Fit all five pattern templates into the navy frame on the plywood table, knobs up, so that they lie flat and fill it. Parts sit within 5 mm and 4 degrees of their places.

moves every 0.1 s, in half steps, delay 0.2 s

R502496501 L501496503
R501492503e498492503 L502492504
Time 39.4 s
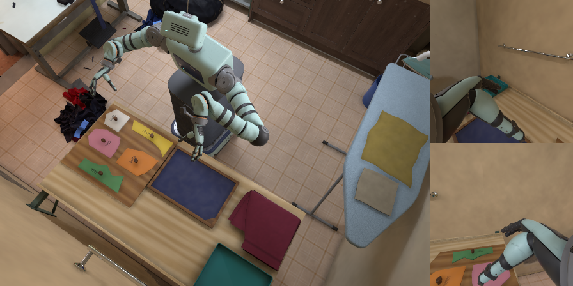C566 R380792442522563426413479456081t513490603i518589604m503590605e372821536 L481770361438566458444501583080t513510603i518411604m503411605e558777381

R502484504e497472515 L502484504e507478507
R504472505499500502500e499454523 L504472505499500502500e514458512
R504460505e502442523 L506460506e514450514
R504452505e504436519 L504452505e508446513
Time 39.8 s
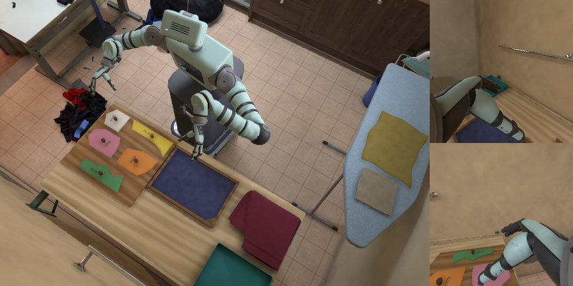C566 R380790442522563426413479456081t513490603i518589604m503590605e371817538 L481768361438566457444501583080t513510603i518411604m503411605e559774382

R502446504e503432517 L502446504e506442513
R499448502e503434514 L501446503e503446509
R500452500e503442509 L502452501e502452508
R502458501e507452507 L500460500e502458508
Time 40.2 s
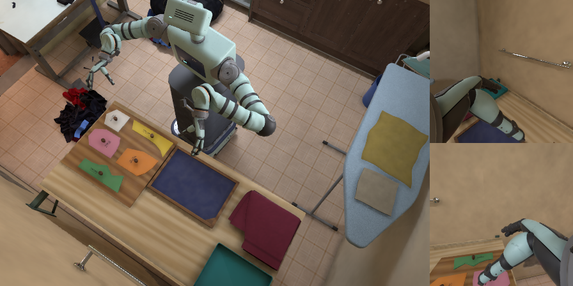C566 R381779443522563425413478456081t513490603i518589604m503590605e371803542 L482757362438565457444501583080t513510603i518411604m503411605e562761385

R502456501e507452507 L501456503e497464505
R501458503e509454508 L501456503e493474500
R501456503e507452507 L502456501e488482499
R502458501e507454504 L501458503e487486498
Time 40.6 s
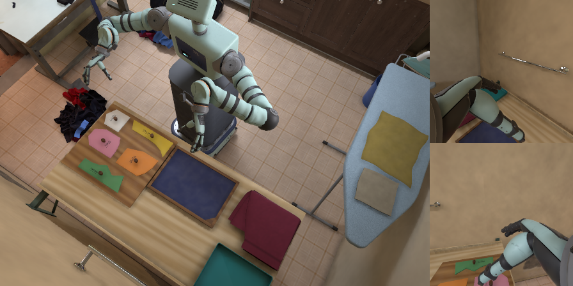C566 R381770442522563425413478456081t513490603i518589604m503590605e373790544 L482749361438566457444501583080t513510603i518411604m503411605e562751387

R500458500e507456504 L502460501e485486497
R500458500e507454504 L500458500e484488499
R502456501e506452506 L499456502e481486500
R501456503e504452505 L501454503e481486500
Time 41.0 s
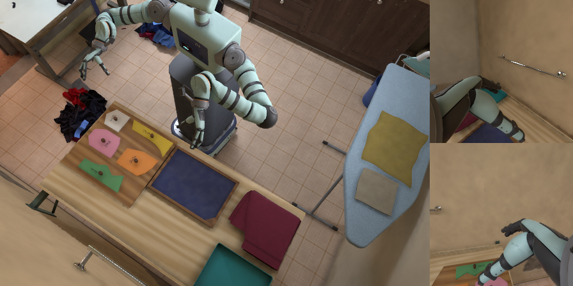C566 R380760442522563425413478456081t513490603i518589604m503590605e374780546 L482739361438566457444501583080t513510603i518411604m503411605e560747387

R501460503e505458503 L502462501e483488501
R502460501e505458503 L500462500e483488501
R502458501e505454503 L500458500e482484502
R499458502e505452503 L502456501e482484502
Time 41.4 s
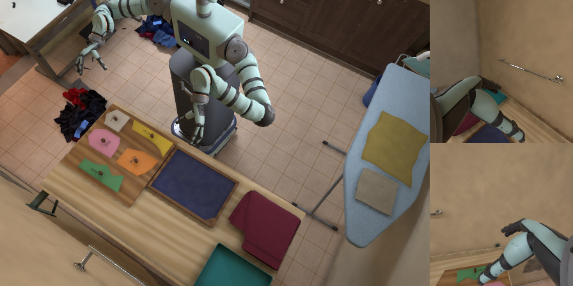C566 R380752442522563425413478456081t513490603i518589604m503590605e375769547 L482731361438566457444501583080t513510603i518411604m503411605e556743387

R499462502e505456503 L501462503e482486502
R502470501501500498500e507462504 L499470502e483490503
R502480501e505474503 L500482500e488496504
Re501486503 Le492502502
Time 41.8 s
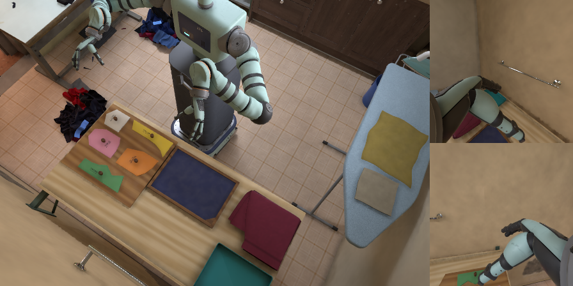C566 R380744442522563425413478456081t513490603i518589604m503590605e376759548 L481722361438566457444501583080t513510603i518411604m503411605e553739388

L501498503501500498500
hold
hold
hold
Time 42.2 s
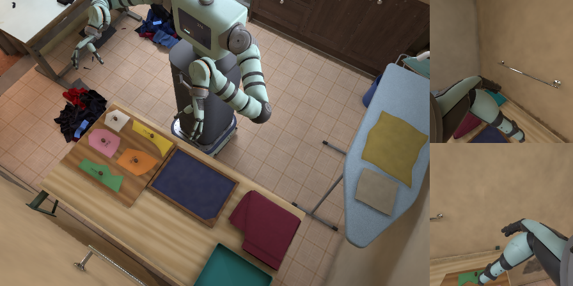C566 R380742442522563426413479456081t513490603i518589604m503590605e377755549 L481721361438566458444501583080t513510603i518411604m503411605e552739388

hold
B502504507
B506512521
B509521535
B512529548
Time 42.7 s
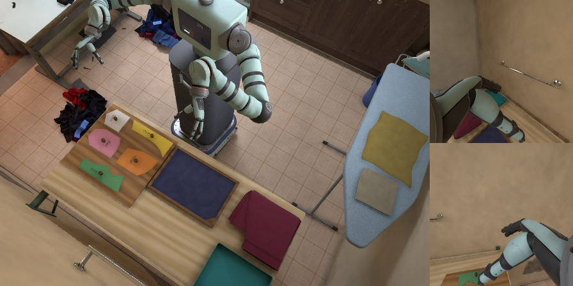C566 R381742441523563426413479455081t513490603i518589604m503590605e377755547 L482720361439566457444502583080t513510603i518411604m503411605e553738388

B515535559
B517540566
B518542569
B517541569
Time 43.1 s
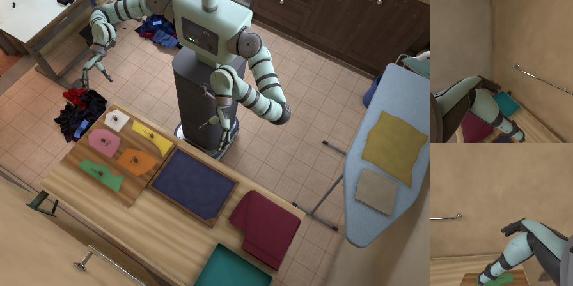C566 R397742413533563430420479443081t513490603i518589604m503590605e378755517 L509720348445566449433501574080t513510603i518411604m503411605e576739385

L501492510 B516539565
B514534556
B512527545
B508519532
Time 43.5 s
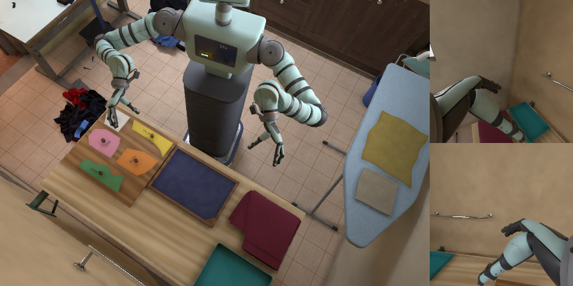C566 R426742380545563437432479430081t513490603i518589604m503590605e388755476 L548721336456566440420501560080t513510603i518411604m503411605e609738387

B504510517
L489492509498500499500 B504504509
B508505515
B515511529
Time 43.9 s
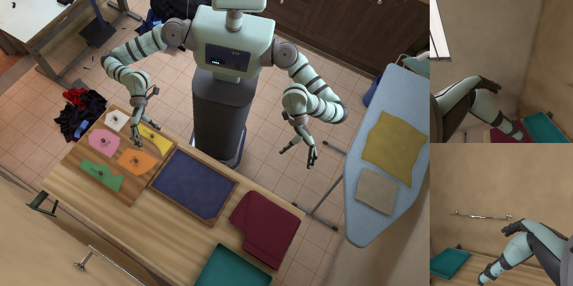C566 R449742362553564444441479422081t513490603i518589604m503590605e396755457 L576721334463566435413501550080t513510603i518411604m503411605e625737391

B521518543
B527523555
B531527564
B533529568
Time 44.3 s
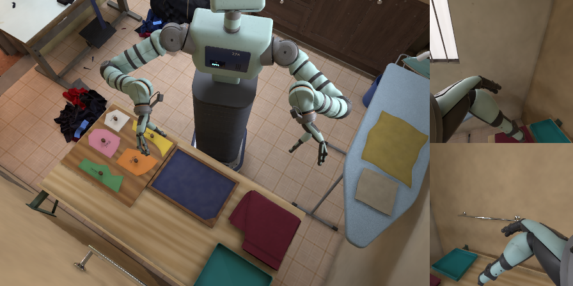C566 R458741351558562448448479417081t513490603i518589604m503590605e402755438 L587719334470566431409502542080t513510603i518411604m503411605e635739392

B533529569
B531527566
B528525560
B523521550
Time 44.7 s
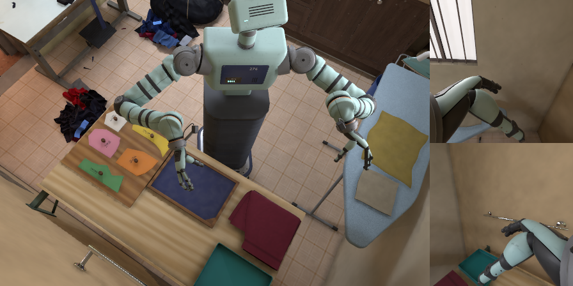C566 R497742321567563461466479408081t513490603i518589604m503590605e421755398 L627721331484566427403501523080t513510603i518411604m503411605e659738400

B518515537
B511509523
hold
hold
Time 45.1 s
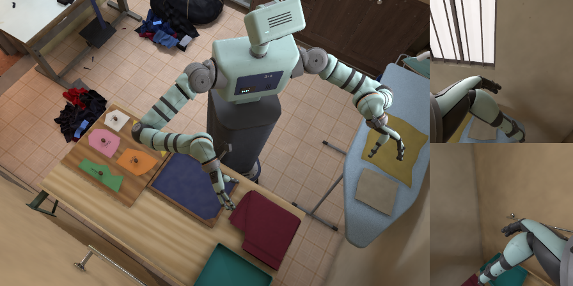C566 R528742308572563472481479404081t513490603i518589604m503590605e440755371 L654721337495566425400501507080t513510603i518411604m503411605e675738410

hold
hold
hold
hold
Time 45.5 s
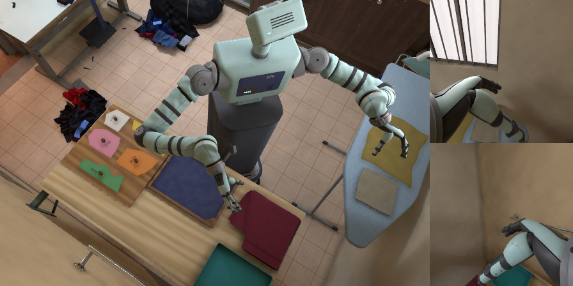C566 R530741307573563473482479404081t513490603i518589604m503590605e442755369 L655720339497566425400502506080t513510603i518411604m503411605e677738411

hold
hold
hold
hold
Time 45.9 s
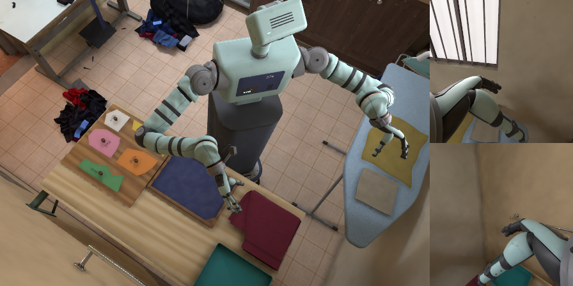C566 R530742306573563473482479404081t513490603i518589604m503590605e443755368 L656721338496566425400501506080t513510603i518411604m503411605e677738411

hold
Ri499500500m500492500
Ri497500500m500471494
Ri496500500m501453476
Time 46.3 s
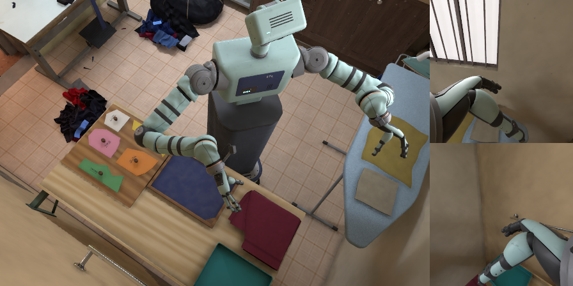C566 R530741307573563473482479404081t513490603i518589604m503590605e442755369 L656720338497566425400502506080t513510603i518411604m503411605e677738411

Ri496500500m502458464
Rm502476467
hold
Rm500498493
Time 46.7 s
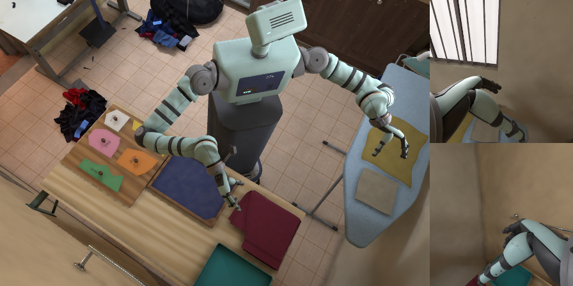C566 R530742307573563473482479404065t513490603i514589604m504544584e442755369 L656720338496566425400501506080t513510603i518411604m503411605e677738411

Rm500499495
Rm500500496
R498502499501500498500
R490510493504500491500e501522510
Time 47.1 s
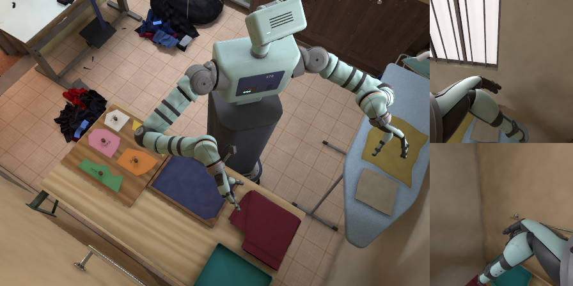C566 R530742307573563473482479404060t513489603i513588604m505536565e442755369 L656720338497566425400501506080t513510603i518411604m503411605e677738411

R477520487508502484500e500542522
R461532479510504478500e501560534
R441546470509508472500e497568551
R415564465510514466500e498580568
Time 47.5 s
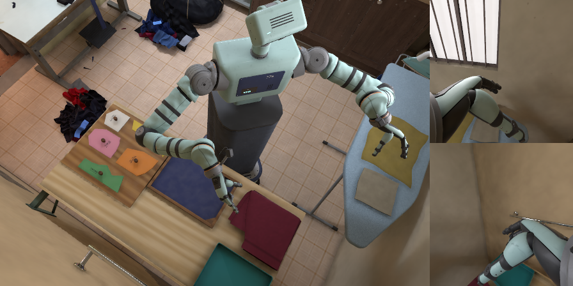C566 R528744305577559475481484403060t513489603i513588604m505537562e442759371 L656720338496566425400501506080t513510603i518411604m503411605e677738411

R382580465510524463500e501586589
R343600473508534462500e504586610
R300622495506546466500e505580633
R260642529504560472500e509568650
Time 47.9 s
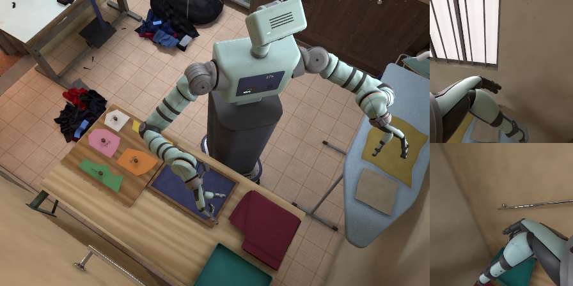C566 R509758297586541470468498405060t513489603i513588604m505537562e441776386 L656720338496566425400501506080t513510603i518411604m503411605e677738411

R231652574505570482500e516550661
R210658627508578496500e524528667
R203658687516580505500e529508666
R219642741524578514500e534490655
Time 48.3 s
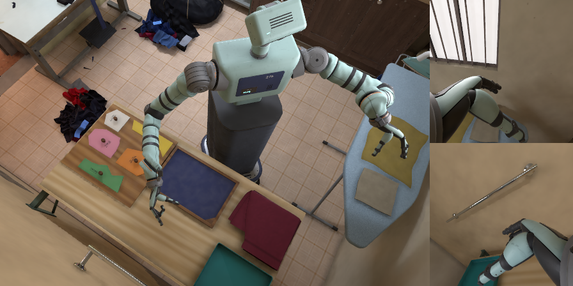C566 R458787301574525437433512426060t513489603i513588604m505537562e442789419 L656720338496566425400501506080t513510603i518411604m503411605e677738411

R251610774527574520500e538476638
R294570786528566523500e539468619
R339536772528558523500e540468599
R390526746531548515500e543476576
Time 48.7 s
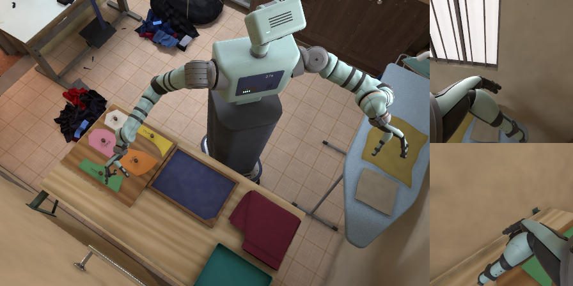C566 R395818350526541413403511477060t513489603i513588604m505537562e447786453 L655720338497566425400502506080t513510603i518411604m503411605e676739411

R436526702532536507500e540484555
R471518632523522501500e530494532
R490508556
hold
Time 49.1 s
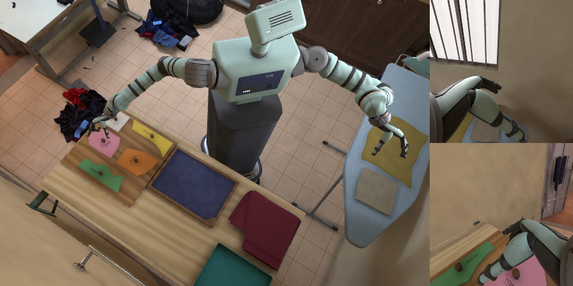C566 R367826405490561422401501513060t513489603i513588604m505537562e454778472 L656720339497566425400501506080t513510603i518411604m503411605e676739411

hold
hold
R503498499
hold
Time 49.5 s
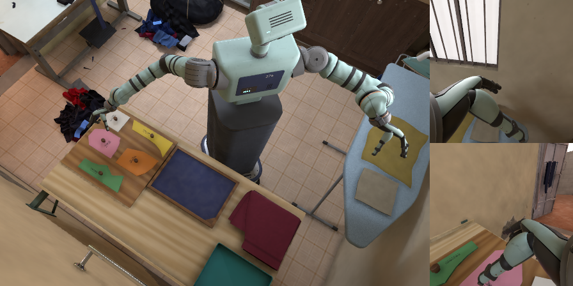C566 R366828412487565425401500517060t513489603i513588604m505537562e456777474 L656720338497566425400501506080t513510603i518411604m503411605e676738411

R501504498t500504501i500496501
R500522493t500510501i500490501
R499536487t500511501i500488501
R497538486t500513500i500491499
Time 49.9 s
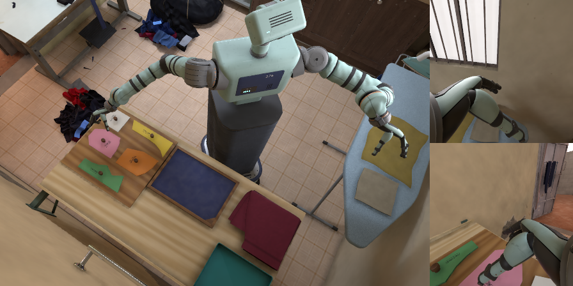C566 R366828412487565425401500517059t513490603i513586605m505537562e456778474 L656720339497566425400501506080t513510603i518411604m503411605e676738411

R497538486t500512500i500492499
R498534489t500512500i500490500
R498528492t500513500i500488500
R500522493t500507500i500493500
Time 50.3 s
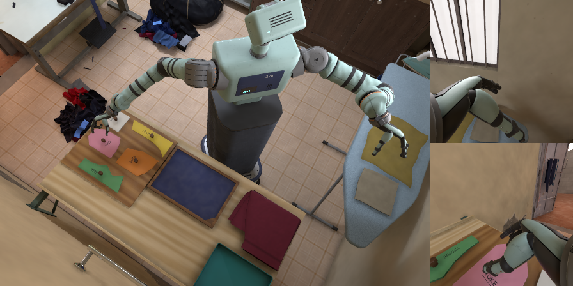C566 R365837409487565425401500517037t513505604i513573605m505537562e452779470 L656720338497566425400501506080t513510603i518411604m503411605e676739411

R499518497t500498500i500499500
R498512499t500501500i500498500
Rt500503500
R500500500i500497500
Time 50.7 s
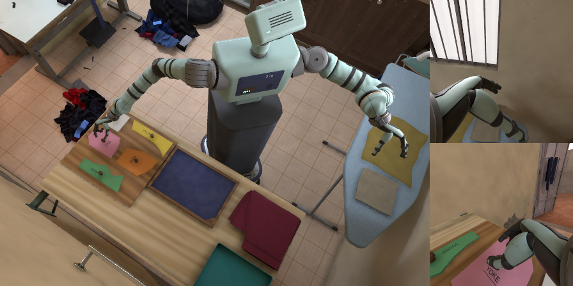C566 R365843407487565425402500517023t513515605i513563605m505537562e447776467 L656720338496566425400501506080t513510603i518411604m503411605e676739411

Rt501511498i501489498
Rt500501500i500499500
hold
Rt499497501
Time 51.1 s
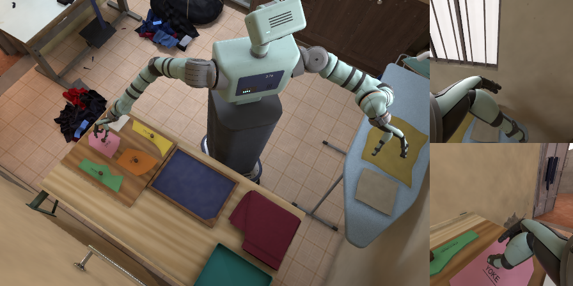C566 R365844407487565425401500517017t513518604i513559605m505537562e444774467 L656720338497566425400501506080t513510603i518411604m503411605e676738411

hold
hold
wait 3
R503496499
R503494499
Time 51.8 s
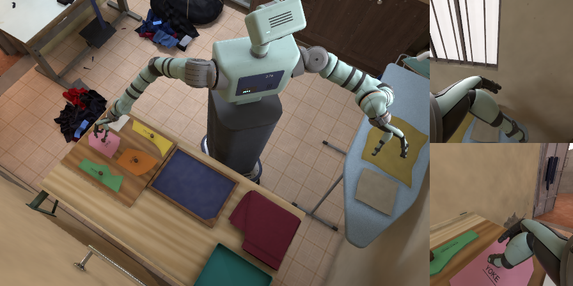C566 R365844407487565425401500517018t513518605i513560605m505537562e444774467 L656720338497566425400501506080t513510603i518411604m503411605e676738411

hold
hold
hold
R500498500
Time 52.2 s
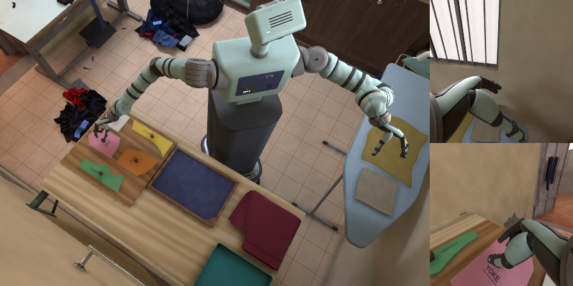C566 R365843407487565425401500517018t513518605i513560605m505537562e446775467 L656720338497566425400501506080t513510603i518411604m503411605e676738411

hold
hold
R503508499
R502518501
R499518504
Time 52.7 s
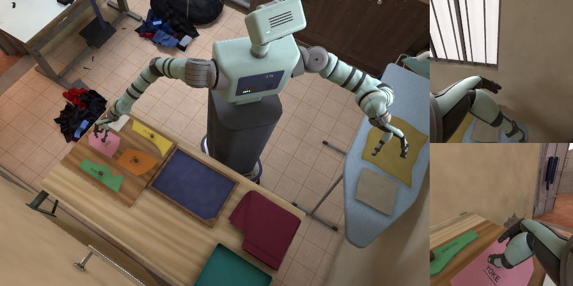C566 R365844407487565425401500517018t513518605i513560605m505537562e445775467 L656720338497566425400501506080t513510603i518411604m503411605e676738411

R499516504
R499520502
R500522500t500505500i499497500
R501514498t500507500i500495500
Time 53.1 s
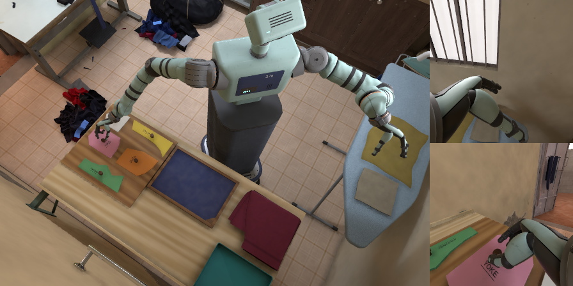C566 R365848407487565425401500517018t513518605i513560605m505537562e441772464 L656720338497566425400501506080t513510603i518411604m503411605e676739411

R500508500t500507500i500495500
R500504500t500506500i500494500
Rt500505500i500494500
Rt500500499i500494500
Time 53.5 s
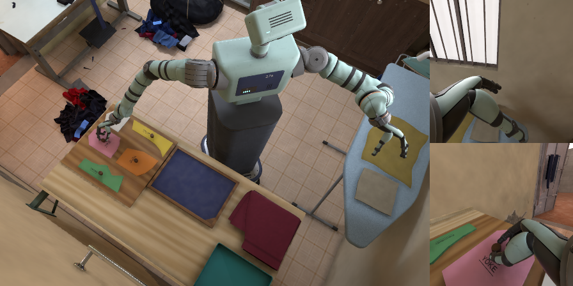C566 R365852407487565425401500517010t513524605i513557606m505537562e439773460 L656720338497566425400501506080t513510603i518411604m503411605e676738411

Rt500505498i500496498
Rt500509497i501492497m500500498
Rt501514496i502490496m500500497
R502492501
R502484501t501512497m500500497
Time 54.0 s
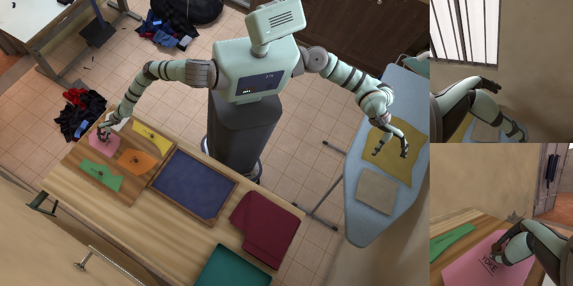C566 R365852407487565425401500517007t513525604i513553605m505537562e439773460 L656720338497566425400501506080t513510603i518411604m503411605e676738411

R502470501
R500458500m500500497
R501456498
R502460497e566552517
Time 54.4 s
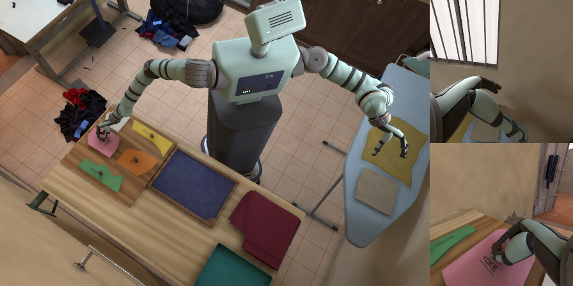C566 R365850407487565425401500517006t512526604i513553605m505537558e440773463 L655720338497566425400502506080t513510603i518411604m503411605e676738411

R503470499t502511497m500500498e562556505
R503482502e531526501
R502490501e510508499
Rm500500498e503502499
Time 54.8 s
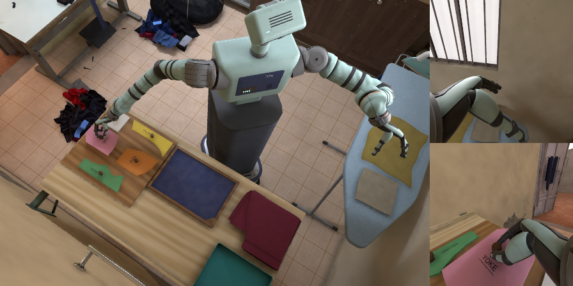C566 R365842407487565425401501517006t512526604i513553605m505537556e451780467 L656720339497566425400502506080t513510603i518411604m503411605e676738411

Re500500500
Re500500500
Re500500500
Re500500500
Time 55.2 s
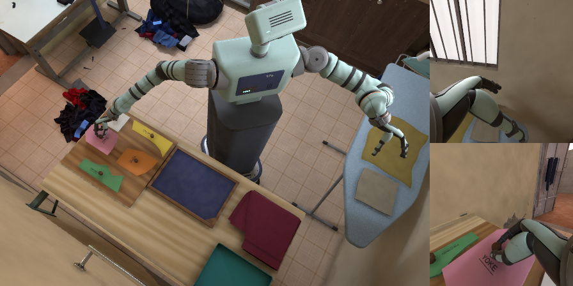C566 R365841408487565425401500517006t513526605i513553605m505537554e452781467 L655720338497566425400501506080t513510603i518411604m503411605e676739411

Re500500500
Re499500502
R504496498
R519494489500494500500
R539490478500488500500
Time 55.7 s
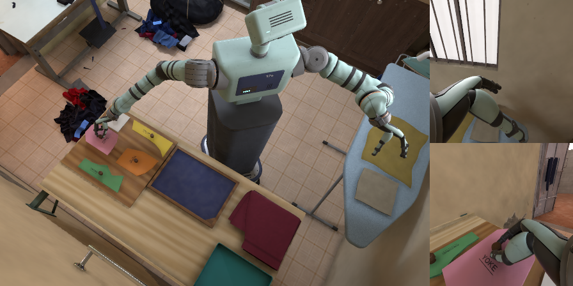C566 R365841408487565425401500517006t513526605i513553605m505537553e452781467 L656720338497566425400501506080t513510603i518411604m503411605e676739411

R561490466500480500500
R579494456500474500500
R588496450500472500500
R593496446500470500500e521498516
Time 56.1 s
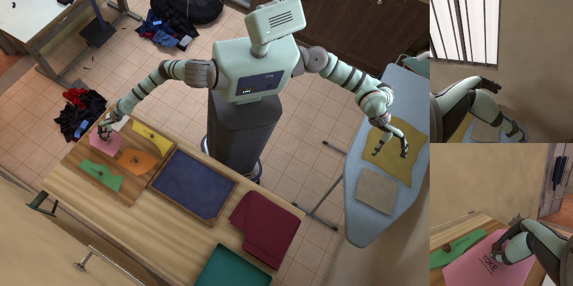C566 R373840403494565424400500509006t513526605i513553605m505537553e455781469 L655720338497566425400502506080t513510603i518411604m503411605e676738411

R594496445500468500500e522502510
R592494444498468499500e516502508
R592494444498468499500
R594496445499468497500
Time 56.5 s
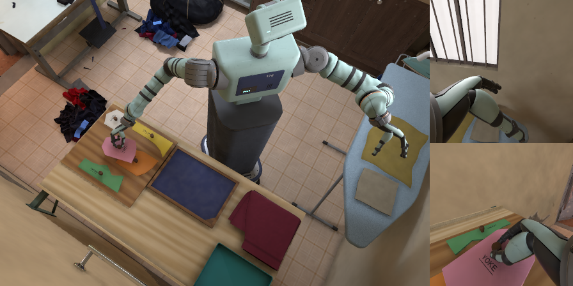C566 R393841392510565425401500487006t513526605i513553605m505537553e461782473 L656720338497566425400501506080t513510603i518411604m503411605e676738411

R594496445499468497500
R594496445500468500500
R592494444500468500500
R592496444498468499500
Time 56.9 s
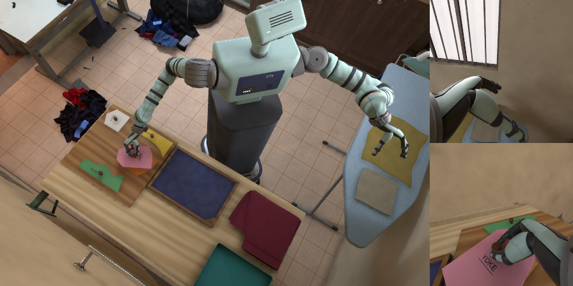C566 R414841380527565429407501464006t513526605i513553605m505537553e463783473 L656720338497566425400501506080t513510603i518411604m503411605e676738411

R594496445498468499500
R594496445501468498500e504520476
R592496444501468498500e494518472
R591496445500468500500e485516468
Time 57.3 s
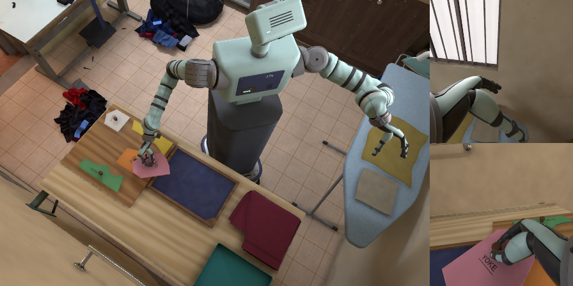C566 R435840368543565437417500444006t513526605i513553605m505537553e463785471 L656720338497566425400501506080t513510603i518411604m503411605e676738411

R591498445500468500500
R591498445501470498500
R593496446501470498500
R593496446500468500500
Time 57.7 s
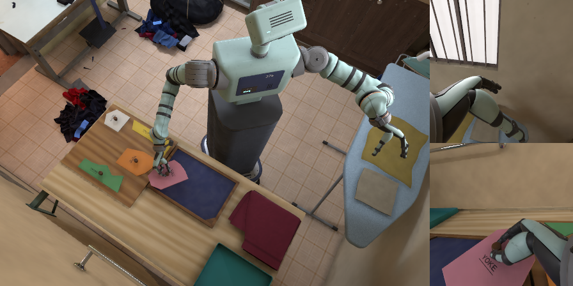C566 R456840356556565449433500426006t513526605i513553605m505537553e463790464 L656720338496566425400501506080t513510603i518411604m503411605e676739411

R591496445500468500500
R589496446500470500500
R590496447499470497500e502524432
R590498447501470498500
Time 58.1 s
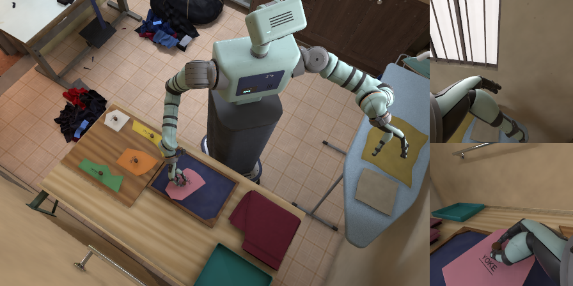C566 R477840344567565464452501412006t513526605i513553605m505537553e462796452 L656720338497566425400501506080t513510603i518411604m503411605e676738411

R586502449500472500500
R580508452500474500500
R562520464500478500500
R539528478500486500500
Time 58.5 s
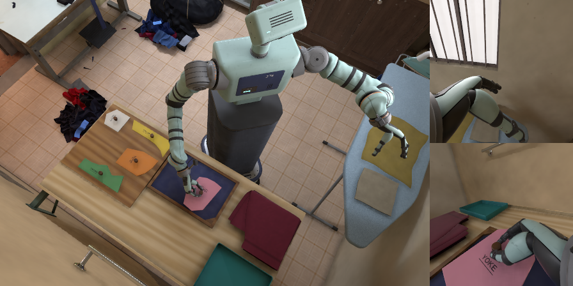C566 R497841333573565480473501404006t513526605i513553605m505537553e463801436 L656720338497566425400501506080t513510603i518411604m503411605e676739411

R518526491500494500500
R506520499500498500500
hold
R499500502
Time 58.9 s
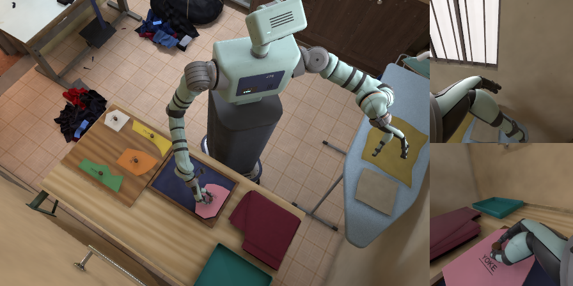C566 R508847327575565489484501401006t513526605i513553605m505537553e464803425 L656720338496566425400501506080t513510603i518411604m503411605e676738411

hold
hold
hold
hold
hold
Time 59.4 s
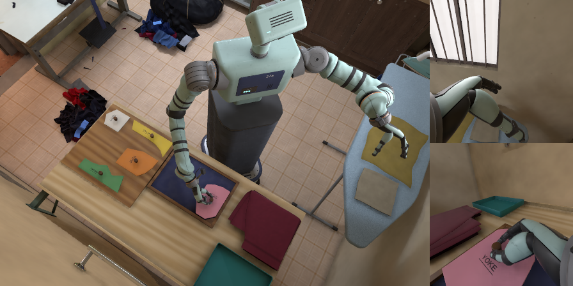C566 R508849327575565489485501401006t513526605i513553605m505537553e465803425 L656720338496566425400501506080t513510603i518411604m503411605e676738411

R498496503
hold
hold
hold
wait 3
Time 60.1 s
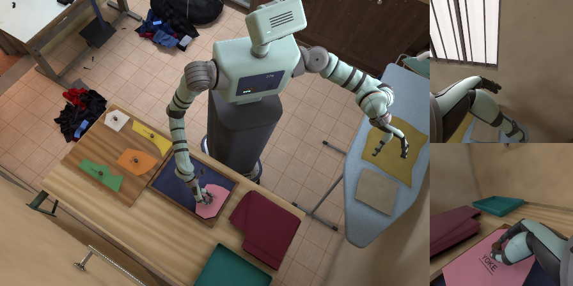C566 R508848327575565489484501401006t513526605i513553605m505537553e464803425 L656720338496566425400501506080t513510603i518411604m503411605e676738411

R498502503
R498508503499498502500
R498510503
R499508502
R501506498
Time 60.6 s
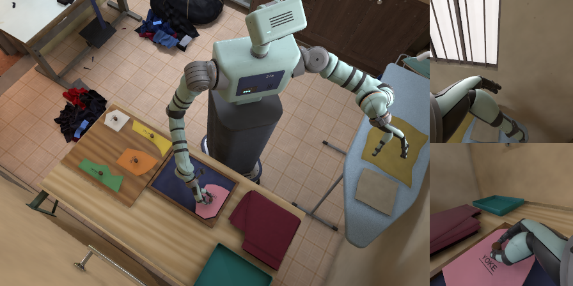C566 R507850327575565489485501401006t513526605i513553605m505537553e464803425 L656720338496566425400501506080t513510603i518411604m503411605e676738411

R502504497
R501502496
R501500496
R500500500
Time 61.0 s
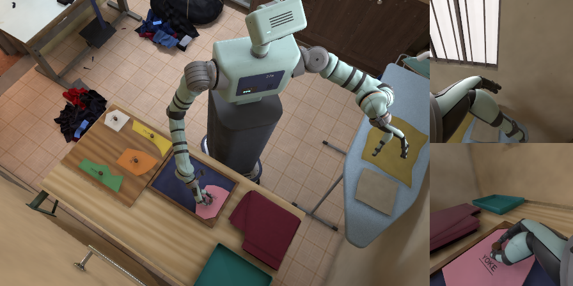C566 R508852327575565490485501401006t513526605i513553605m505537553e465803423 L656720338496566425400501506080t513510603i518411604m503411605e676738411

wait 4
Rt500506499i500495499
R499496502t499500500i500499500
Rt500499500i500501500
R499494502t500498500i500501500
R499482502t500498500i500502500e506502506
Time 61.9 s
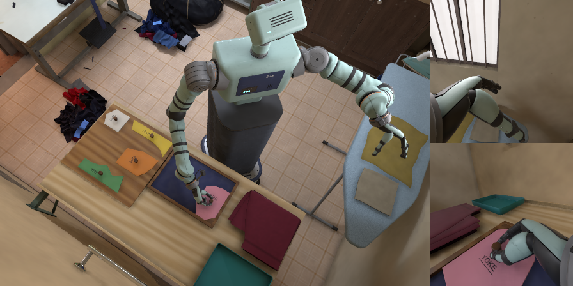C566 R508852326575565489485501401008t513525605i513554606m505537553e465803423 L656720338496566425400501506080t513510603i518411604m503411605e676738411

R499466502t500497500i500503500e502502508
R496446502t500494500i500506500m500500503
R493430503i500504500m500500505
R486424503m500500507
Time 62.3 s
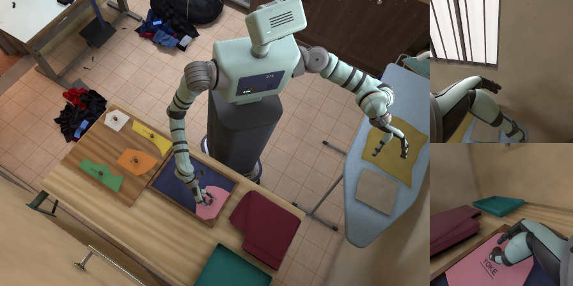C566 R507847326575566490485501401012t513523605i513557606m505537553e465803424 L656720338496566425400501506080t513510603i518411604m503411605e676738411

R481426504501500498500
R483436503m500500504
R486452503
R491474503
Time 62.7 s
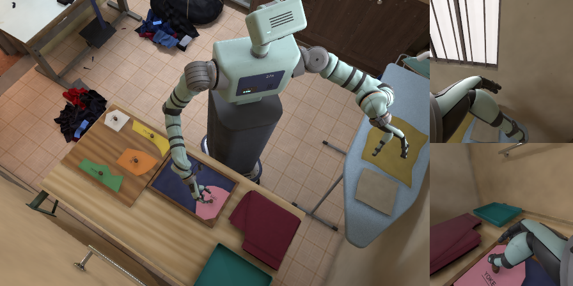C566 R504831327575566490485502401018t513518605i513561606m505537560e460801426 L656720338496566425400501506080t513510603i518411604m503411605e676738411

R496490502m500500501
hold
hold
hold
R497494498497502498500
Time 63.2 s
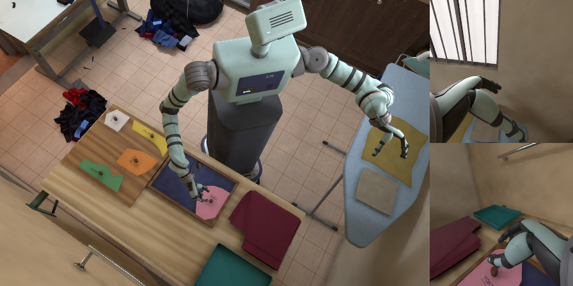C566 R503827327575565490485502401018t513518605i513561606m505536562e457799426 L656720338496566425400501506080t513510603i518411604m503411605e676739411

R489484491491506496500
R478472478484510492500
R464458467476516486500
R445444456466524482500
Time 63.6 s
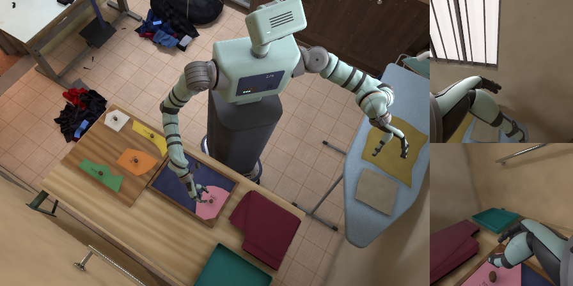C566 R501825325576563484482497402018t513518605i513561606m505536562e457800427 L656720338496566425400501506080t513510603i518411604m503411605e676738411

R419434451459536482500e500498507
R391426452453548484500e497498508
R357422458451560487500e499498509
R323424474453572488500e501500510
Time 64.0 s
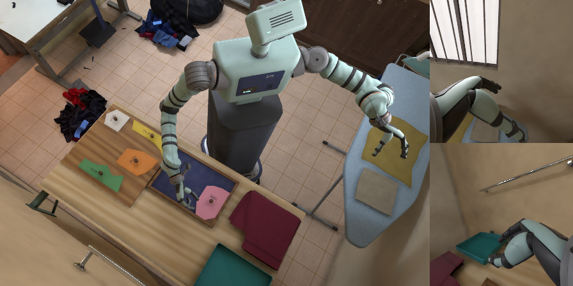C566 R486811314576545453460475412018t513518605i513561606m505536562e457799427 L656720338496566425400501506080t513510603i518411604m503411605e676738411

R296436497459586490500e501500510
R274454526471598490500e502500508
R266470561479604488500e502500508
R271500593492608483500e504502505
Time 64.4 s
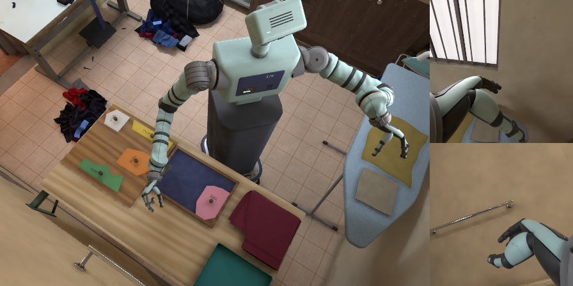C566 R444796308538518409419458458018t513518605i513561606m505536562e455798429 L656720338496566425400501506080t513510603i518411604m503411605e676739411

R294526616504606476500e504502501
R327548628514600468500e504502493
R367568628519590460500e503504488
R408580621524578453500e503504485
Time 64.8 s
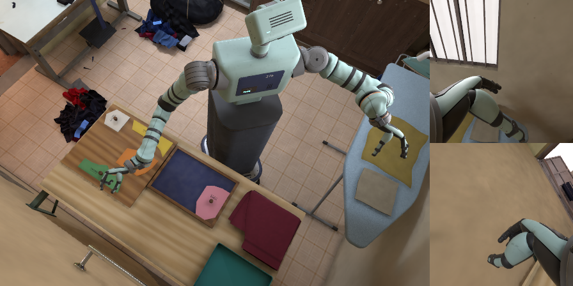C566 R394798329465516408409470529018t513518605i513561606m505536562e454798432 L656720338496566425400501506080t513510603i518411604m503411605e676739411

R443582608523566451500e501502484
R471576591520552451500e500502486
R490566573515540455500e501502488
R502552554513528463500
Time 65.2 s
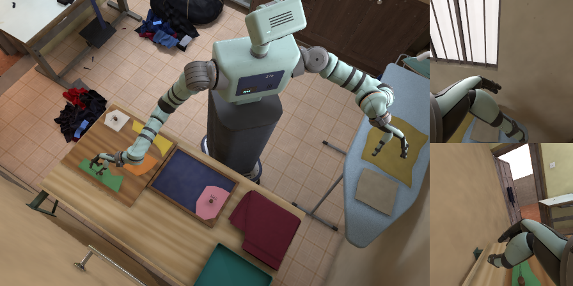C566 R375816355434547441429490570018t513518605i513561606m505536562e454798430 L656720338497566425400501506080t513510603i518411604m503411605e676739411

R506534538509518472500
R504516519505510484500
hold
R501498503
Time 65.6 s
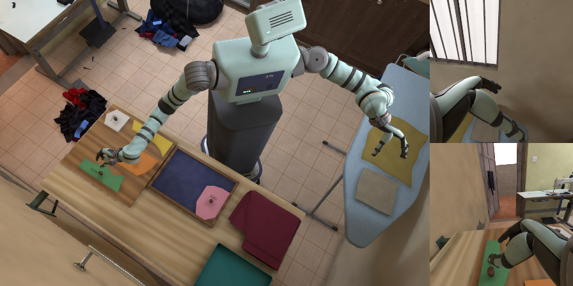C566 R375827366439566457442500581018t513518605i513561606m505536562e455798429 L656720338497566425400501506080t513510603i518411604m503411605e676739411

hold
hold
R493528496
R485558490
R485560490
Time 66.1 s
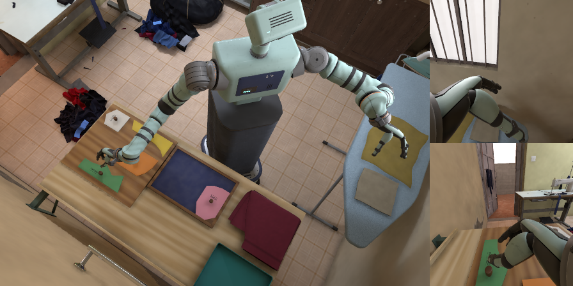C566 R376828366439567458443500582018t513518605i513561606m505536562e454798428 L656720338497566425400501506080t513510603i518411604m503411605e676739411

R488552492
R492536494
R494520498
R499508502
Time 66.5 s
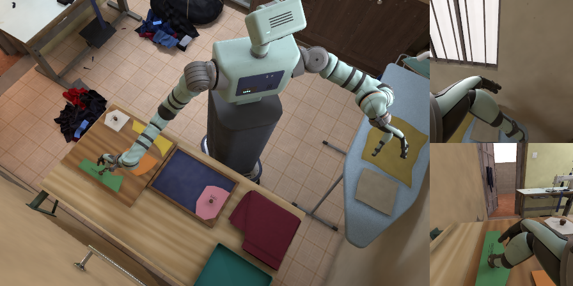C566 R372842364439567458443499582018t513518605i513561606m505536562e455799422 L656720338496566425400501506080t513510603i518411604m503411605e676739411

hold
hold
hold
hold
hold
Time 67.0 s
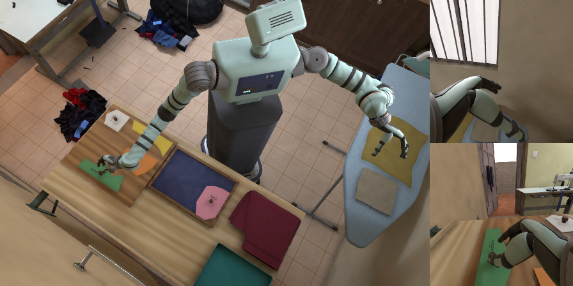C566 R372844363439567458443500582018t513518605i513561606m505536562e455798420 L656720338497566425400501506080t513510603i518411604m503411605e676739411

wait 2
R492514494
R485530490
R488532492
R497526498t500504500i500497500
R500516500t500506500i500494500
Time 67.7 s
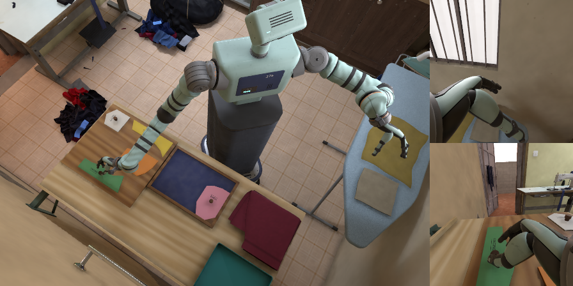C566 R370848362439567458443499582018t513518605i513561606m505536562e454798416 L656720338496566425400501506080t513510603i518411604m503411605e676739411

R501508503t500506500
R501502503t500506500i500494500
Rt500506500i500494500
Rt500500499i500494500
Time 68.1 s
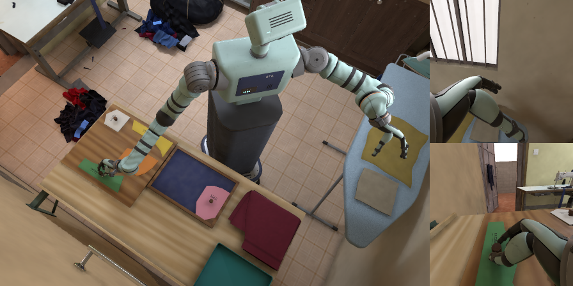C566 R369852361439567458443499582011t513523605i513556606m505536562e454797413 L656720338497566425400501506080t513510603i518411604m503411605e676738411

Rt500504499i500496499
Rt500508497i501492497m500500498
Rt501514496i502490496m500500497
R502492501
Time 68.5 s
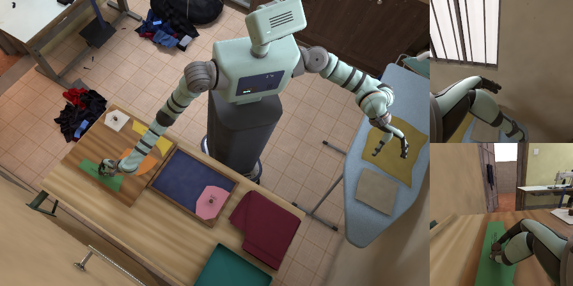C566 R369853362439567458443499582008t513524605i513553606m505536562e454797413 L656720338497566425400501506080t513510603i518411604m503411605e676739411

R501484503i502490497m500500497
R501468503t501511497m500500497
R501456503
R501456503
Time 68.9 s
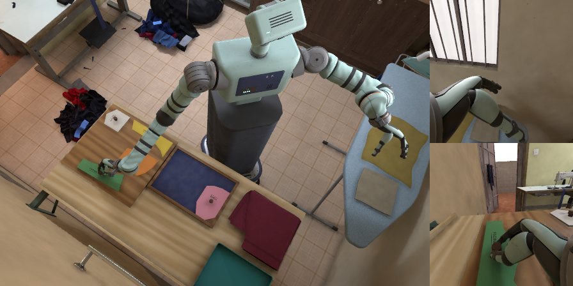C566 R369851361439567458443500582007t513526604i513553605m505537559e454797413 L656720338497566425400501506080t513510603i518411604m503411605e676739411

R499462502m500500497
R499474502
R499484502
Rm500501498
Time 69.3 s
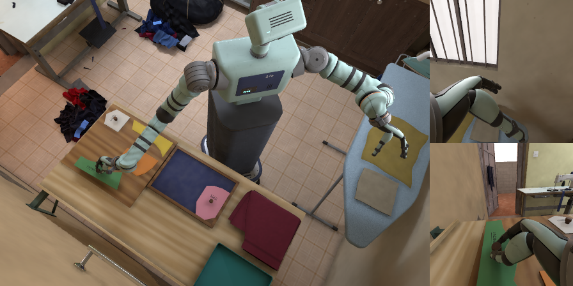C566 R369842362439568458443500582007t513526604i514553605m505537556e454797417 L656720338497566425400501506080t513510603i518411604m503411605e676739411

hold
R502496501
hold
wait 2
R512492503498494499500
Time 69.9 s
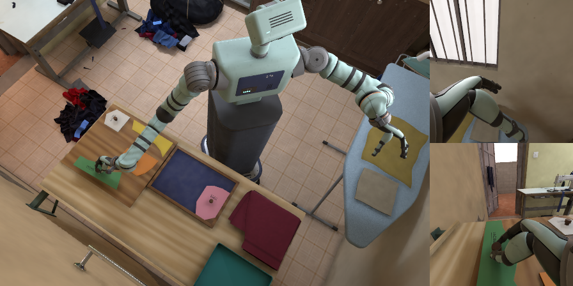C566 R369841361439567458443500582007t513526604i514553605m505538553e453797418 L656720338497566425400501506080t513510603i518411604m503411605e676739411

R527488503498484499500
R537490505500476500500
R544494505500470500500
R551496503500464500500e512500568
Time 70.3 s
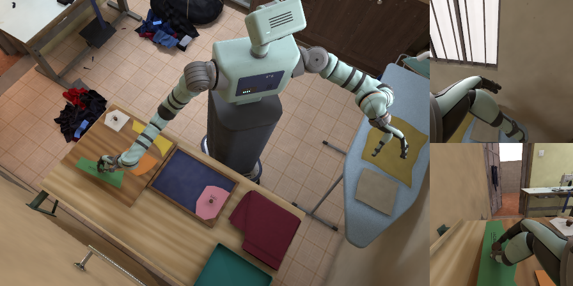C566 R373840361443568453436500577007t513526604i514553605m505538553e455798422 L656720338497566425400501506080t513510603i518411604m503411605e676739411

R554498502499462502500
R555498503500462500500
R555498503498462499500
R553498504498462499500t503511497
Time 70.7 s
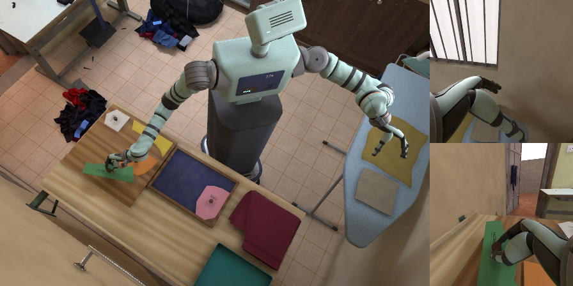C566 R385840361457568440418500558007t513526604i514553606m505538553e458799436 L656720338497566425400501506080t513510603i518411604m503411605e676739411

R554498502500462500500
R554496502500462500500
R554496502498462499500
R552498501498462499500
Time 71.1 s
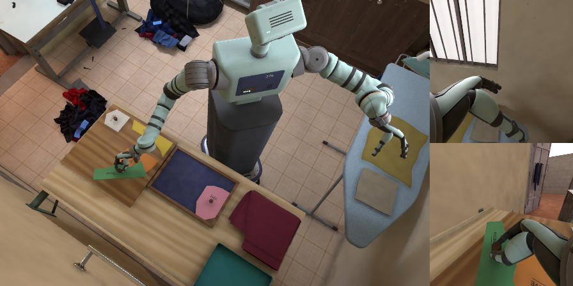C566 R396840361473568431407500536007t514526604i514553606m505538553e460796449 L656720338497566425400501506080t513510603i518411604m503411605e676739411

R552498501500462500500
R553498499500462500500
R553498499499462497500e464458529
R553496499499462497500e450450525
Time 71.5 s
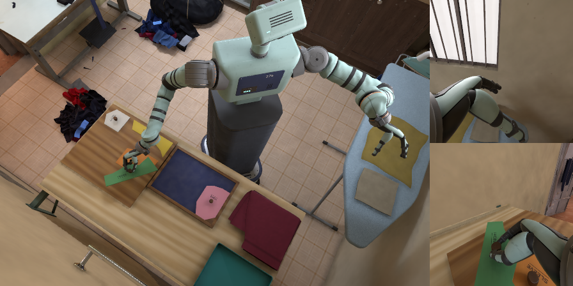C566 R410840361496568427400500505007t514526604i514553606m505538553e458791458 L656720338497566425400501506080t513510603i518411604m503411605e676739411

R552498501500462500500e448448516
R552498501500462500500e450452507
R553498499501460498500e454454501
R553498499501460498500e456458495
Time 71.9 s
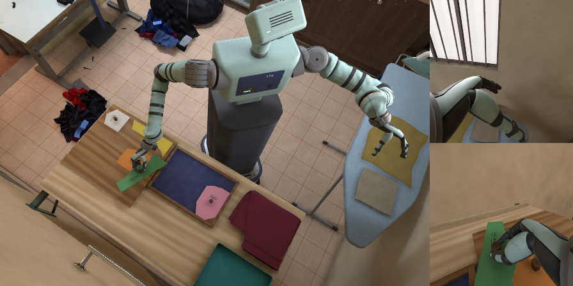C566 R423840361517568428403500477007t514526604i514553606m505538553e450782463 L656720338497566425400501506080t513510603i518411604m503411605e676739411

R553498499501462498500e461464491
R553498499501462498500e467472488
R552496498500462500500t500511497i501489496e474478488
R553496496500462500500
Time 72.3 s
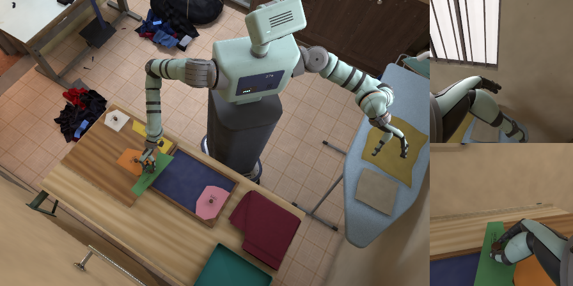C566 R435840361537568436413500450007t514526604i514553606m505538553e441773463 L656720338496566425400501506080t513510603i518411604m503411605e676739411

R554498498501462498500
R553498496501462498500
R553498496500462500500
R553496496500462500500
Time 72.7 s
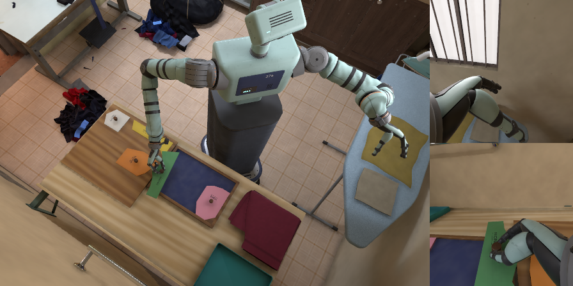C566 R448840361553568449430501428007t513526604i513553605m505538553e436770460 L656720338497566425400501506080t513510603i518411604m503411605e676739411

R555496496500462500500
R555496496500462500500
R553498496501462498500
R554498495501462498500
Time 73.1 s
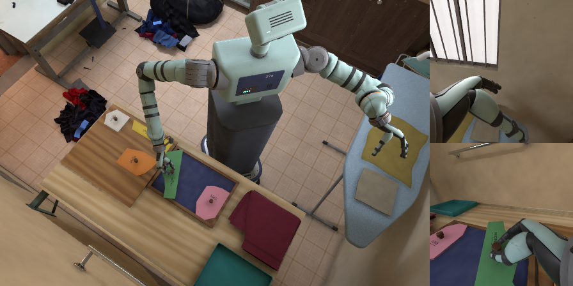C566 R460840360565568466453500412007t513526604i513553605m505538553e433768455 L656720338497566425400501506080t513510603i518411604m503411605e676739411

R554496495500462500500
R555496496500462500500
R555496496500462500500
R554496495502462501500
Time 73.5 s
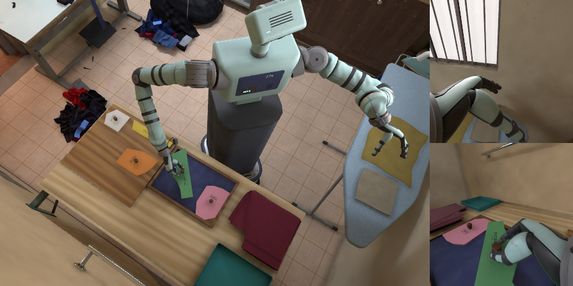C566 R471840360572568483477501403007t513526604i513553605m505538553e429768446 L656720338497566425400501506080t513510603i518411604m503411605e676739411

R554496495502462501500
R555498496500462500500
R555496496500462500500
R555496496500462500500
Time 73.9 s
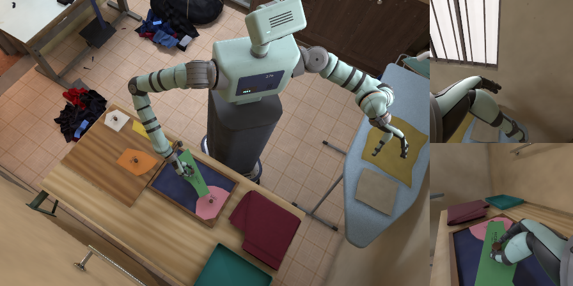C566 R486840360573568507509501400007t513526604i513553605m505538553e426768434 L656720338497566425400501506080t513510603i518411604m503411605e676739411

R557498494502462501500
R555500493502464501500
R548506496499466502500
R540520498499474502500e520522451
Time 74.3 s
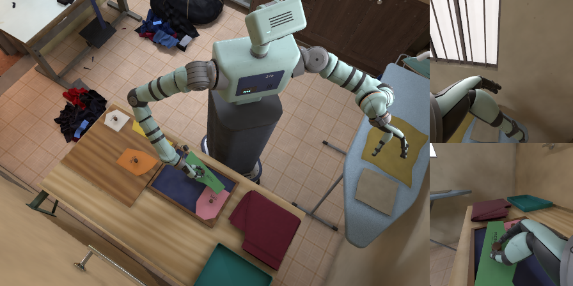C566 R498841359568568528536501407007t513526604i513553605m505538553e426770420 L656720338497566425400501506080t513510603i518411604m503411605e676739411

R530532498500482500500
R514528500500490500500
R504520501
hold
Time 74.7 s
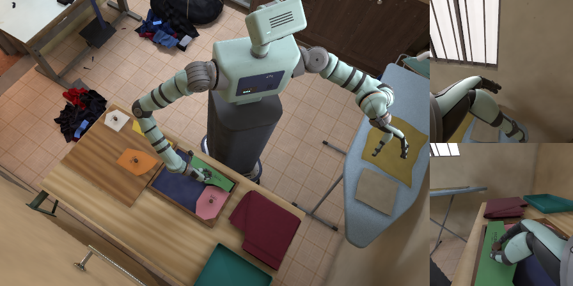C566 R506846359562568539552501415007t513526604i513553605m505538553e431775410 L656720338497566425400501506080t513510603i518411604m503411605e676738411

R499500502
hold
hold
hold
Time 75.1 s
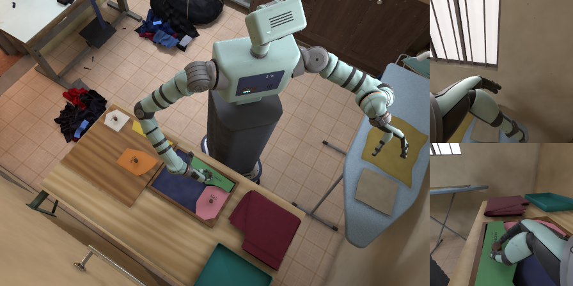C566 R506848359562568539553501415007t513526604i513553605m505538553e433778410 L656720338497566425400501506080t513510603i518411604m503411605e676738411

hold
R501498503500498500500
hold
R501496503500500500500
hold
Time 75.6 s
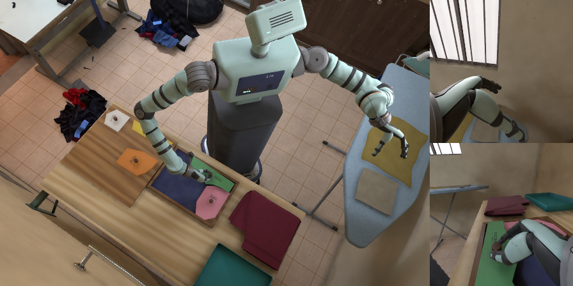C566 R506849359561568540553501415007t513526604i513553605m505538553e433778410 L656720338497566425400501506080t513510603i518411604m503411605e676738411

hold
hold
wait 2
R501500498499494497500
R499502497498490496500
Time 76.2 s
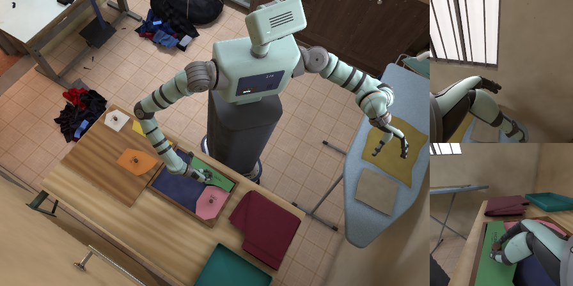C566 R507848359561568540553501415007t513526604i513553605m505538553e433777410 L656720338497566425400501506080t513510603i518411604m503411605e676738411

R501502498497492498500
R502502501
R499506502500500500500
R499506502
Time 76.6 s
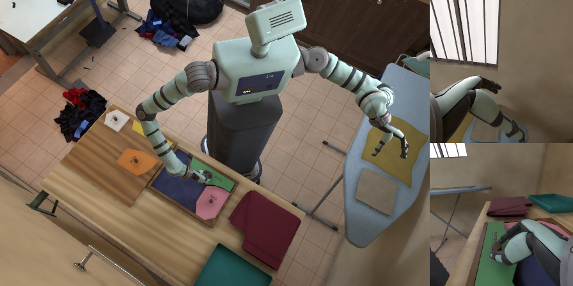C566 R507849359561567542558499418007t513526604i513553605m505538553e434779409 L656720338497566425400501506080t513510603i518411604m503411605e676738411

R503502502
R508500503
R506500502
R503502502
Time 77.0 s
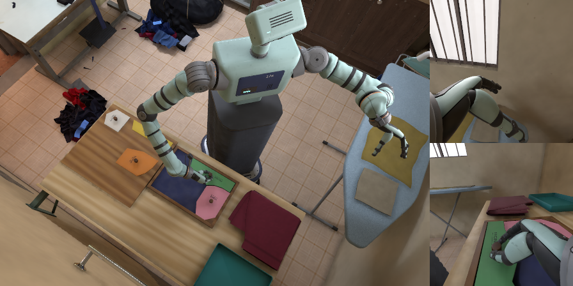C566 R507851359561567542557500418007t513526604i513553605m505538553e435781409 L656720338497566425400501506080t513510603i518411604m503411605e676738411

R501504503
R499504502t500511497
hold
R499498502
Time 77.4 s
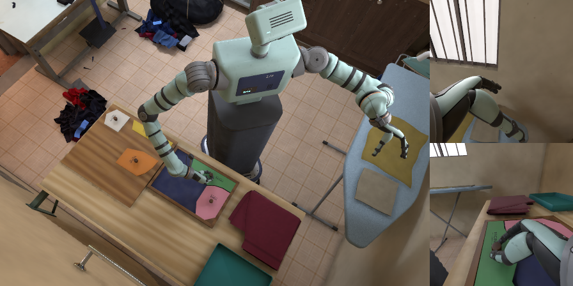C566 R508852359561567542557500418007t513526604i513553605m505538553e436781409 L656720338496566425400501506080t513510603i518411604m503411605e676738411

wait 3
Rt500506499i501494499
R499496502t499500500i500499500
Rt500499500i500501500
R501494503t500498500i500501500
R501482503t500498500i500502500
R499466502t500497500i500503500
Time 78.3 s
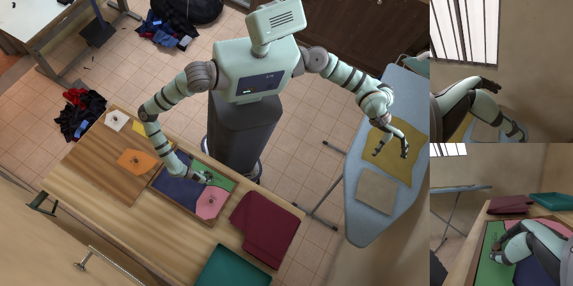C566 R508852359561567542557500418010t513524605i513554605m505538553e436782409 L656720338496566425400501506080t513510603i518411604m503411605e676738411

R498446499t500494500i500506500m500500502
R495432497t500495500i500504500m500499506
R489426495i500503500m500498506
R484424492m500499506e469444489
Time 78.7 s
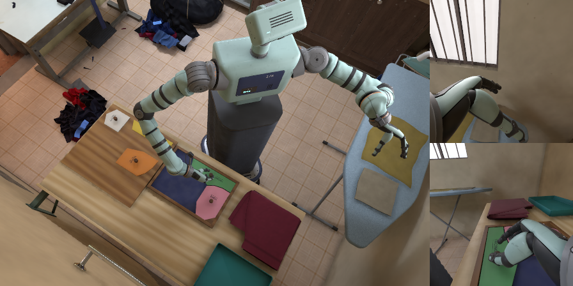C566 R507843359560568542557500418016t513520605i513559606m505538554e433777409 L656720338497566425400501506080t513510603i518411604m503411605e676738411

R485436490m500500504e476452489
R488452492e485468497
R494474498e494484498
R499490502
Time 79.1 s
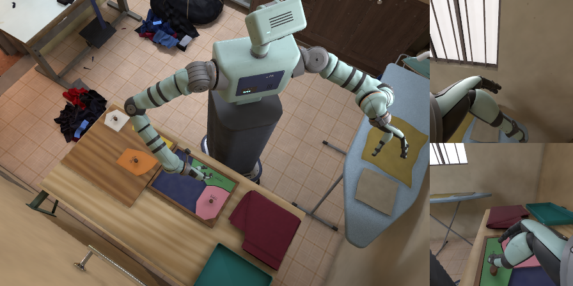C566 R504830357560568542557500418018t513518605i513561606m505536561e426765407 L656720338497566425400501506080t513510603i518411604m503411605e676738411

hold
hold
hold
R494502508499494502500
R480510530496480507500
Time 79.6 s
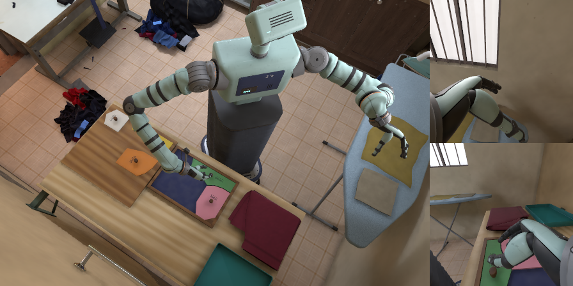C566 R503827356561567542557500418018t513518605i513561606m505536562e425763407 L656720338497566425400501506080t513510603i518411604m503411605e676738411

R460518557494462513500
R434526581492442519500
R408528602492424519500
R383522615496410517500e486470510
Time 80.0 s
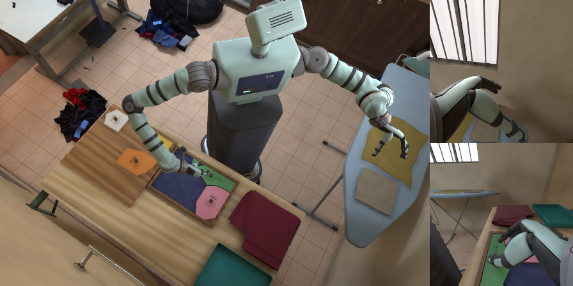C566 R500829361553570547566500425018t513518605i513561606m505536562e424761408 L656720338496566425400501506080t513510603i518411604m503411605e676738411

R362510618501404513500e487468513
R350494611507402507500e488464507
R349480597512404501500e491466503
R360470578517414497500e493470500
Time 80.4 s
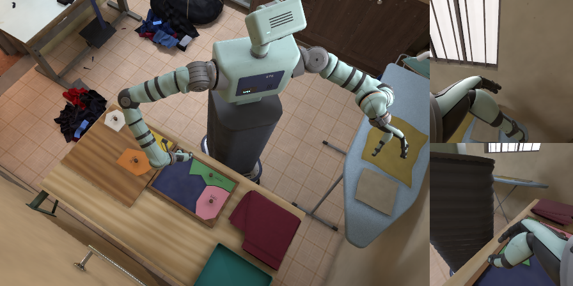C566 R472835387504578563598508483018t513518605i513561606m505536562e421754411 L656720338496566425400501506080t513510603i518411604m503411605e676739411

R381466556521430494500e494476501
R412470538518450495500e498486496
R448480521511470498500e498490499
R479488510507486500500
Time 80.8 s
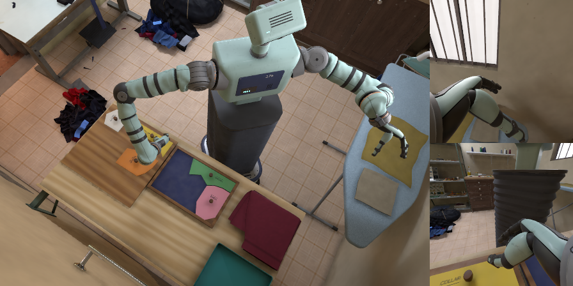C566 R441830404467572561590504544018t513518605i513561606m505536562e419747412 L656720338497566425400501506080t513510603i518411604m503411605e676739411

hold
hold
hold
hold
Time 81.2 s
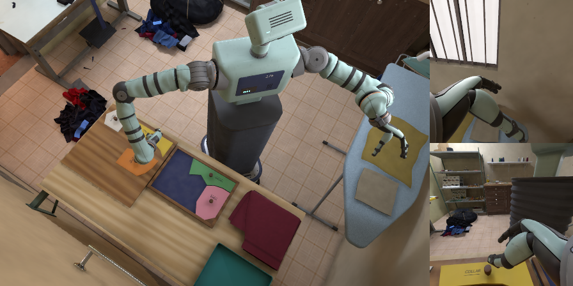C566 R434828407460570560583500556018t513518605i513561606m505536562e419746412 L656720338497566425400501506080t513510603i518411604m503411605e676739411

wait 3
R496528509
R491560518
R490562519
R492552516
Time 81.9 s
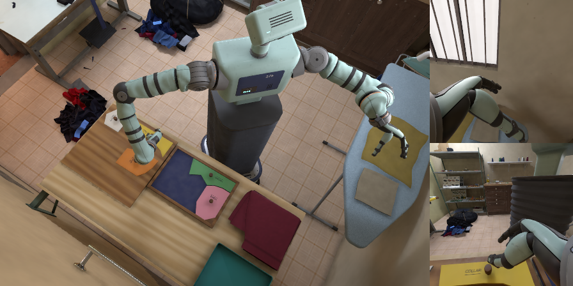C566 R433830407460569560583499556018t513518605i513561606m505536562e419749412 L656720338497566425400501506080t513510603i518411604m503411605e676739411

R495536511
R497520508497498501500
R499508504
hold
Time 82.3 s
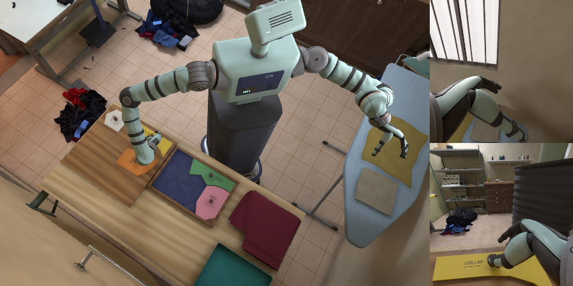C566 R431843410460569560583499556018t513518605i513561606m505536562e422759414 L655720338497566425400501506080t513510603i518411604m503411605e676739411

hold
hold
hold
hold
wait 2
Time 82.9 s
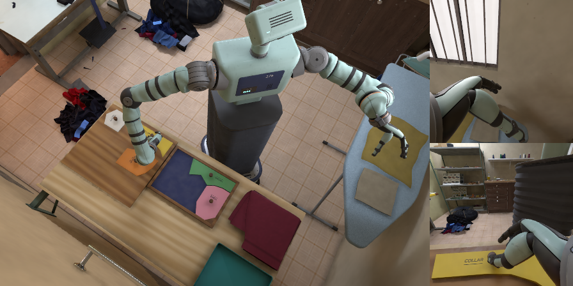C566 R431844411459570559582500557018t513518605i513561606m505536562e422760414 L656720338497566425400501506080t513510603i518411604m503411605e676739411

R495514511
R490530519
R493530514
R497524508t500504500i500496500
R501518503t500506500i500494500
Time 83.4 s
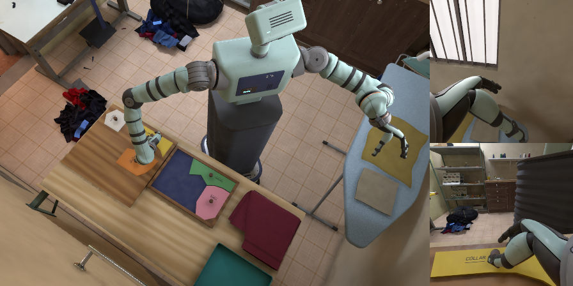C566 R430849413460569560583499556018t513518605i513561606m505536562e423763416 L656720338496566425400501506080t513510603i518411604m503411605e676739411

R499510502t500506500i500494500
Rt500506500i500494500
R502498501t500505500i500494500
R502498501t500501500i501494500
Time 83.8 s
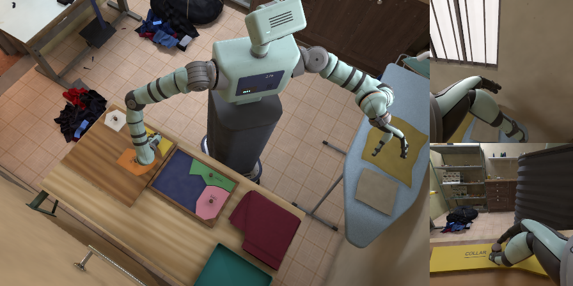C566 R429852413460569560582500557010t513523605i513555606m505536562e425767416 L656720338497566425400501506080t513510603i518411604m503411605e676739411

Rt500504499i501496499
Rt500509497i501492497m500500499
Rt500513496i501489496m500500497
R499492502
R501484503m500500497
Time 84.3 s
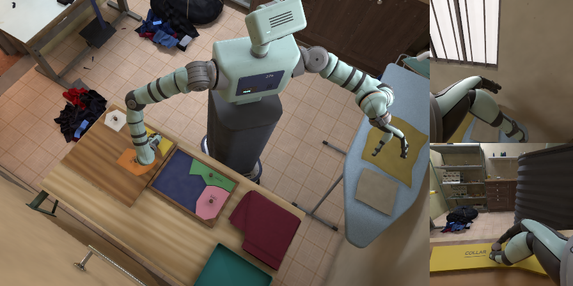C566 R430853413459570559582500557007t513525605i513552606m505536561e425767416 L656720338497566425400501506080t513510603i518411604m503411605e676739411

R502470501t501511497m500500497
R502458501t502511497
R501458503
R501462503m500500497
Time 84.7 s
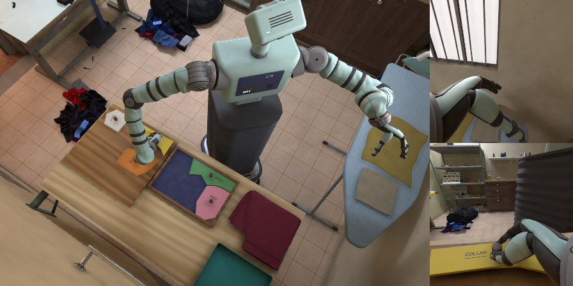C566 R430848413459570559582500557007t512525605i513552606m506537558e424764416 L656720338497566425400501506080t513510603i518411604m503411605e676739411

R499474502
R499484502
Rm500501498
hold
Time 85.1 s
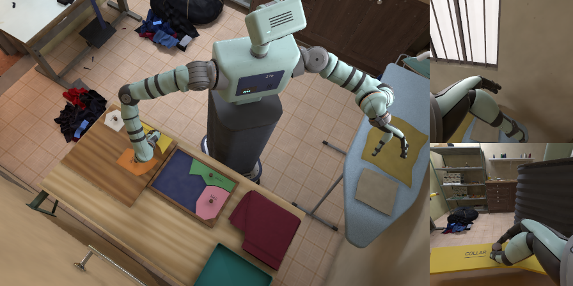C566 R430842413459570559582500557007t513525605i513552606m506537555e421757416 L656720338497566425400501506080t513510603i518411604m503411605e676739411

hold
R505492496500492500500
R509490489500484500500
R512492482500476500500e505510489
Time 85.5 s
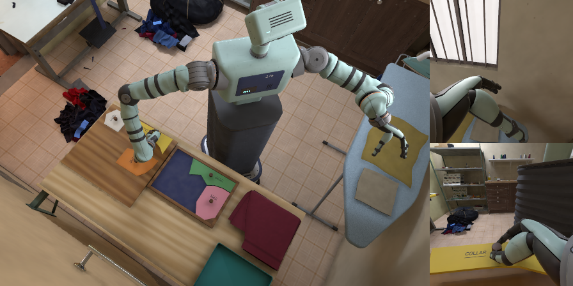C566 R430841413459570559582500557007t513525605i513552606m506538553e421756416 L656720338497566425400501506080t513510603i518411604m503411605e676739411

R514494476500470500500
R517496475500466500500
R518496473500464500500
R516496472500462500500
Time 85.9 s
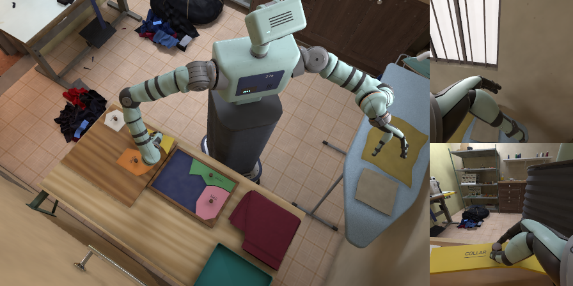C566 R432840408448570550569500573007t513525605i513552606m506538553e422758413 L656720338497566425400501506080t513510603i518411604m503411605e676739411

R515496474502462501500
R517498475500464500500
R517498475500464500500
R515496474500464500500
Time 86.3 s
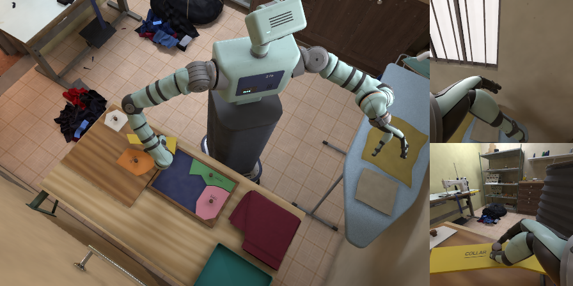C566 R435840401436569533545499589007t513525605i513552606m506538553e424761407 L656720338497566425400501506080t513510603i518411604m503411605e676739411

R515496474500464500500
R517498475500464500500
R514498476499462502500
R514496476500462500500
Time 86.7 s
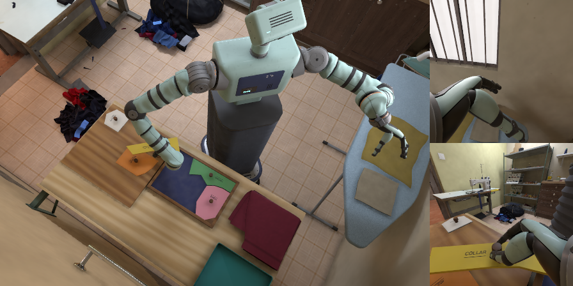C566 R438840394430569514519499598007t513525605i513552606m506538553e427764402 L656720338497566425400501506080t513510603i518411604m503411605e676739411

R515496474500464500500
R515498474500464500500e513504473
R514498476500464500500e512498467
R512498474500464500500e513498470
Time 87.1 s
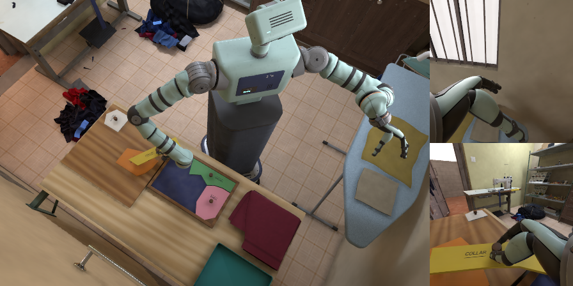C566 R441840387428569493490499600007t513525605i513552606m506538553e429767398 L656720338497566425400501506080t513510603i518411604m503411605e676738411

R512498474500464500500e512498472
R512496474500464500500e511498476
R512496474500464500500e511498476
R512496474500462500500e509500482
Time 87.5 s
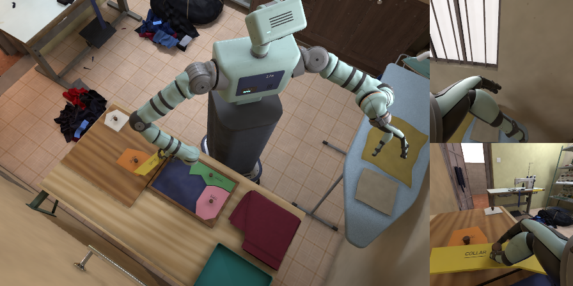C566 R444840381432569476466499594007t513525605i513552606m506538553e432766391 L656720338497566425400501506080t513510603i518411604m503411605e676738411

R512498474500462500500e507500486
R512498474500464500500e507498486
R510498473500464500500e504500493
R510496473498464499500
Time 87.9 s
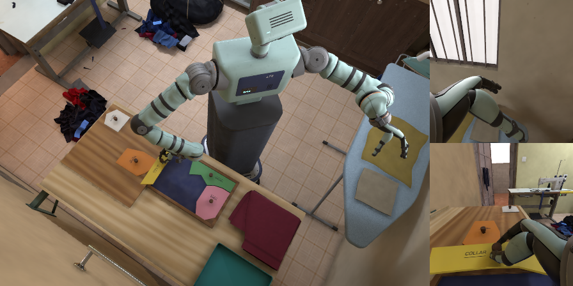C566 R447840374443569456438499578007t513525605i513552606m506538553e434766387 L656720338497566425400501506080t513510603i518411604m503411605e676738411

R510496473498464499500
R510496473499462502500
R510498473499462502500
R510498473500464500500
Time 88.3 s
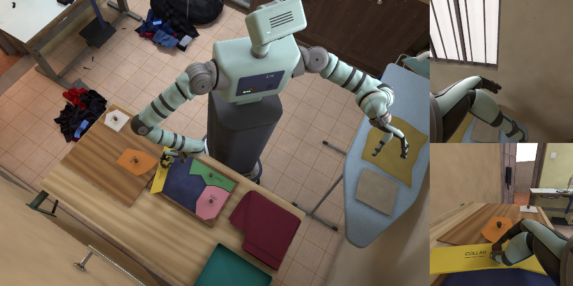C566 R450840367458569442419499558007t513525605i513552606m506538553e434766387 L656720338496566425400501506080t513510603i518411604m503411605e676738411

R510496473500462500500
R510496473500462500500e494486498
R509496472500464500500
R509498472500464500500
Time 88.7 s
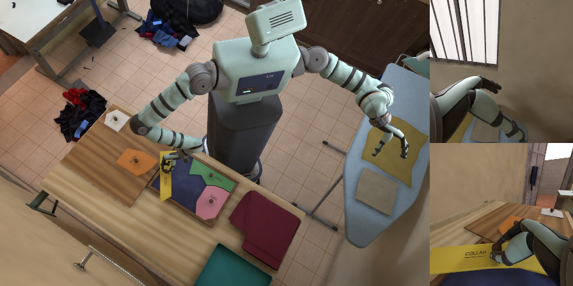C566 R453840360476569432405498532007t513525605i513552606m506538553e434764386 L656720338497566425400501506080t513510603i518411604m503411605e676738411

R509498472498462499500
R509496472498462499500
R510496471500464500500
R510496471500464500500
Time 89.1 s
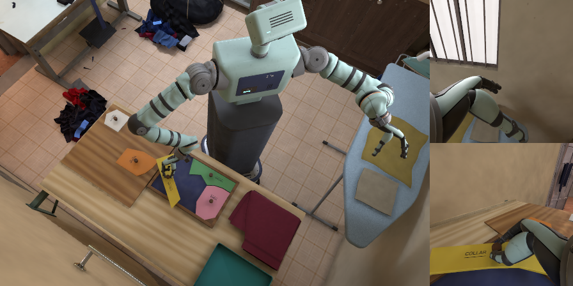C566 R455840354493569428400498508007t513525605i513552606m506538553e433760384 L656720338497566425400501506080t513510603i518411604m503411605e676738411

R510496471500462500500
R510496471500462500500
R509496472500464500500
R509500472500466500500
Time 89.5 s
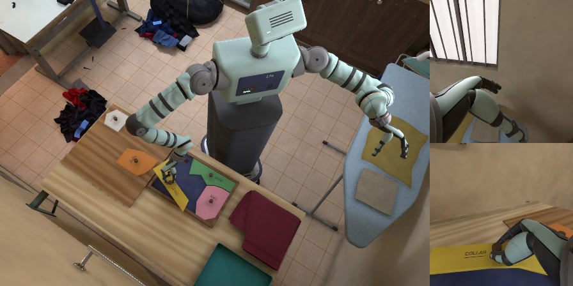C566 R459840346516569429403498476007t513525605i513552606m506538553e433755381 L656720338497566425400501506080t513510603i518411604m503411605e676738411

R508508474500468500500
R506520480500474500500
R505530484501480498500
R503528492501488498500
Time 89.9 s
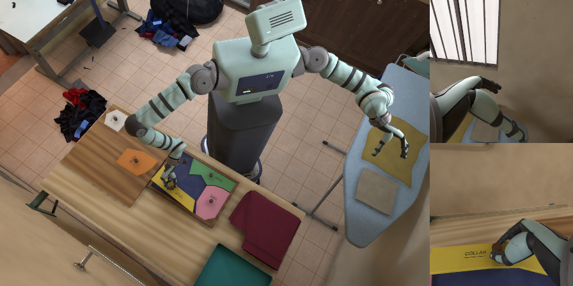C566 R461842339533569436412497452007t513525605i513552606m506538553e433751378 L656720338497566425400501506080t513510603i518411604m503411605e676738411

R500520500
R501508503
R501500503
hold
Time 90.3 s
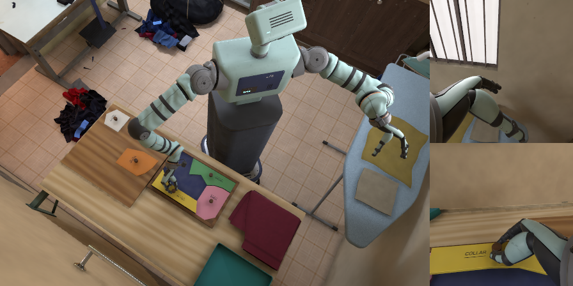C566 R462848338538569439416498446007t513525605i513552606m506538553e435754376 L656720338497566425400501506080t513510603i518411604m503411605e676738411

hold
hold
hold
hold
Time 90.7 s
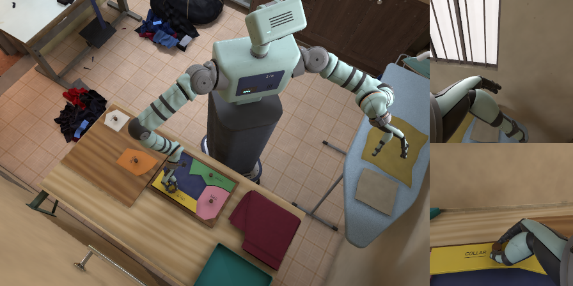C566 R462848338538569439416498446007t513525605i513552606m506538553e436755376 L656720338497566425400501506080t513510603i518411604m503411605e676738411

hold
R499502502
R497506501503498499500
R497506501
R499506502
R497504501
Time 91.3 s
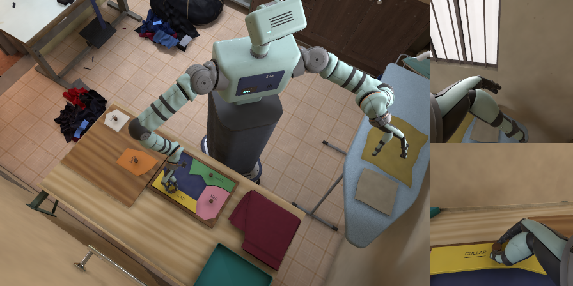C566 R461850338539570440416499445007t513525605i513552606m506538553e436755376 L656720338497566425400501506080t513510603i518411604m503411605e676738411

R493500500
R494498501
R499500502
R499504502
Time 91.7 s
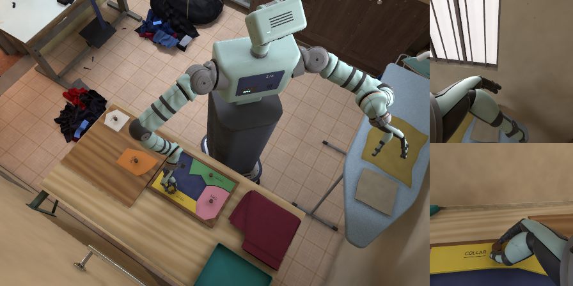C566 R461851337539570440416499445007t513525605i513552606m506538553e436756376 L656720338497566425400501506080t513510603i518411604m503411605e676738411

R499504502
hold
R500498500
hold
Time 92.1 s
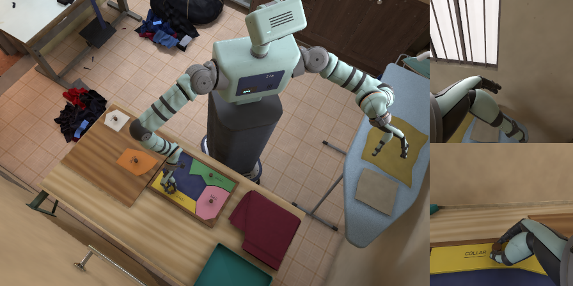C566 R460852338539570440416499445007t513525605i513552606m506538553e437756376 L656720338497566425400501506080t513510603i518411604m503411605e676738411

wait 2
Rt500505498i501494498
Rt500501500i500500501
R500496500t500499500i500501500
R501494503t500499500i500502500
R501482503t500498500i500502499
R496468507t501498500i500503500
R485454516500504500500t500494500i500507500m500499503
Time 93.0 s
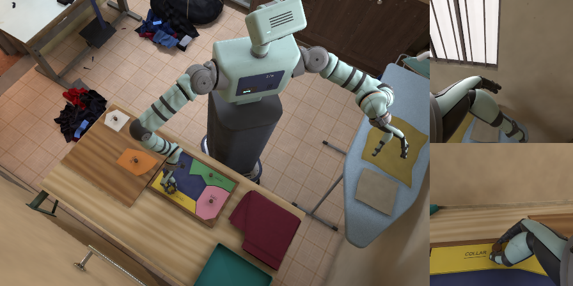C566 R460852338539570440416499445010t513523605i513554606m506538553e437756376 L656720338497566425400501506080t513510603i518411604m503411605e676738411

R471448529500508500500t500496500i500506500m500498504
R452458547498512499500m500499506
R436474561498514499500m500500505
R428488565500516500500m500501505e478480529
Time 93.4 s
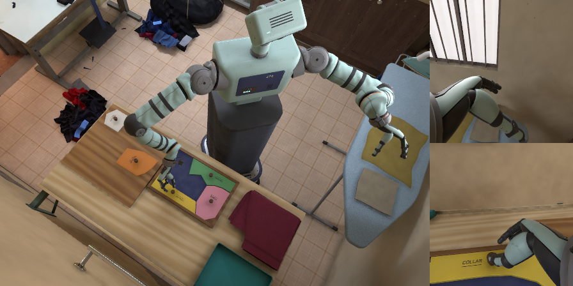C566 R457843341537570439415499448017t513519605i513559606m506537555e432748379 L656720338497566425400501506080t513510603i518411604m503411605e676738411

R429496568500518500500
R430498566498518499500
R430498566500518500500
R429498568500518500500
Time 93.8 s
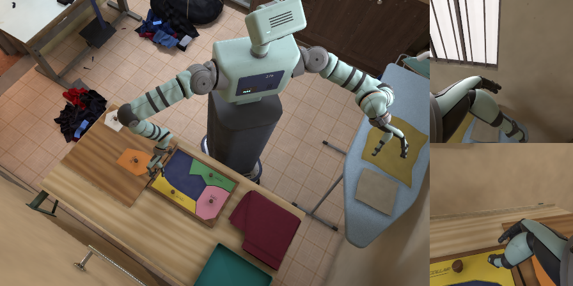C566 R441840354529570435409500459018t513518605i513561606m506537561e427744386 L656720338497566425400501506080t513510603i518411604m503411605e676738411

R429498568500518500500
R430498566500518500500
R433498561500518500500
R444504552500514500500
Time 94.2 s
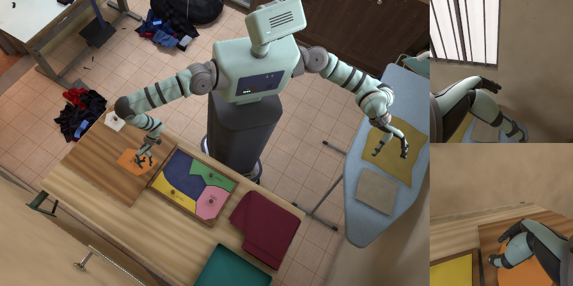C566 R427840367522569432405500470018t513518605i513561606m506537562e423743393 L656720338496566425400501506080t513510603i518411604m503411605e676739411

R458508542499512502500
R474512528
R486512514502504501500
R496508507
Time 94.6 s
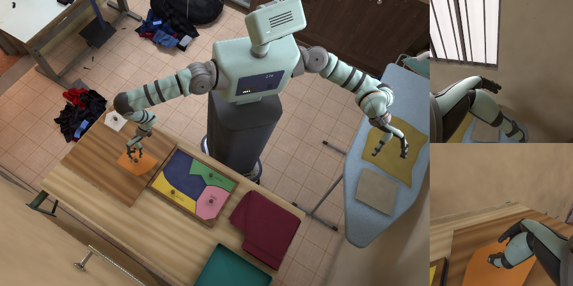C566 R413841379514569429402501481018t513518605i513561606m506537562e422745398 L656720338496566425400501506080t513510603i518411604m503411605e676739411

hold
hold
hold
hold
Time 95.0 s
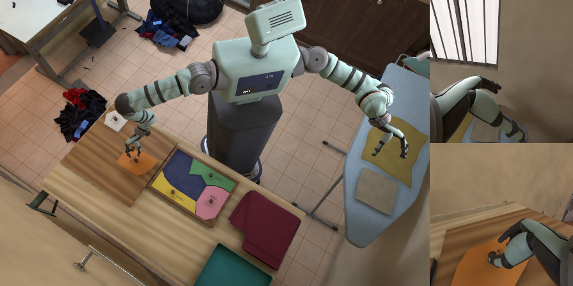C566 R410844382512570429401500484018t513518605i513561606m506537562e422747398 L656720338497566425400501506080t513510603i518411604m503411605e676739411

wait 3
R501514491
R501530484
R503530488e513532487
R503524495t500504500i500497500
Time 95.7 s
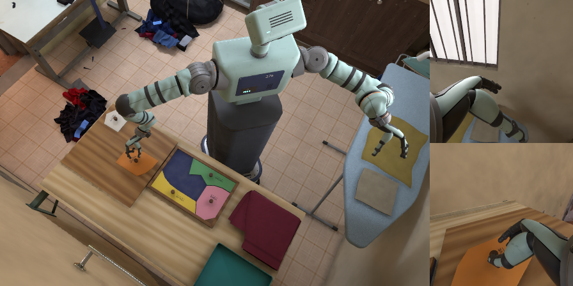C566 R410847380512570429401500484018t513518605i513561606m506537562e422748398 L656720338497566425400501506080t513510603i518411604m503411605e676739411

R501516498t500506500i500494500
R501510503
R501504503t500505500i500494500
Rt500505500i500494500
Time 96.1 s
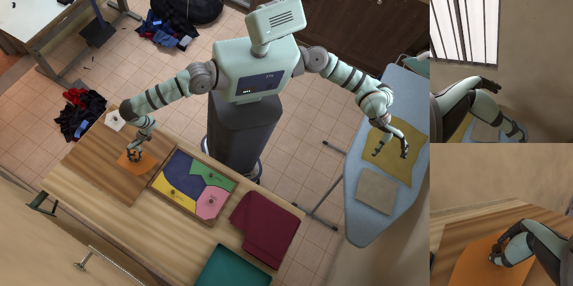C566 R411852379512570429401500484013t513522605i513557606m506537562e425754396 L656720338497566425400501506080t513510603i518411604m503411605e676739411

Rt500503500i500494500
Rt500502499i500497499
Rt500507498i501493498m500500499
Rt501511496i502490496m500500497
R501492503t501512496i502489496
R501482503t501512496i502488496m500500497
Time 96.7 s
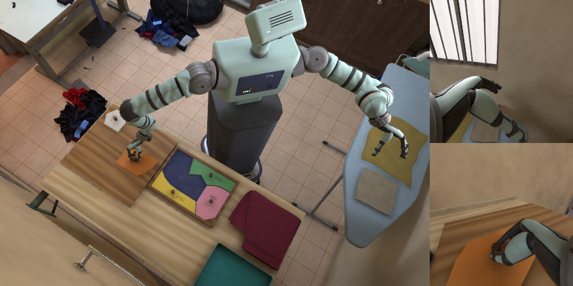C566 R411853379512570429401500484008t513525605i513553606m506537561e425755396 L656720338497566425400501506080t513510603i518411604m503411605e676739411

R502468501t501512497m500500497
R502458501
R501458503m500500497
R501462503
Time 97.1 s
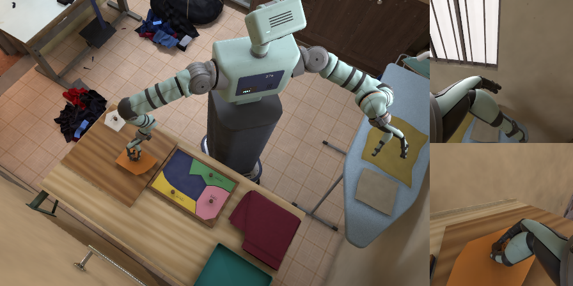C566 R411848379512570429401500484007t513525604i513552605m506537558e424752396 L656720338497566425400502506080t513510603i518411604m503411605e676739411

R502472501
R502484501m500500498
hold
hold
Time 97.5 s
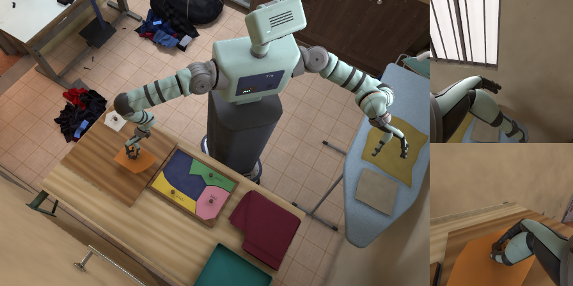C566 R411842379512570429401500484007t513525604i513552605m506537555e422744397 L656720338497566425400501506080t513510603i518411604m503411605e676739411

R499496502m500501498
hold
hold
hold
R512492501500508500500
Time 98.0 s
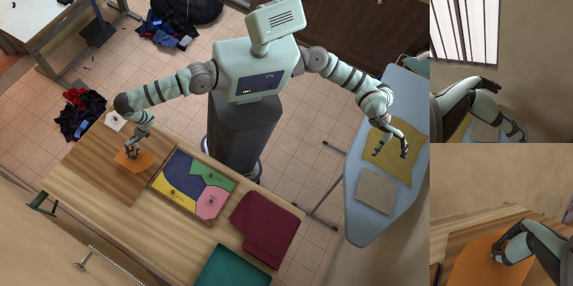C566 R411841379512570429401500484007t513525604i513552605m506538552e422744397 L656720338497566425400501506080t513510603i518411604m503411605e676739411

R524490499500518500500
R534490496498526499500
R543494493498530499500
R549496494500534500500
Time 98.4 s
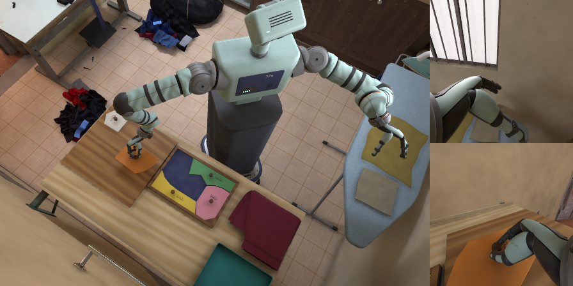C566 R414840379505570428400500493007t513526604i513552605m506538552e422743397 L655720338497566425400502506080t513510603i518411604m503411605e676739411

R551496495500536500500
R550498493500536500500
R550498493500538500500
R550498493500538500500
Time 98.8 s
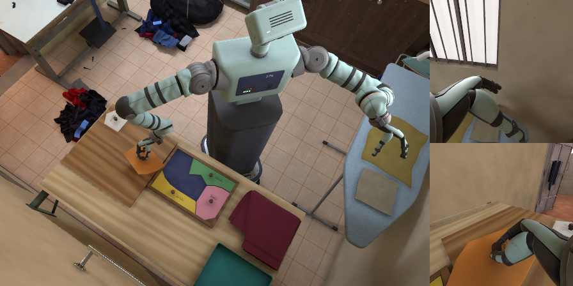C566 R424840377486570430402501519007t513526604i513552605m506538552e423746395 L656720338497566425400501506080t513510603i518411604m503411605e676739411

R549498492500536500500e521534476
R550498493500536500500
R549498492500538500500
R549498492500538500500
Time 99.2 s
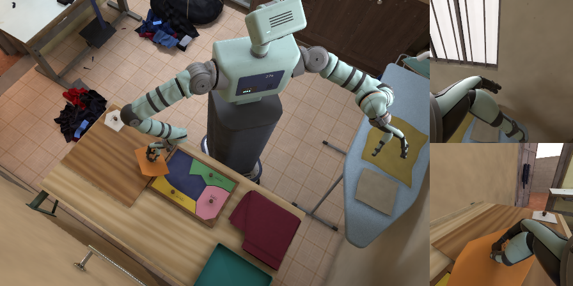C566 R434840375467570436411501546007t513526605i513552605m506538552e427753390 L656720338497566425400501506080t513510603i518411604m503411605e676739411

R549498492499538502500
R549498492500538500500
R547496490500538500500
R547496490500538500500
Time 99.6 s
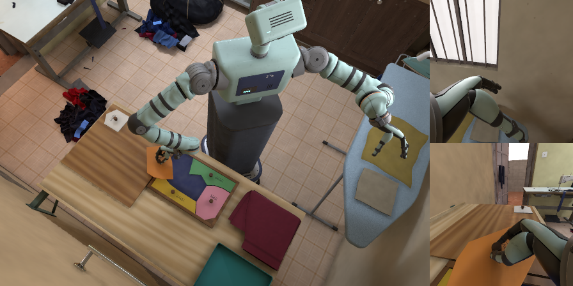C566 R445840373450570448429501570007t513525605i513552605m506538552e433761385 L656720338497566425400501506080t513510603i518411604m503411605e676738411

R549498492500538500500
R547498490500538500500
R547498490500536500500
R544502491500536500500
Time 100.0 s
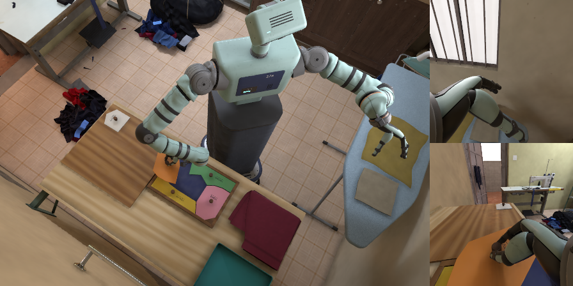C566 R455840372438570465452501588007t513525605i513552605m506538552e441764376 L656720338497566425400501506080t513510603i518411604m503411605e676738411

R540508493500534500500
R532520495498526499500
R524532497499518497500
R513530499499510497500
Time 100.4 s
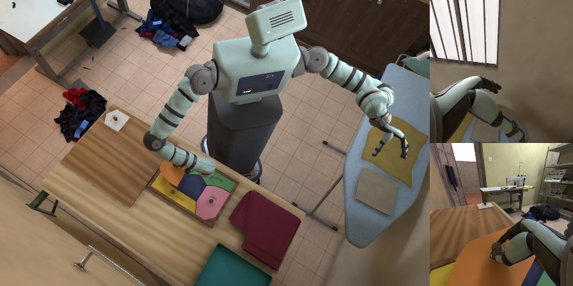C566 R464842370430569482476501597007t513525605i513552605m506538552e449766370 L656720338497566425400501506080t513510603i518411604m503411605e676738411

R504522501500504500500
hold
R501500503
hold
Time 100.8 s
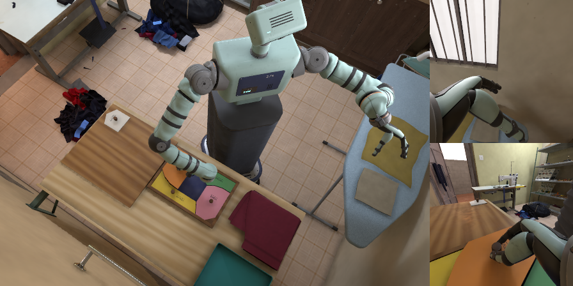C566 R467848369429570488483500599007t513525605i513552605m506538552e453772370 L656720338497566425400501506080t513510603i518411604m503411605e677738411

hold
hold
hold
hold
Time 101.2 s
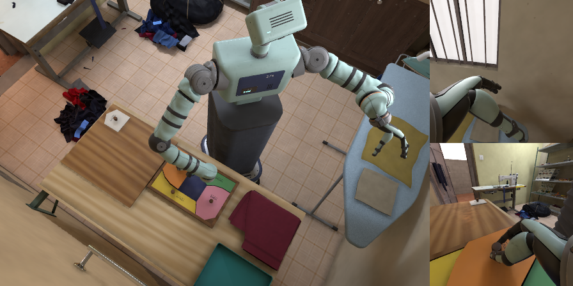C566 R467848370429570487483501599007t513525605i513552605m506538552e453772370 L656720338497566425400501506080t513510603i518411604m503411605e676738411

R498498499
hold
hold
hold
hold
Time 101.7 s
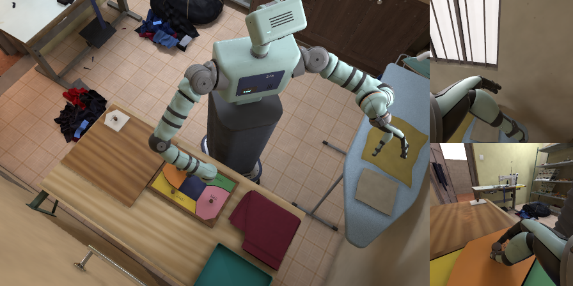C566 R467848369429570487483501599007t513525605i513552605m506538552e453772370 L656720338496566425400501506080t513510603i518411604m503411605e676738411

hold
hold
R499502502498500499500
R499508502
R499508502
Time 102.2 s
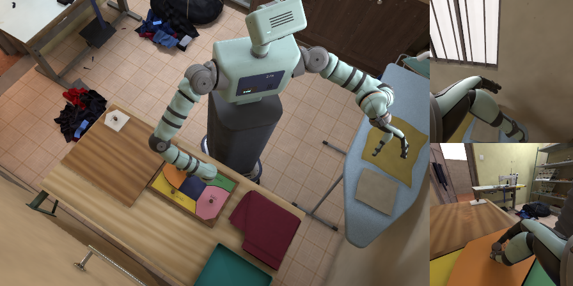C566 R467849369430570487483501599007t513525605i513552605m506538552e453772370 L656720338496566425400501506080t513510603i518411604m503411605e676738411

R501506503
R500504507
R499500509t503512497i502489497
R498500506
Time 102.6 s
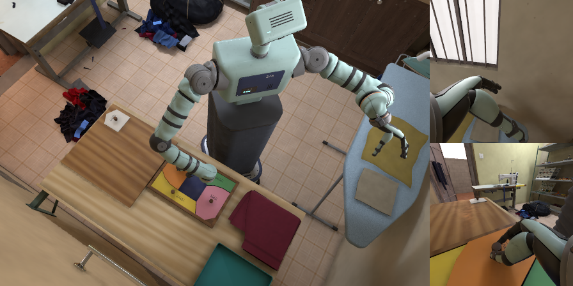C566 R466851369430570487483501599007t513525605i513552605m506538552e453774371 L656720338497566425400501506080t513510603i518411604m503411605e676738411

R498502503
R499504502
R499504502
R499502502
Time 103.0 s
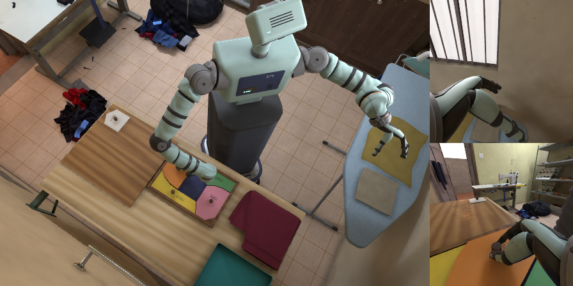C566 R466852370430570487483501598007t514526605i513553606m506538552e453774372 L656720338496566425400501506080t513510603i518411604m503411605e676738411

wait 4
Rt500506498i500494498
R501496503t500499500i500499500
Ri500501500
R499494502t500499500i500502500
R498482503t500499500i500502500
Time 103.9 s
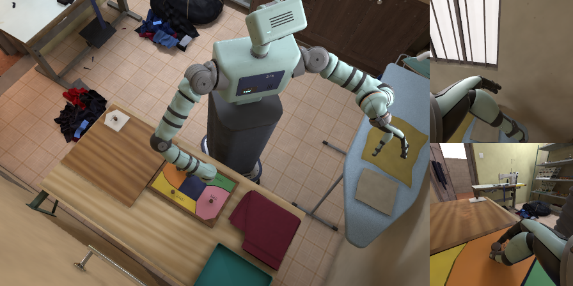C566 R466852370430570487483501598009t513524605i513553606m506538552e454775372 L656720338496566425400501506080t513510603i518411604m503411605e676738411

R494466506500498500500t500497500i500503500
R482452517500492500500t500493500i500506500m500499504
R467448528500486500500t500495500m500499505
R445460547500478500500e447470530
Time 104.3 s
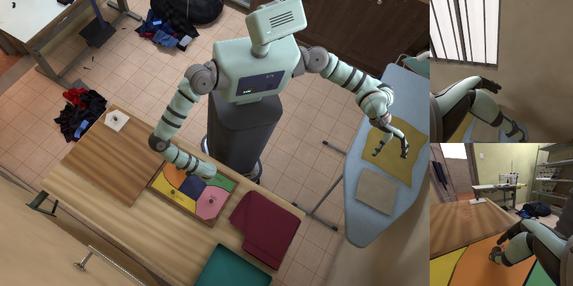C566 R466850371430570486482501598011t513523605i513555606m506538552e452772371 L656720338496566425400501506080t513510603i518411604m503411605e676738411

R428476562501472503500m499500505e438478550
R421488568501470503500m499500505
R419496569501468503500
R419498569501466503500m500500503
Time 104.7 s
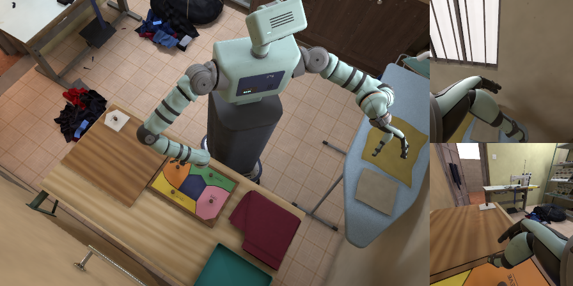C566 R455840380433570475466502594019t513518605i513560606m506537558e440764377 L656720338496566425400501506080t513510603i518411604m503411605e677738411

R420496570500466500500
R421496568500468500500
R421498568499468502500
R420498570499468502500
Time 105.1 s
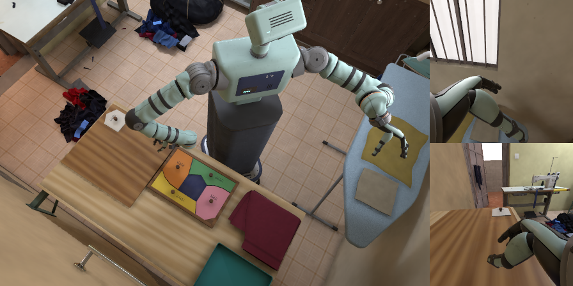C566 R437840394441570459443501582019t513518605i513561606m505537562e429759391 L656720338496566425400501506080t513510603i518411604m503411605e676738411

R420496570500466500500
R420496567500466500500
R420496567499468502500
R420496567499468502500
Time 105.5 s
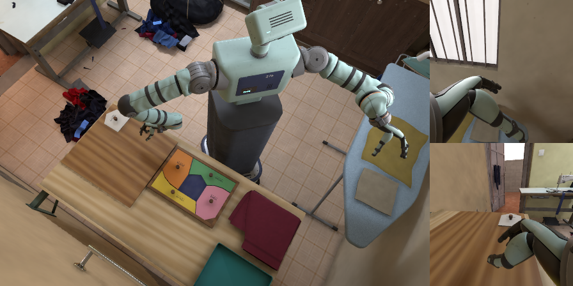C566 R421840407451569447427501568019t513518605i513561606m505537562e422753402 L656720338496566425400501506080t513510603i518411604m503411605e676739411

R420496567500466500500
R421496568500468500500
R421496568500468500500
R422496564500468500500
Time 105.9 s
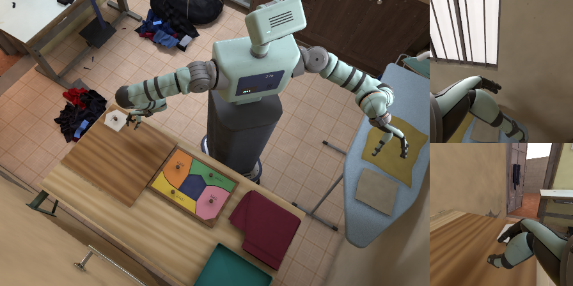C566 R402840423468568435410500545019t513518605i513561606m505537562e420751410 L656720338496566425400501506080t513510603i518411604m503411605e676739411

R426498561500470500500
R439504553500476500500
R452508540499482502500
R469512525501488503500
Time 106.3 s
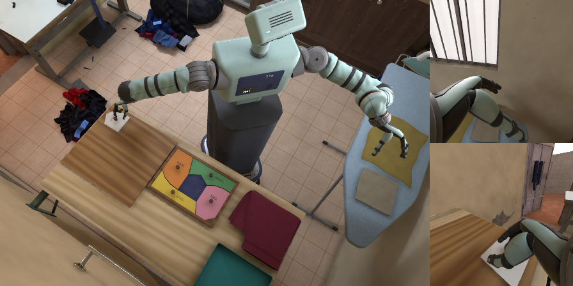C566 R385840437485568428402501521019t513518605i513561606m505537562e420756421 L656720338496566425400501506080t513510603i518411604m503411605e676739411

R484514513
R495508504499500502500
R500500500
hold
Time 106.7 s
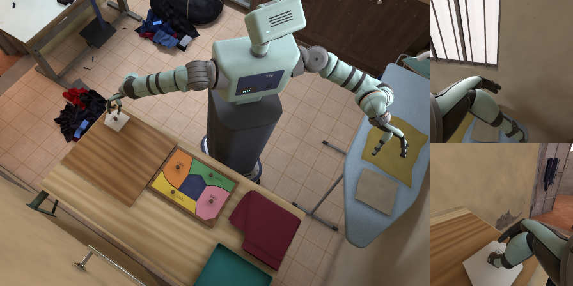C566 R377844443493568427401500510019t513518605i513561606m505537562e423763429 L655720339497566425400501506080t513510603i518411604m503411605e676739411

hold
hold
hold
hold
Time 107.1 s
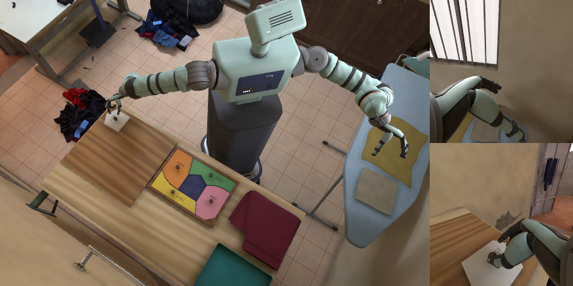C566 R377844443492568427401500511019t513518605i513561606m505537562e424764429 L656720338497566425400502506080t513510603i518411604m503411605e676739411

R503496499
hold
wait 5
R499514490
R498530482e514528493
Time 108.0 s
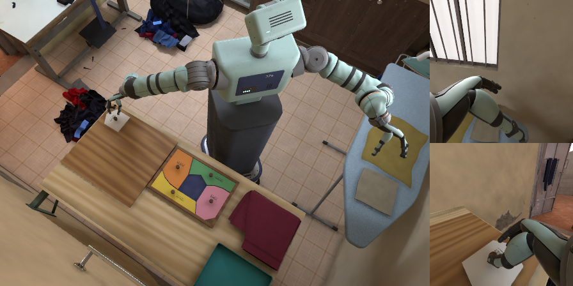C566 R377844443492568427401500511019t513518605i513561606m505537562e423764429 L656720338497566425400502506080t513510603i518411604m503411605e676739411

R500532486
R502526494t500504500i500496500
R501516498t500506500i500494500
R500508500t500506500i500494500
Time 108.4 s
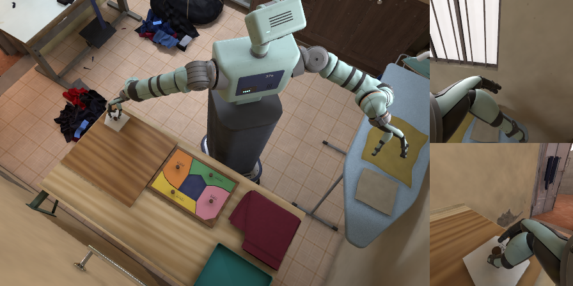C566 R377850440493567427401500510019t513518605i513561606m505537562e426769429 L655720338497566425400501506080t513510603i518411604m503411605e676739411

R502504501t500506500i500494500
Rt500505500i500494500
Rt500505500
Rt500503499i500495499
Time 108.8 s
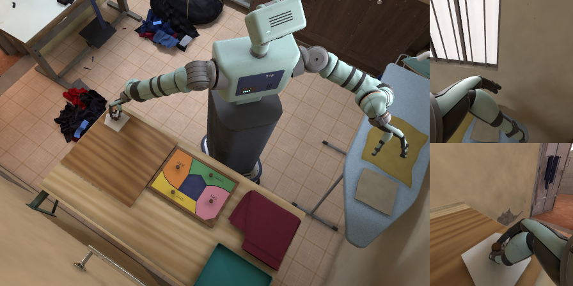C566 R377852440492568427401500510010t513524605i513555606m505537562e427771430 L656720338497566425400501506080t513510603i518411604m503411605e676739411

Rt500507497i501491497m500500498
Rt501511496i502487495m500500497
R500492500t501512496
R502482501i502490496m500500497
R502470501
R501458498m500500497
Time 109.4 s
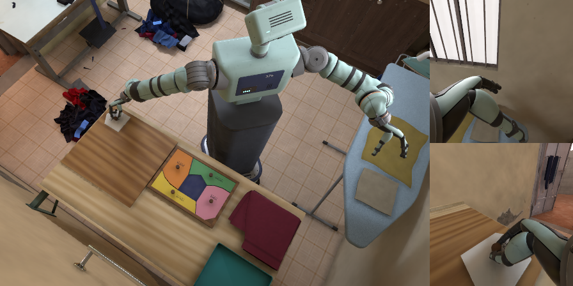C566 R377852440492568427401500511007t513525605i513551605m505537560e427771430 L655720338497566425400502506080t513510603i518411604m503411605e676739411

R501456498
R502462501
R502474501500498500500i501489497m500500498
R500484500
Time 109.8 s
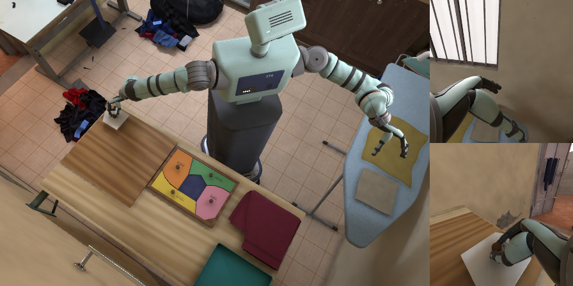C566 R377845440492568427401500511007t513525604i514552605m505537557e424764427 L655720338497566425400502506080t513510603i518411604m503411605e676739411

hold
Rm500500498
hold
hold
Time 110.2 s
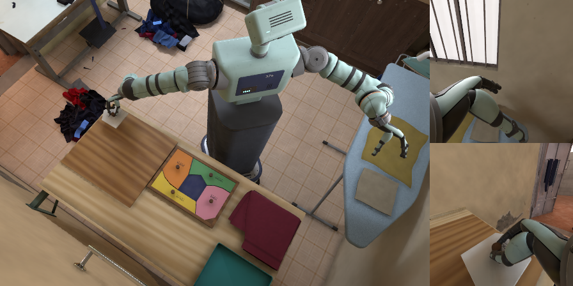C566 R377841440492568427401500510007t513525604i513552605m505537555e422761426 L656720338497566425400502506080t513510603i518411604m503411605e676739411

R519494486500508500500
R540490469500516500500
R562492450500522500500
R575494437500528500500
R583496428500532500500e497468443
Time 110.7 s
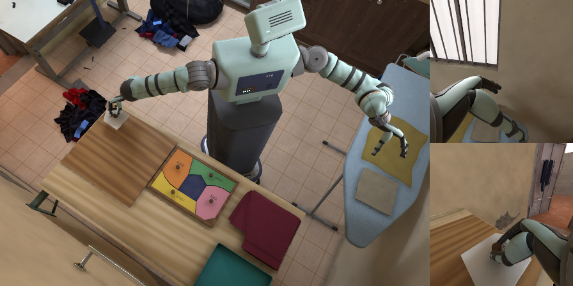C566 R380841437488568428401500516007t513525604i513552605m505537554e421758422 L655720339497566425400502506080t513510603i518411604m503411605e676739411

R587498426498532499500
R590498425498534499500
R590498425498534499500
R588498424500534500500
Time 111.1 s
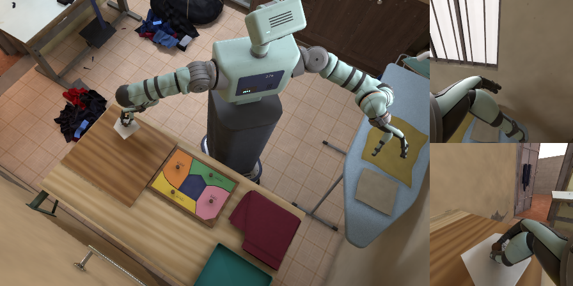C566 R397840422471568433408499539007t513526604i513552606m505537554e420751410 L656720338497566425400502506080t513510603i518411604m503411605e676739411

R588498424500534500500
R588498424500534500500
R588500424500534500500
R588500424497534501500
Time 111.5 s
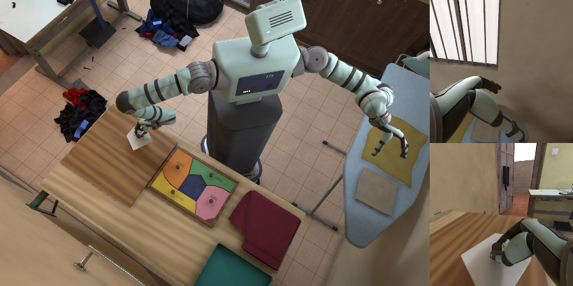C566 R416840406454568443422499562007t513526604i513553606m505537554e422751402 L656720338497566425400502506080t513510603i518411604m503411605e676739411

R588498424497534501500e542540437
R587498423500534500500
R586498425500536500500
R586498428500536500500
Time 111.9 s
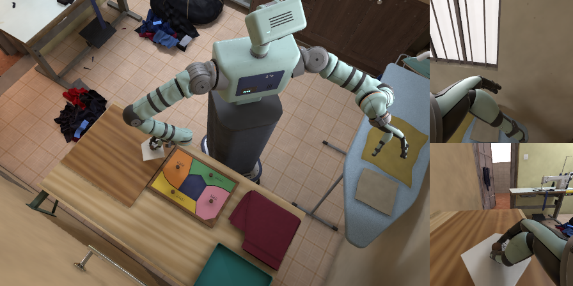C566 R435840390441568457441500581007t513526604i513553606m505537554e429759391 L656720338497566425400501506080t513510603i518411604m503411605e676739411

R586498428500534500500
R585496426500534500500
R585496426500536500500
R585498426500536500500
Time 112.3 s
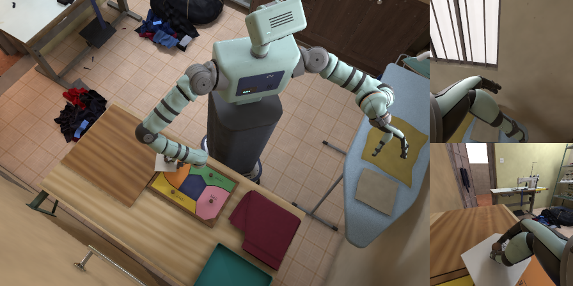C566 R452840375432568472461499592007t513526604i513553606m505537554e442765375 L656720338497566425400501506080t513510603i518411604m503411605e676738411

R583498428501534498500
R580502430499532497500
R572508435498528499500
R554520452498522499500
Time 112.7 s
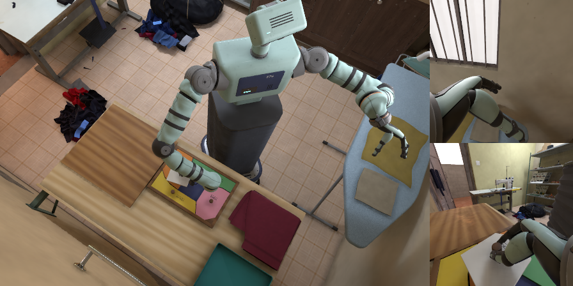C566 R473840357427568495491498600007t513526604i513553606m505537554e460767361 L656720338497566425400501506080t513510603i518411604m503411605e677738411

R537532469498514499500
R519530486498508499500
R504522498
R497512501
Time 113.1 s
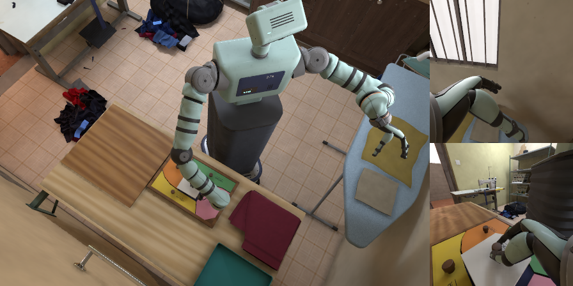C566 R486845346427568508510498600007t513526604i513553606m505537554e478772357 L656720338497566425400501506080t513510603i518411604m503411605e677738411

hold
hold
hold
hold
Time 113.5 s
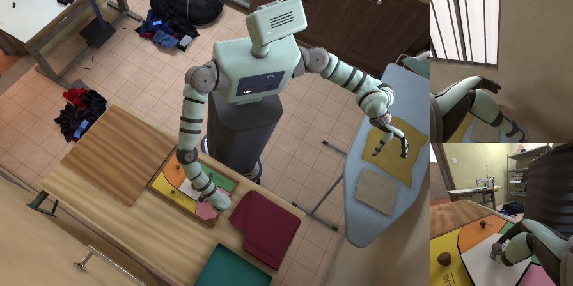C566 R487849345427568509511499599007t513526604i513553606m505537554e481774358 L656720338497566425400501506080t513510603i518411604m503411605e677738411

hold
hold
R497498505t500510497i502488496m500501499
hold
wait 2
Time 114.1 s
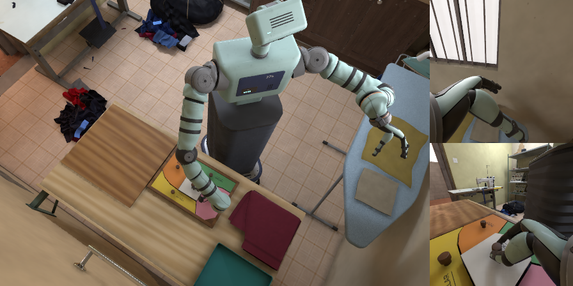C566 R487849345427568508510499599007t513526604i513553606m505537553e480774358 L656720338496566425400501506080t513510603i518411604m503411605e677738411

hold
hold
hold
R499502502497502501500
R498506503497504501500
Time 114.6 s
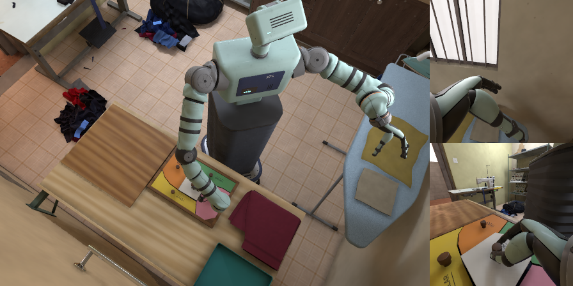C566 R487849346427568508510499599008t512525604i513552605m505538553e480774358 L656720338496566425400501506080t513510603i518411604m503411605e677738411

R498506503
R499504502
R499504502
R499504502
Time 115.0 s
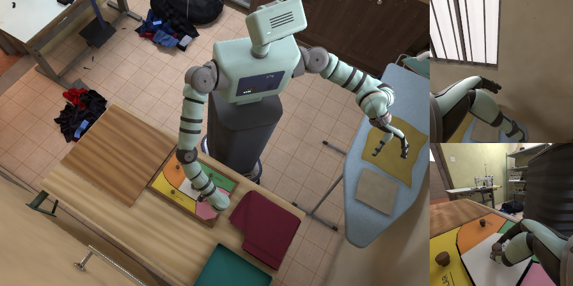C566 R486850346427568509512500599008t512525604i513552605m505538553e481775359 L656720338496566425400501506080t513510603i518411604m503411605e677738411

R499506502
R499506502497500501500
hold
hold
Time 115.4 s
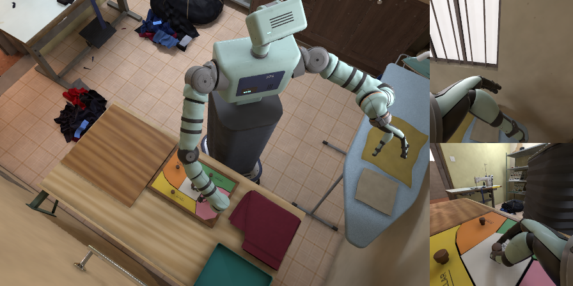C566 R486852346427568509512500599008t512525604i513552605m505538553e482777360 L656720338496566425400501506080t513510603i518411604m503411605e677738411

R499500502
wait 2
R499498502t500508498i501492497
R499496502t500503499i500497499
Rt500499500i500501500
R499494502t500499500i500501500
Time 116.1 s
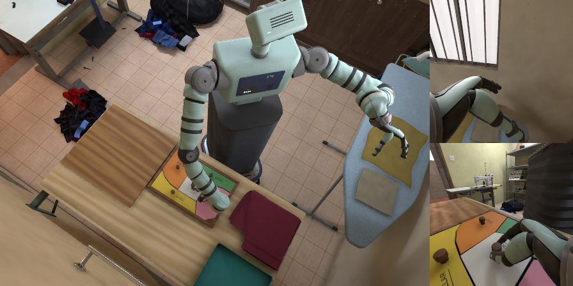C566 R486852346427568508512501599008t513525604i513552605m505538553e483777360 L656720338496566425400501506080t513510603i518411604m503411605e677738411

R499482502t500498500i500502500
R502466501t500498500i500502500
R513450499t500494500i500506500m500500501
R528438497t500495500m500499504
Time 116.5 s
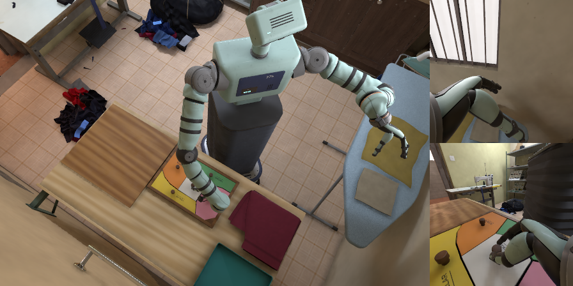C566 R487850346427568508512501599011t513523604i513555605m505538553e481776359 L656720338496566425400501506080t513510603i518411604m503411605e677738411

R551436495m500500505
R569438493t500499500m500500505
R574444494m500500505
R568452495m500499504
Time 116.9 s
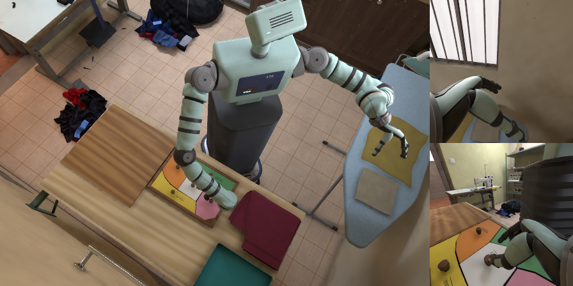C566 R495837344427568508512502599018t512518604i513560605m505538557e480767354 L656720338497566425400501506080t513510603i518411604m503411605e677738411

R555464496m500499503
R541474496
R520486499m500500501
hold
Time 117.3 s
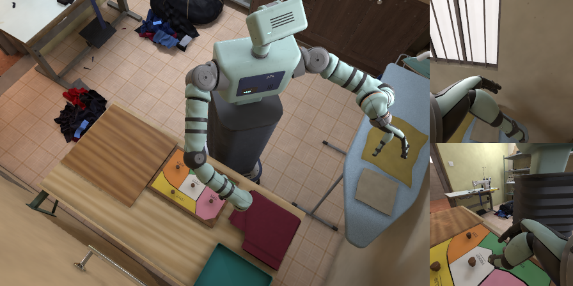C566 R510828343427568508512501599018t512518604i513560605m505537561e490760349 L656720338496566425400501506080t513510603i518411604m503411605e677738411

hold
hold
hold
hold
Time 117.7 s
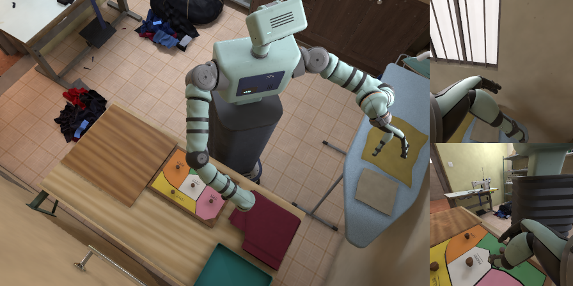C566 R511827343427568508512501599018t512518604i513560605m505537562e492760349 L656720338496566425400501506080t513510603i518411604m503411605e677738411

hold
hold
hold
hold
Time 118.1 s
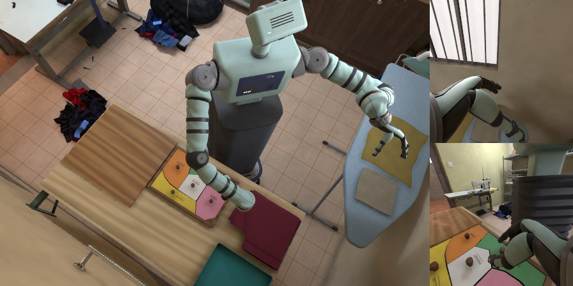C566 R511827343427568508512501599018t512518604i513560605m505537562e492760349 L656720338496566425400501506080t513510603i518411604m503411605e677738411

done
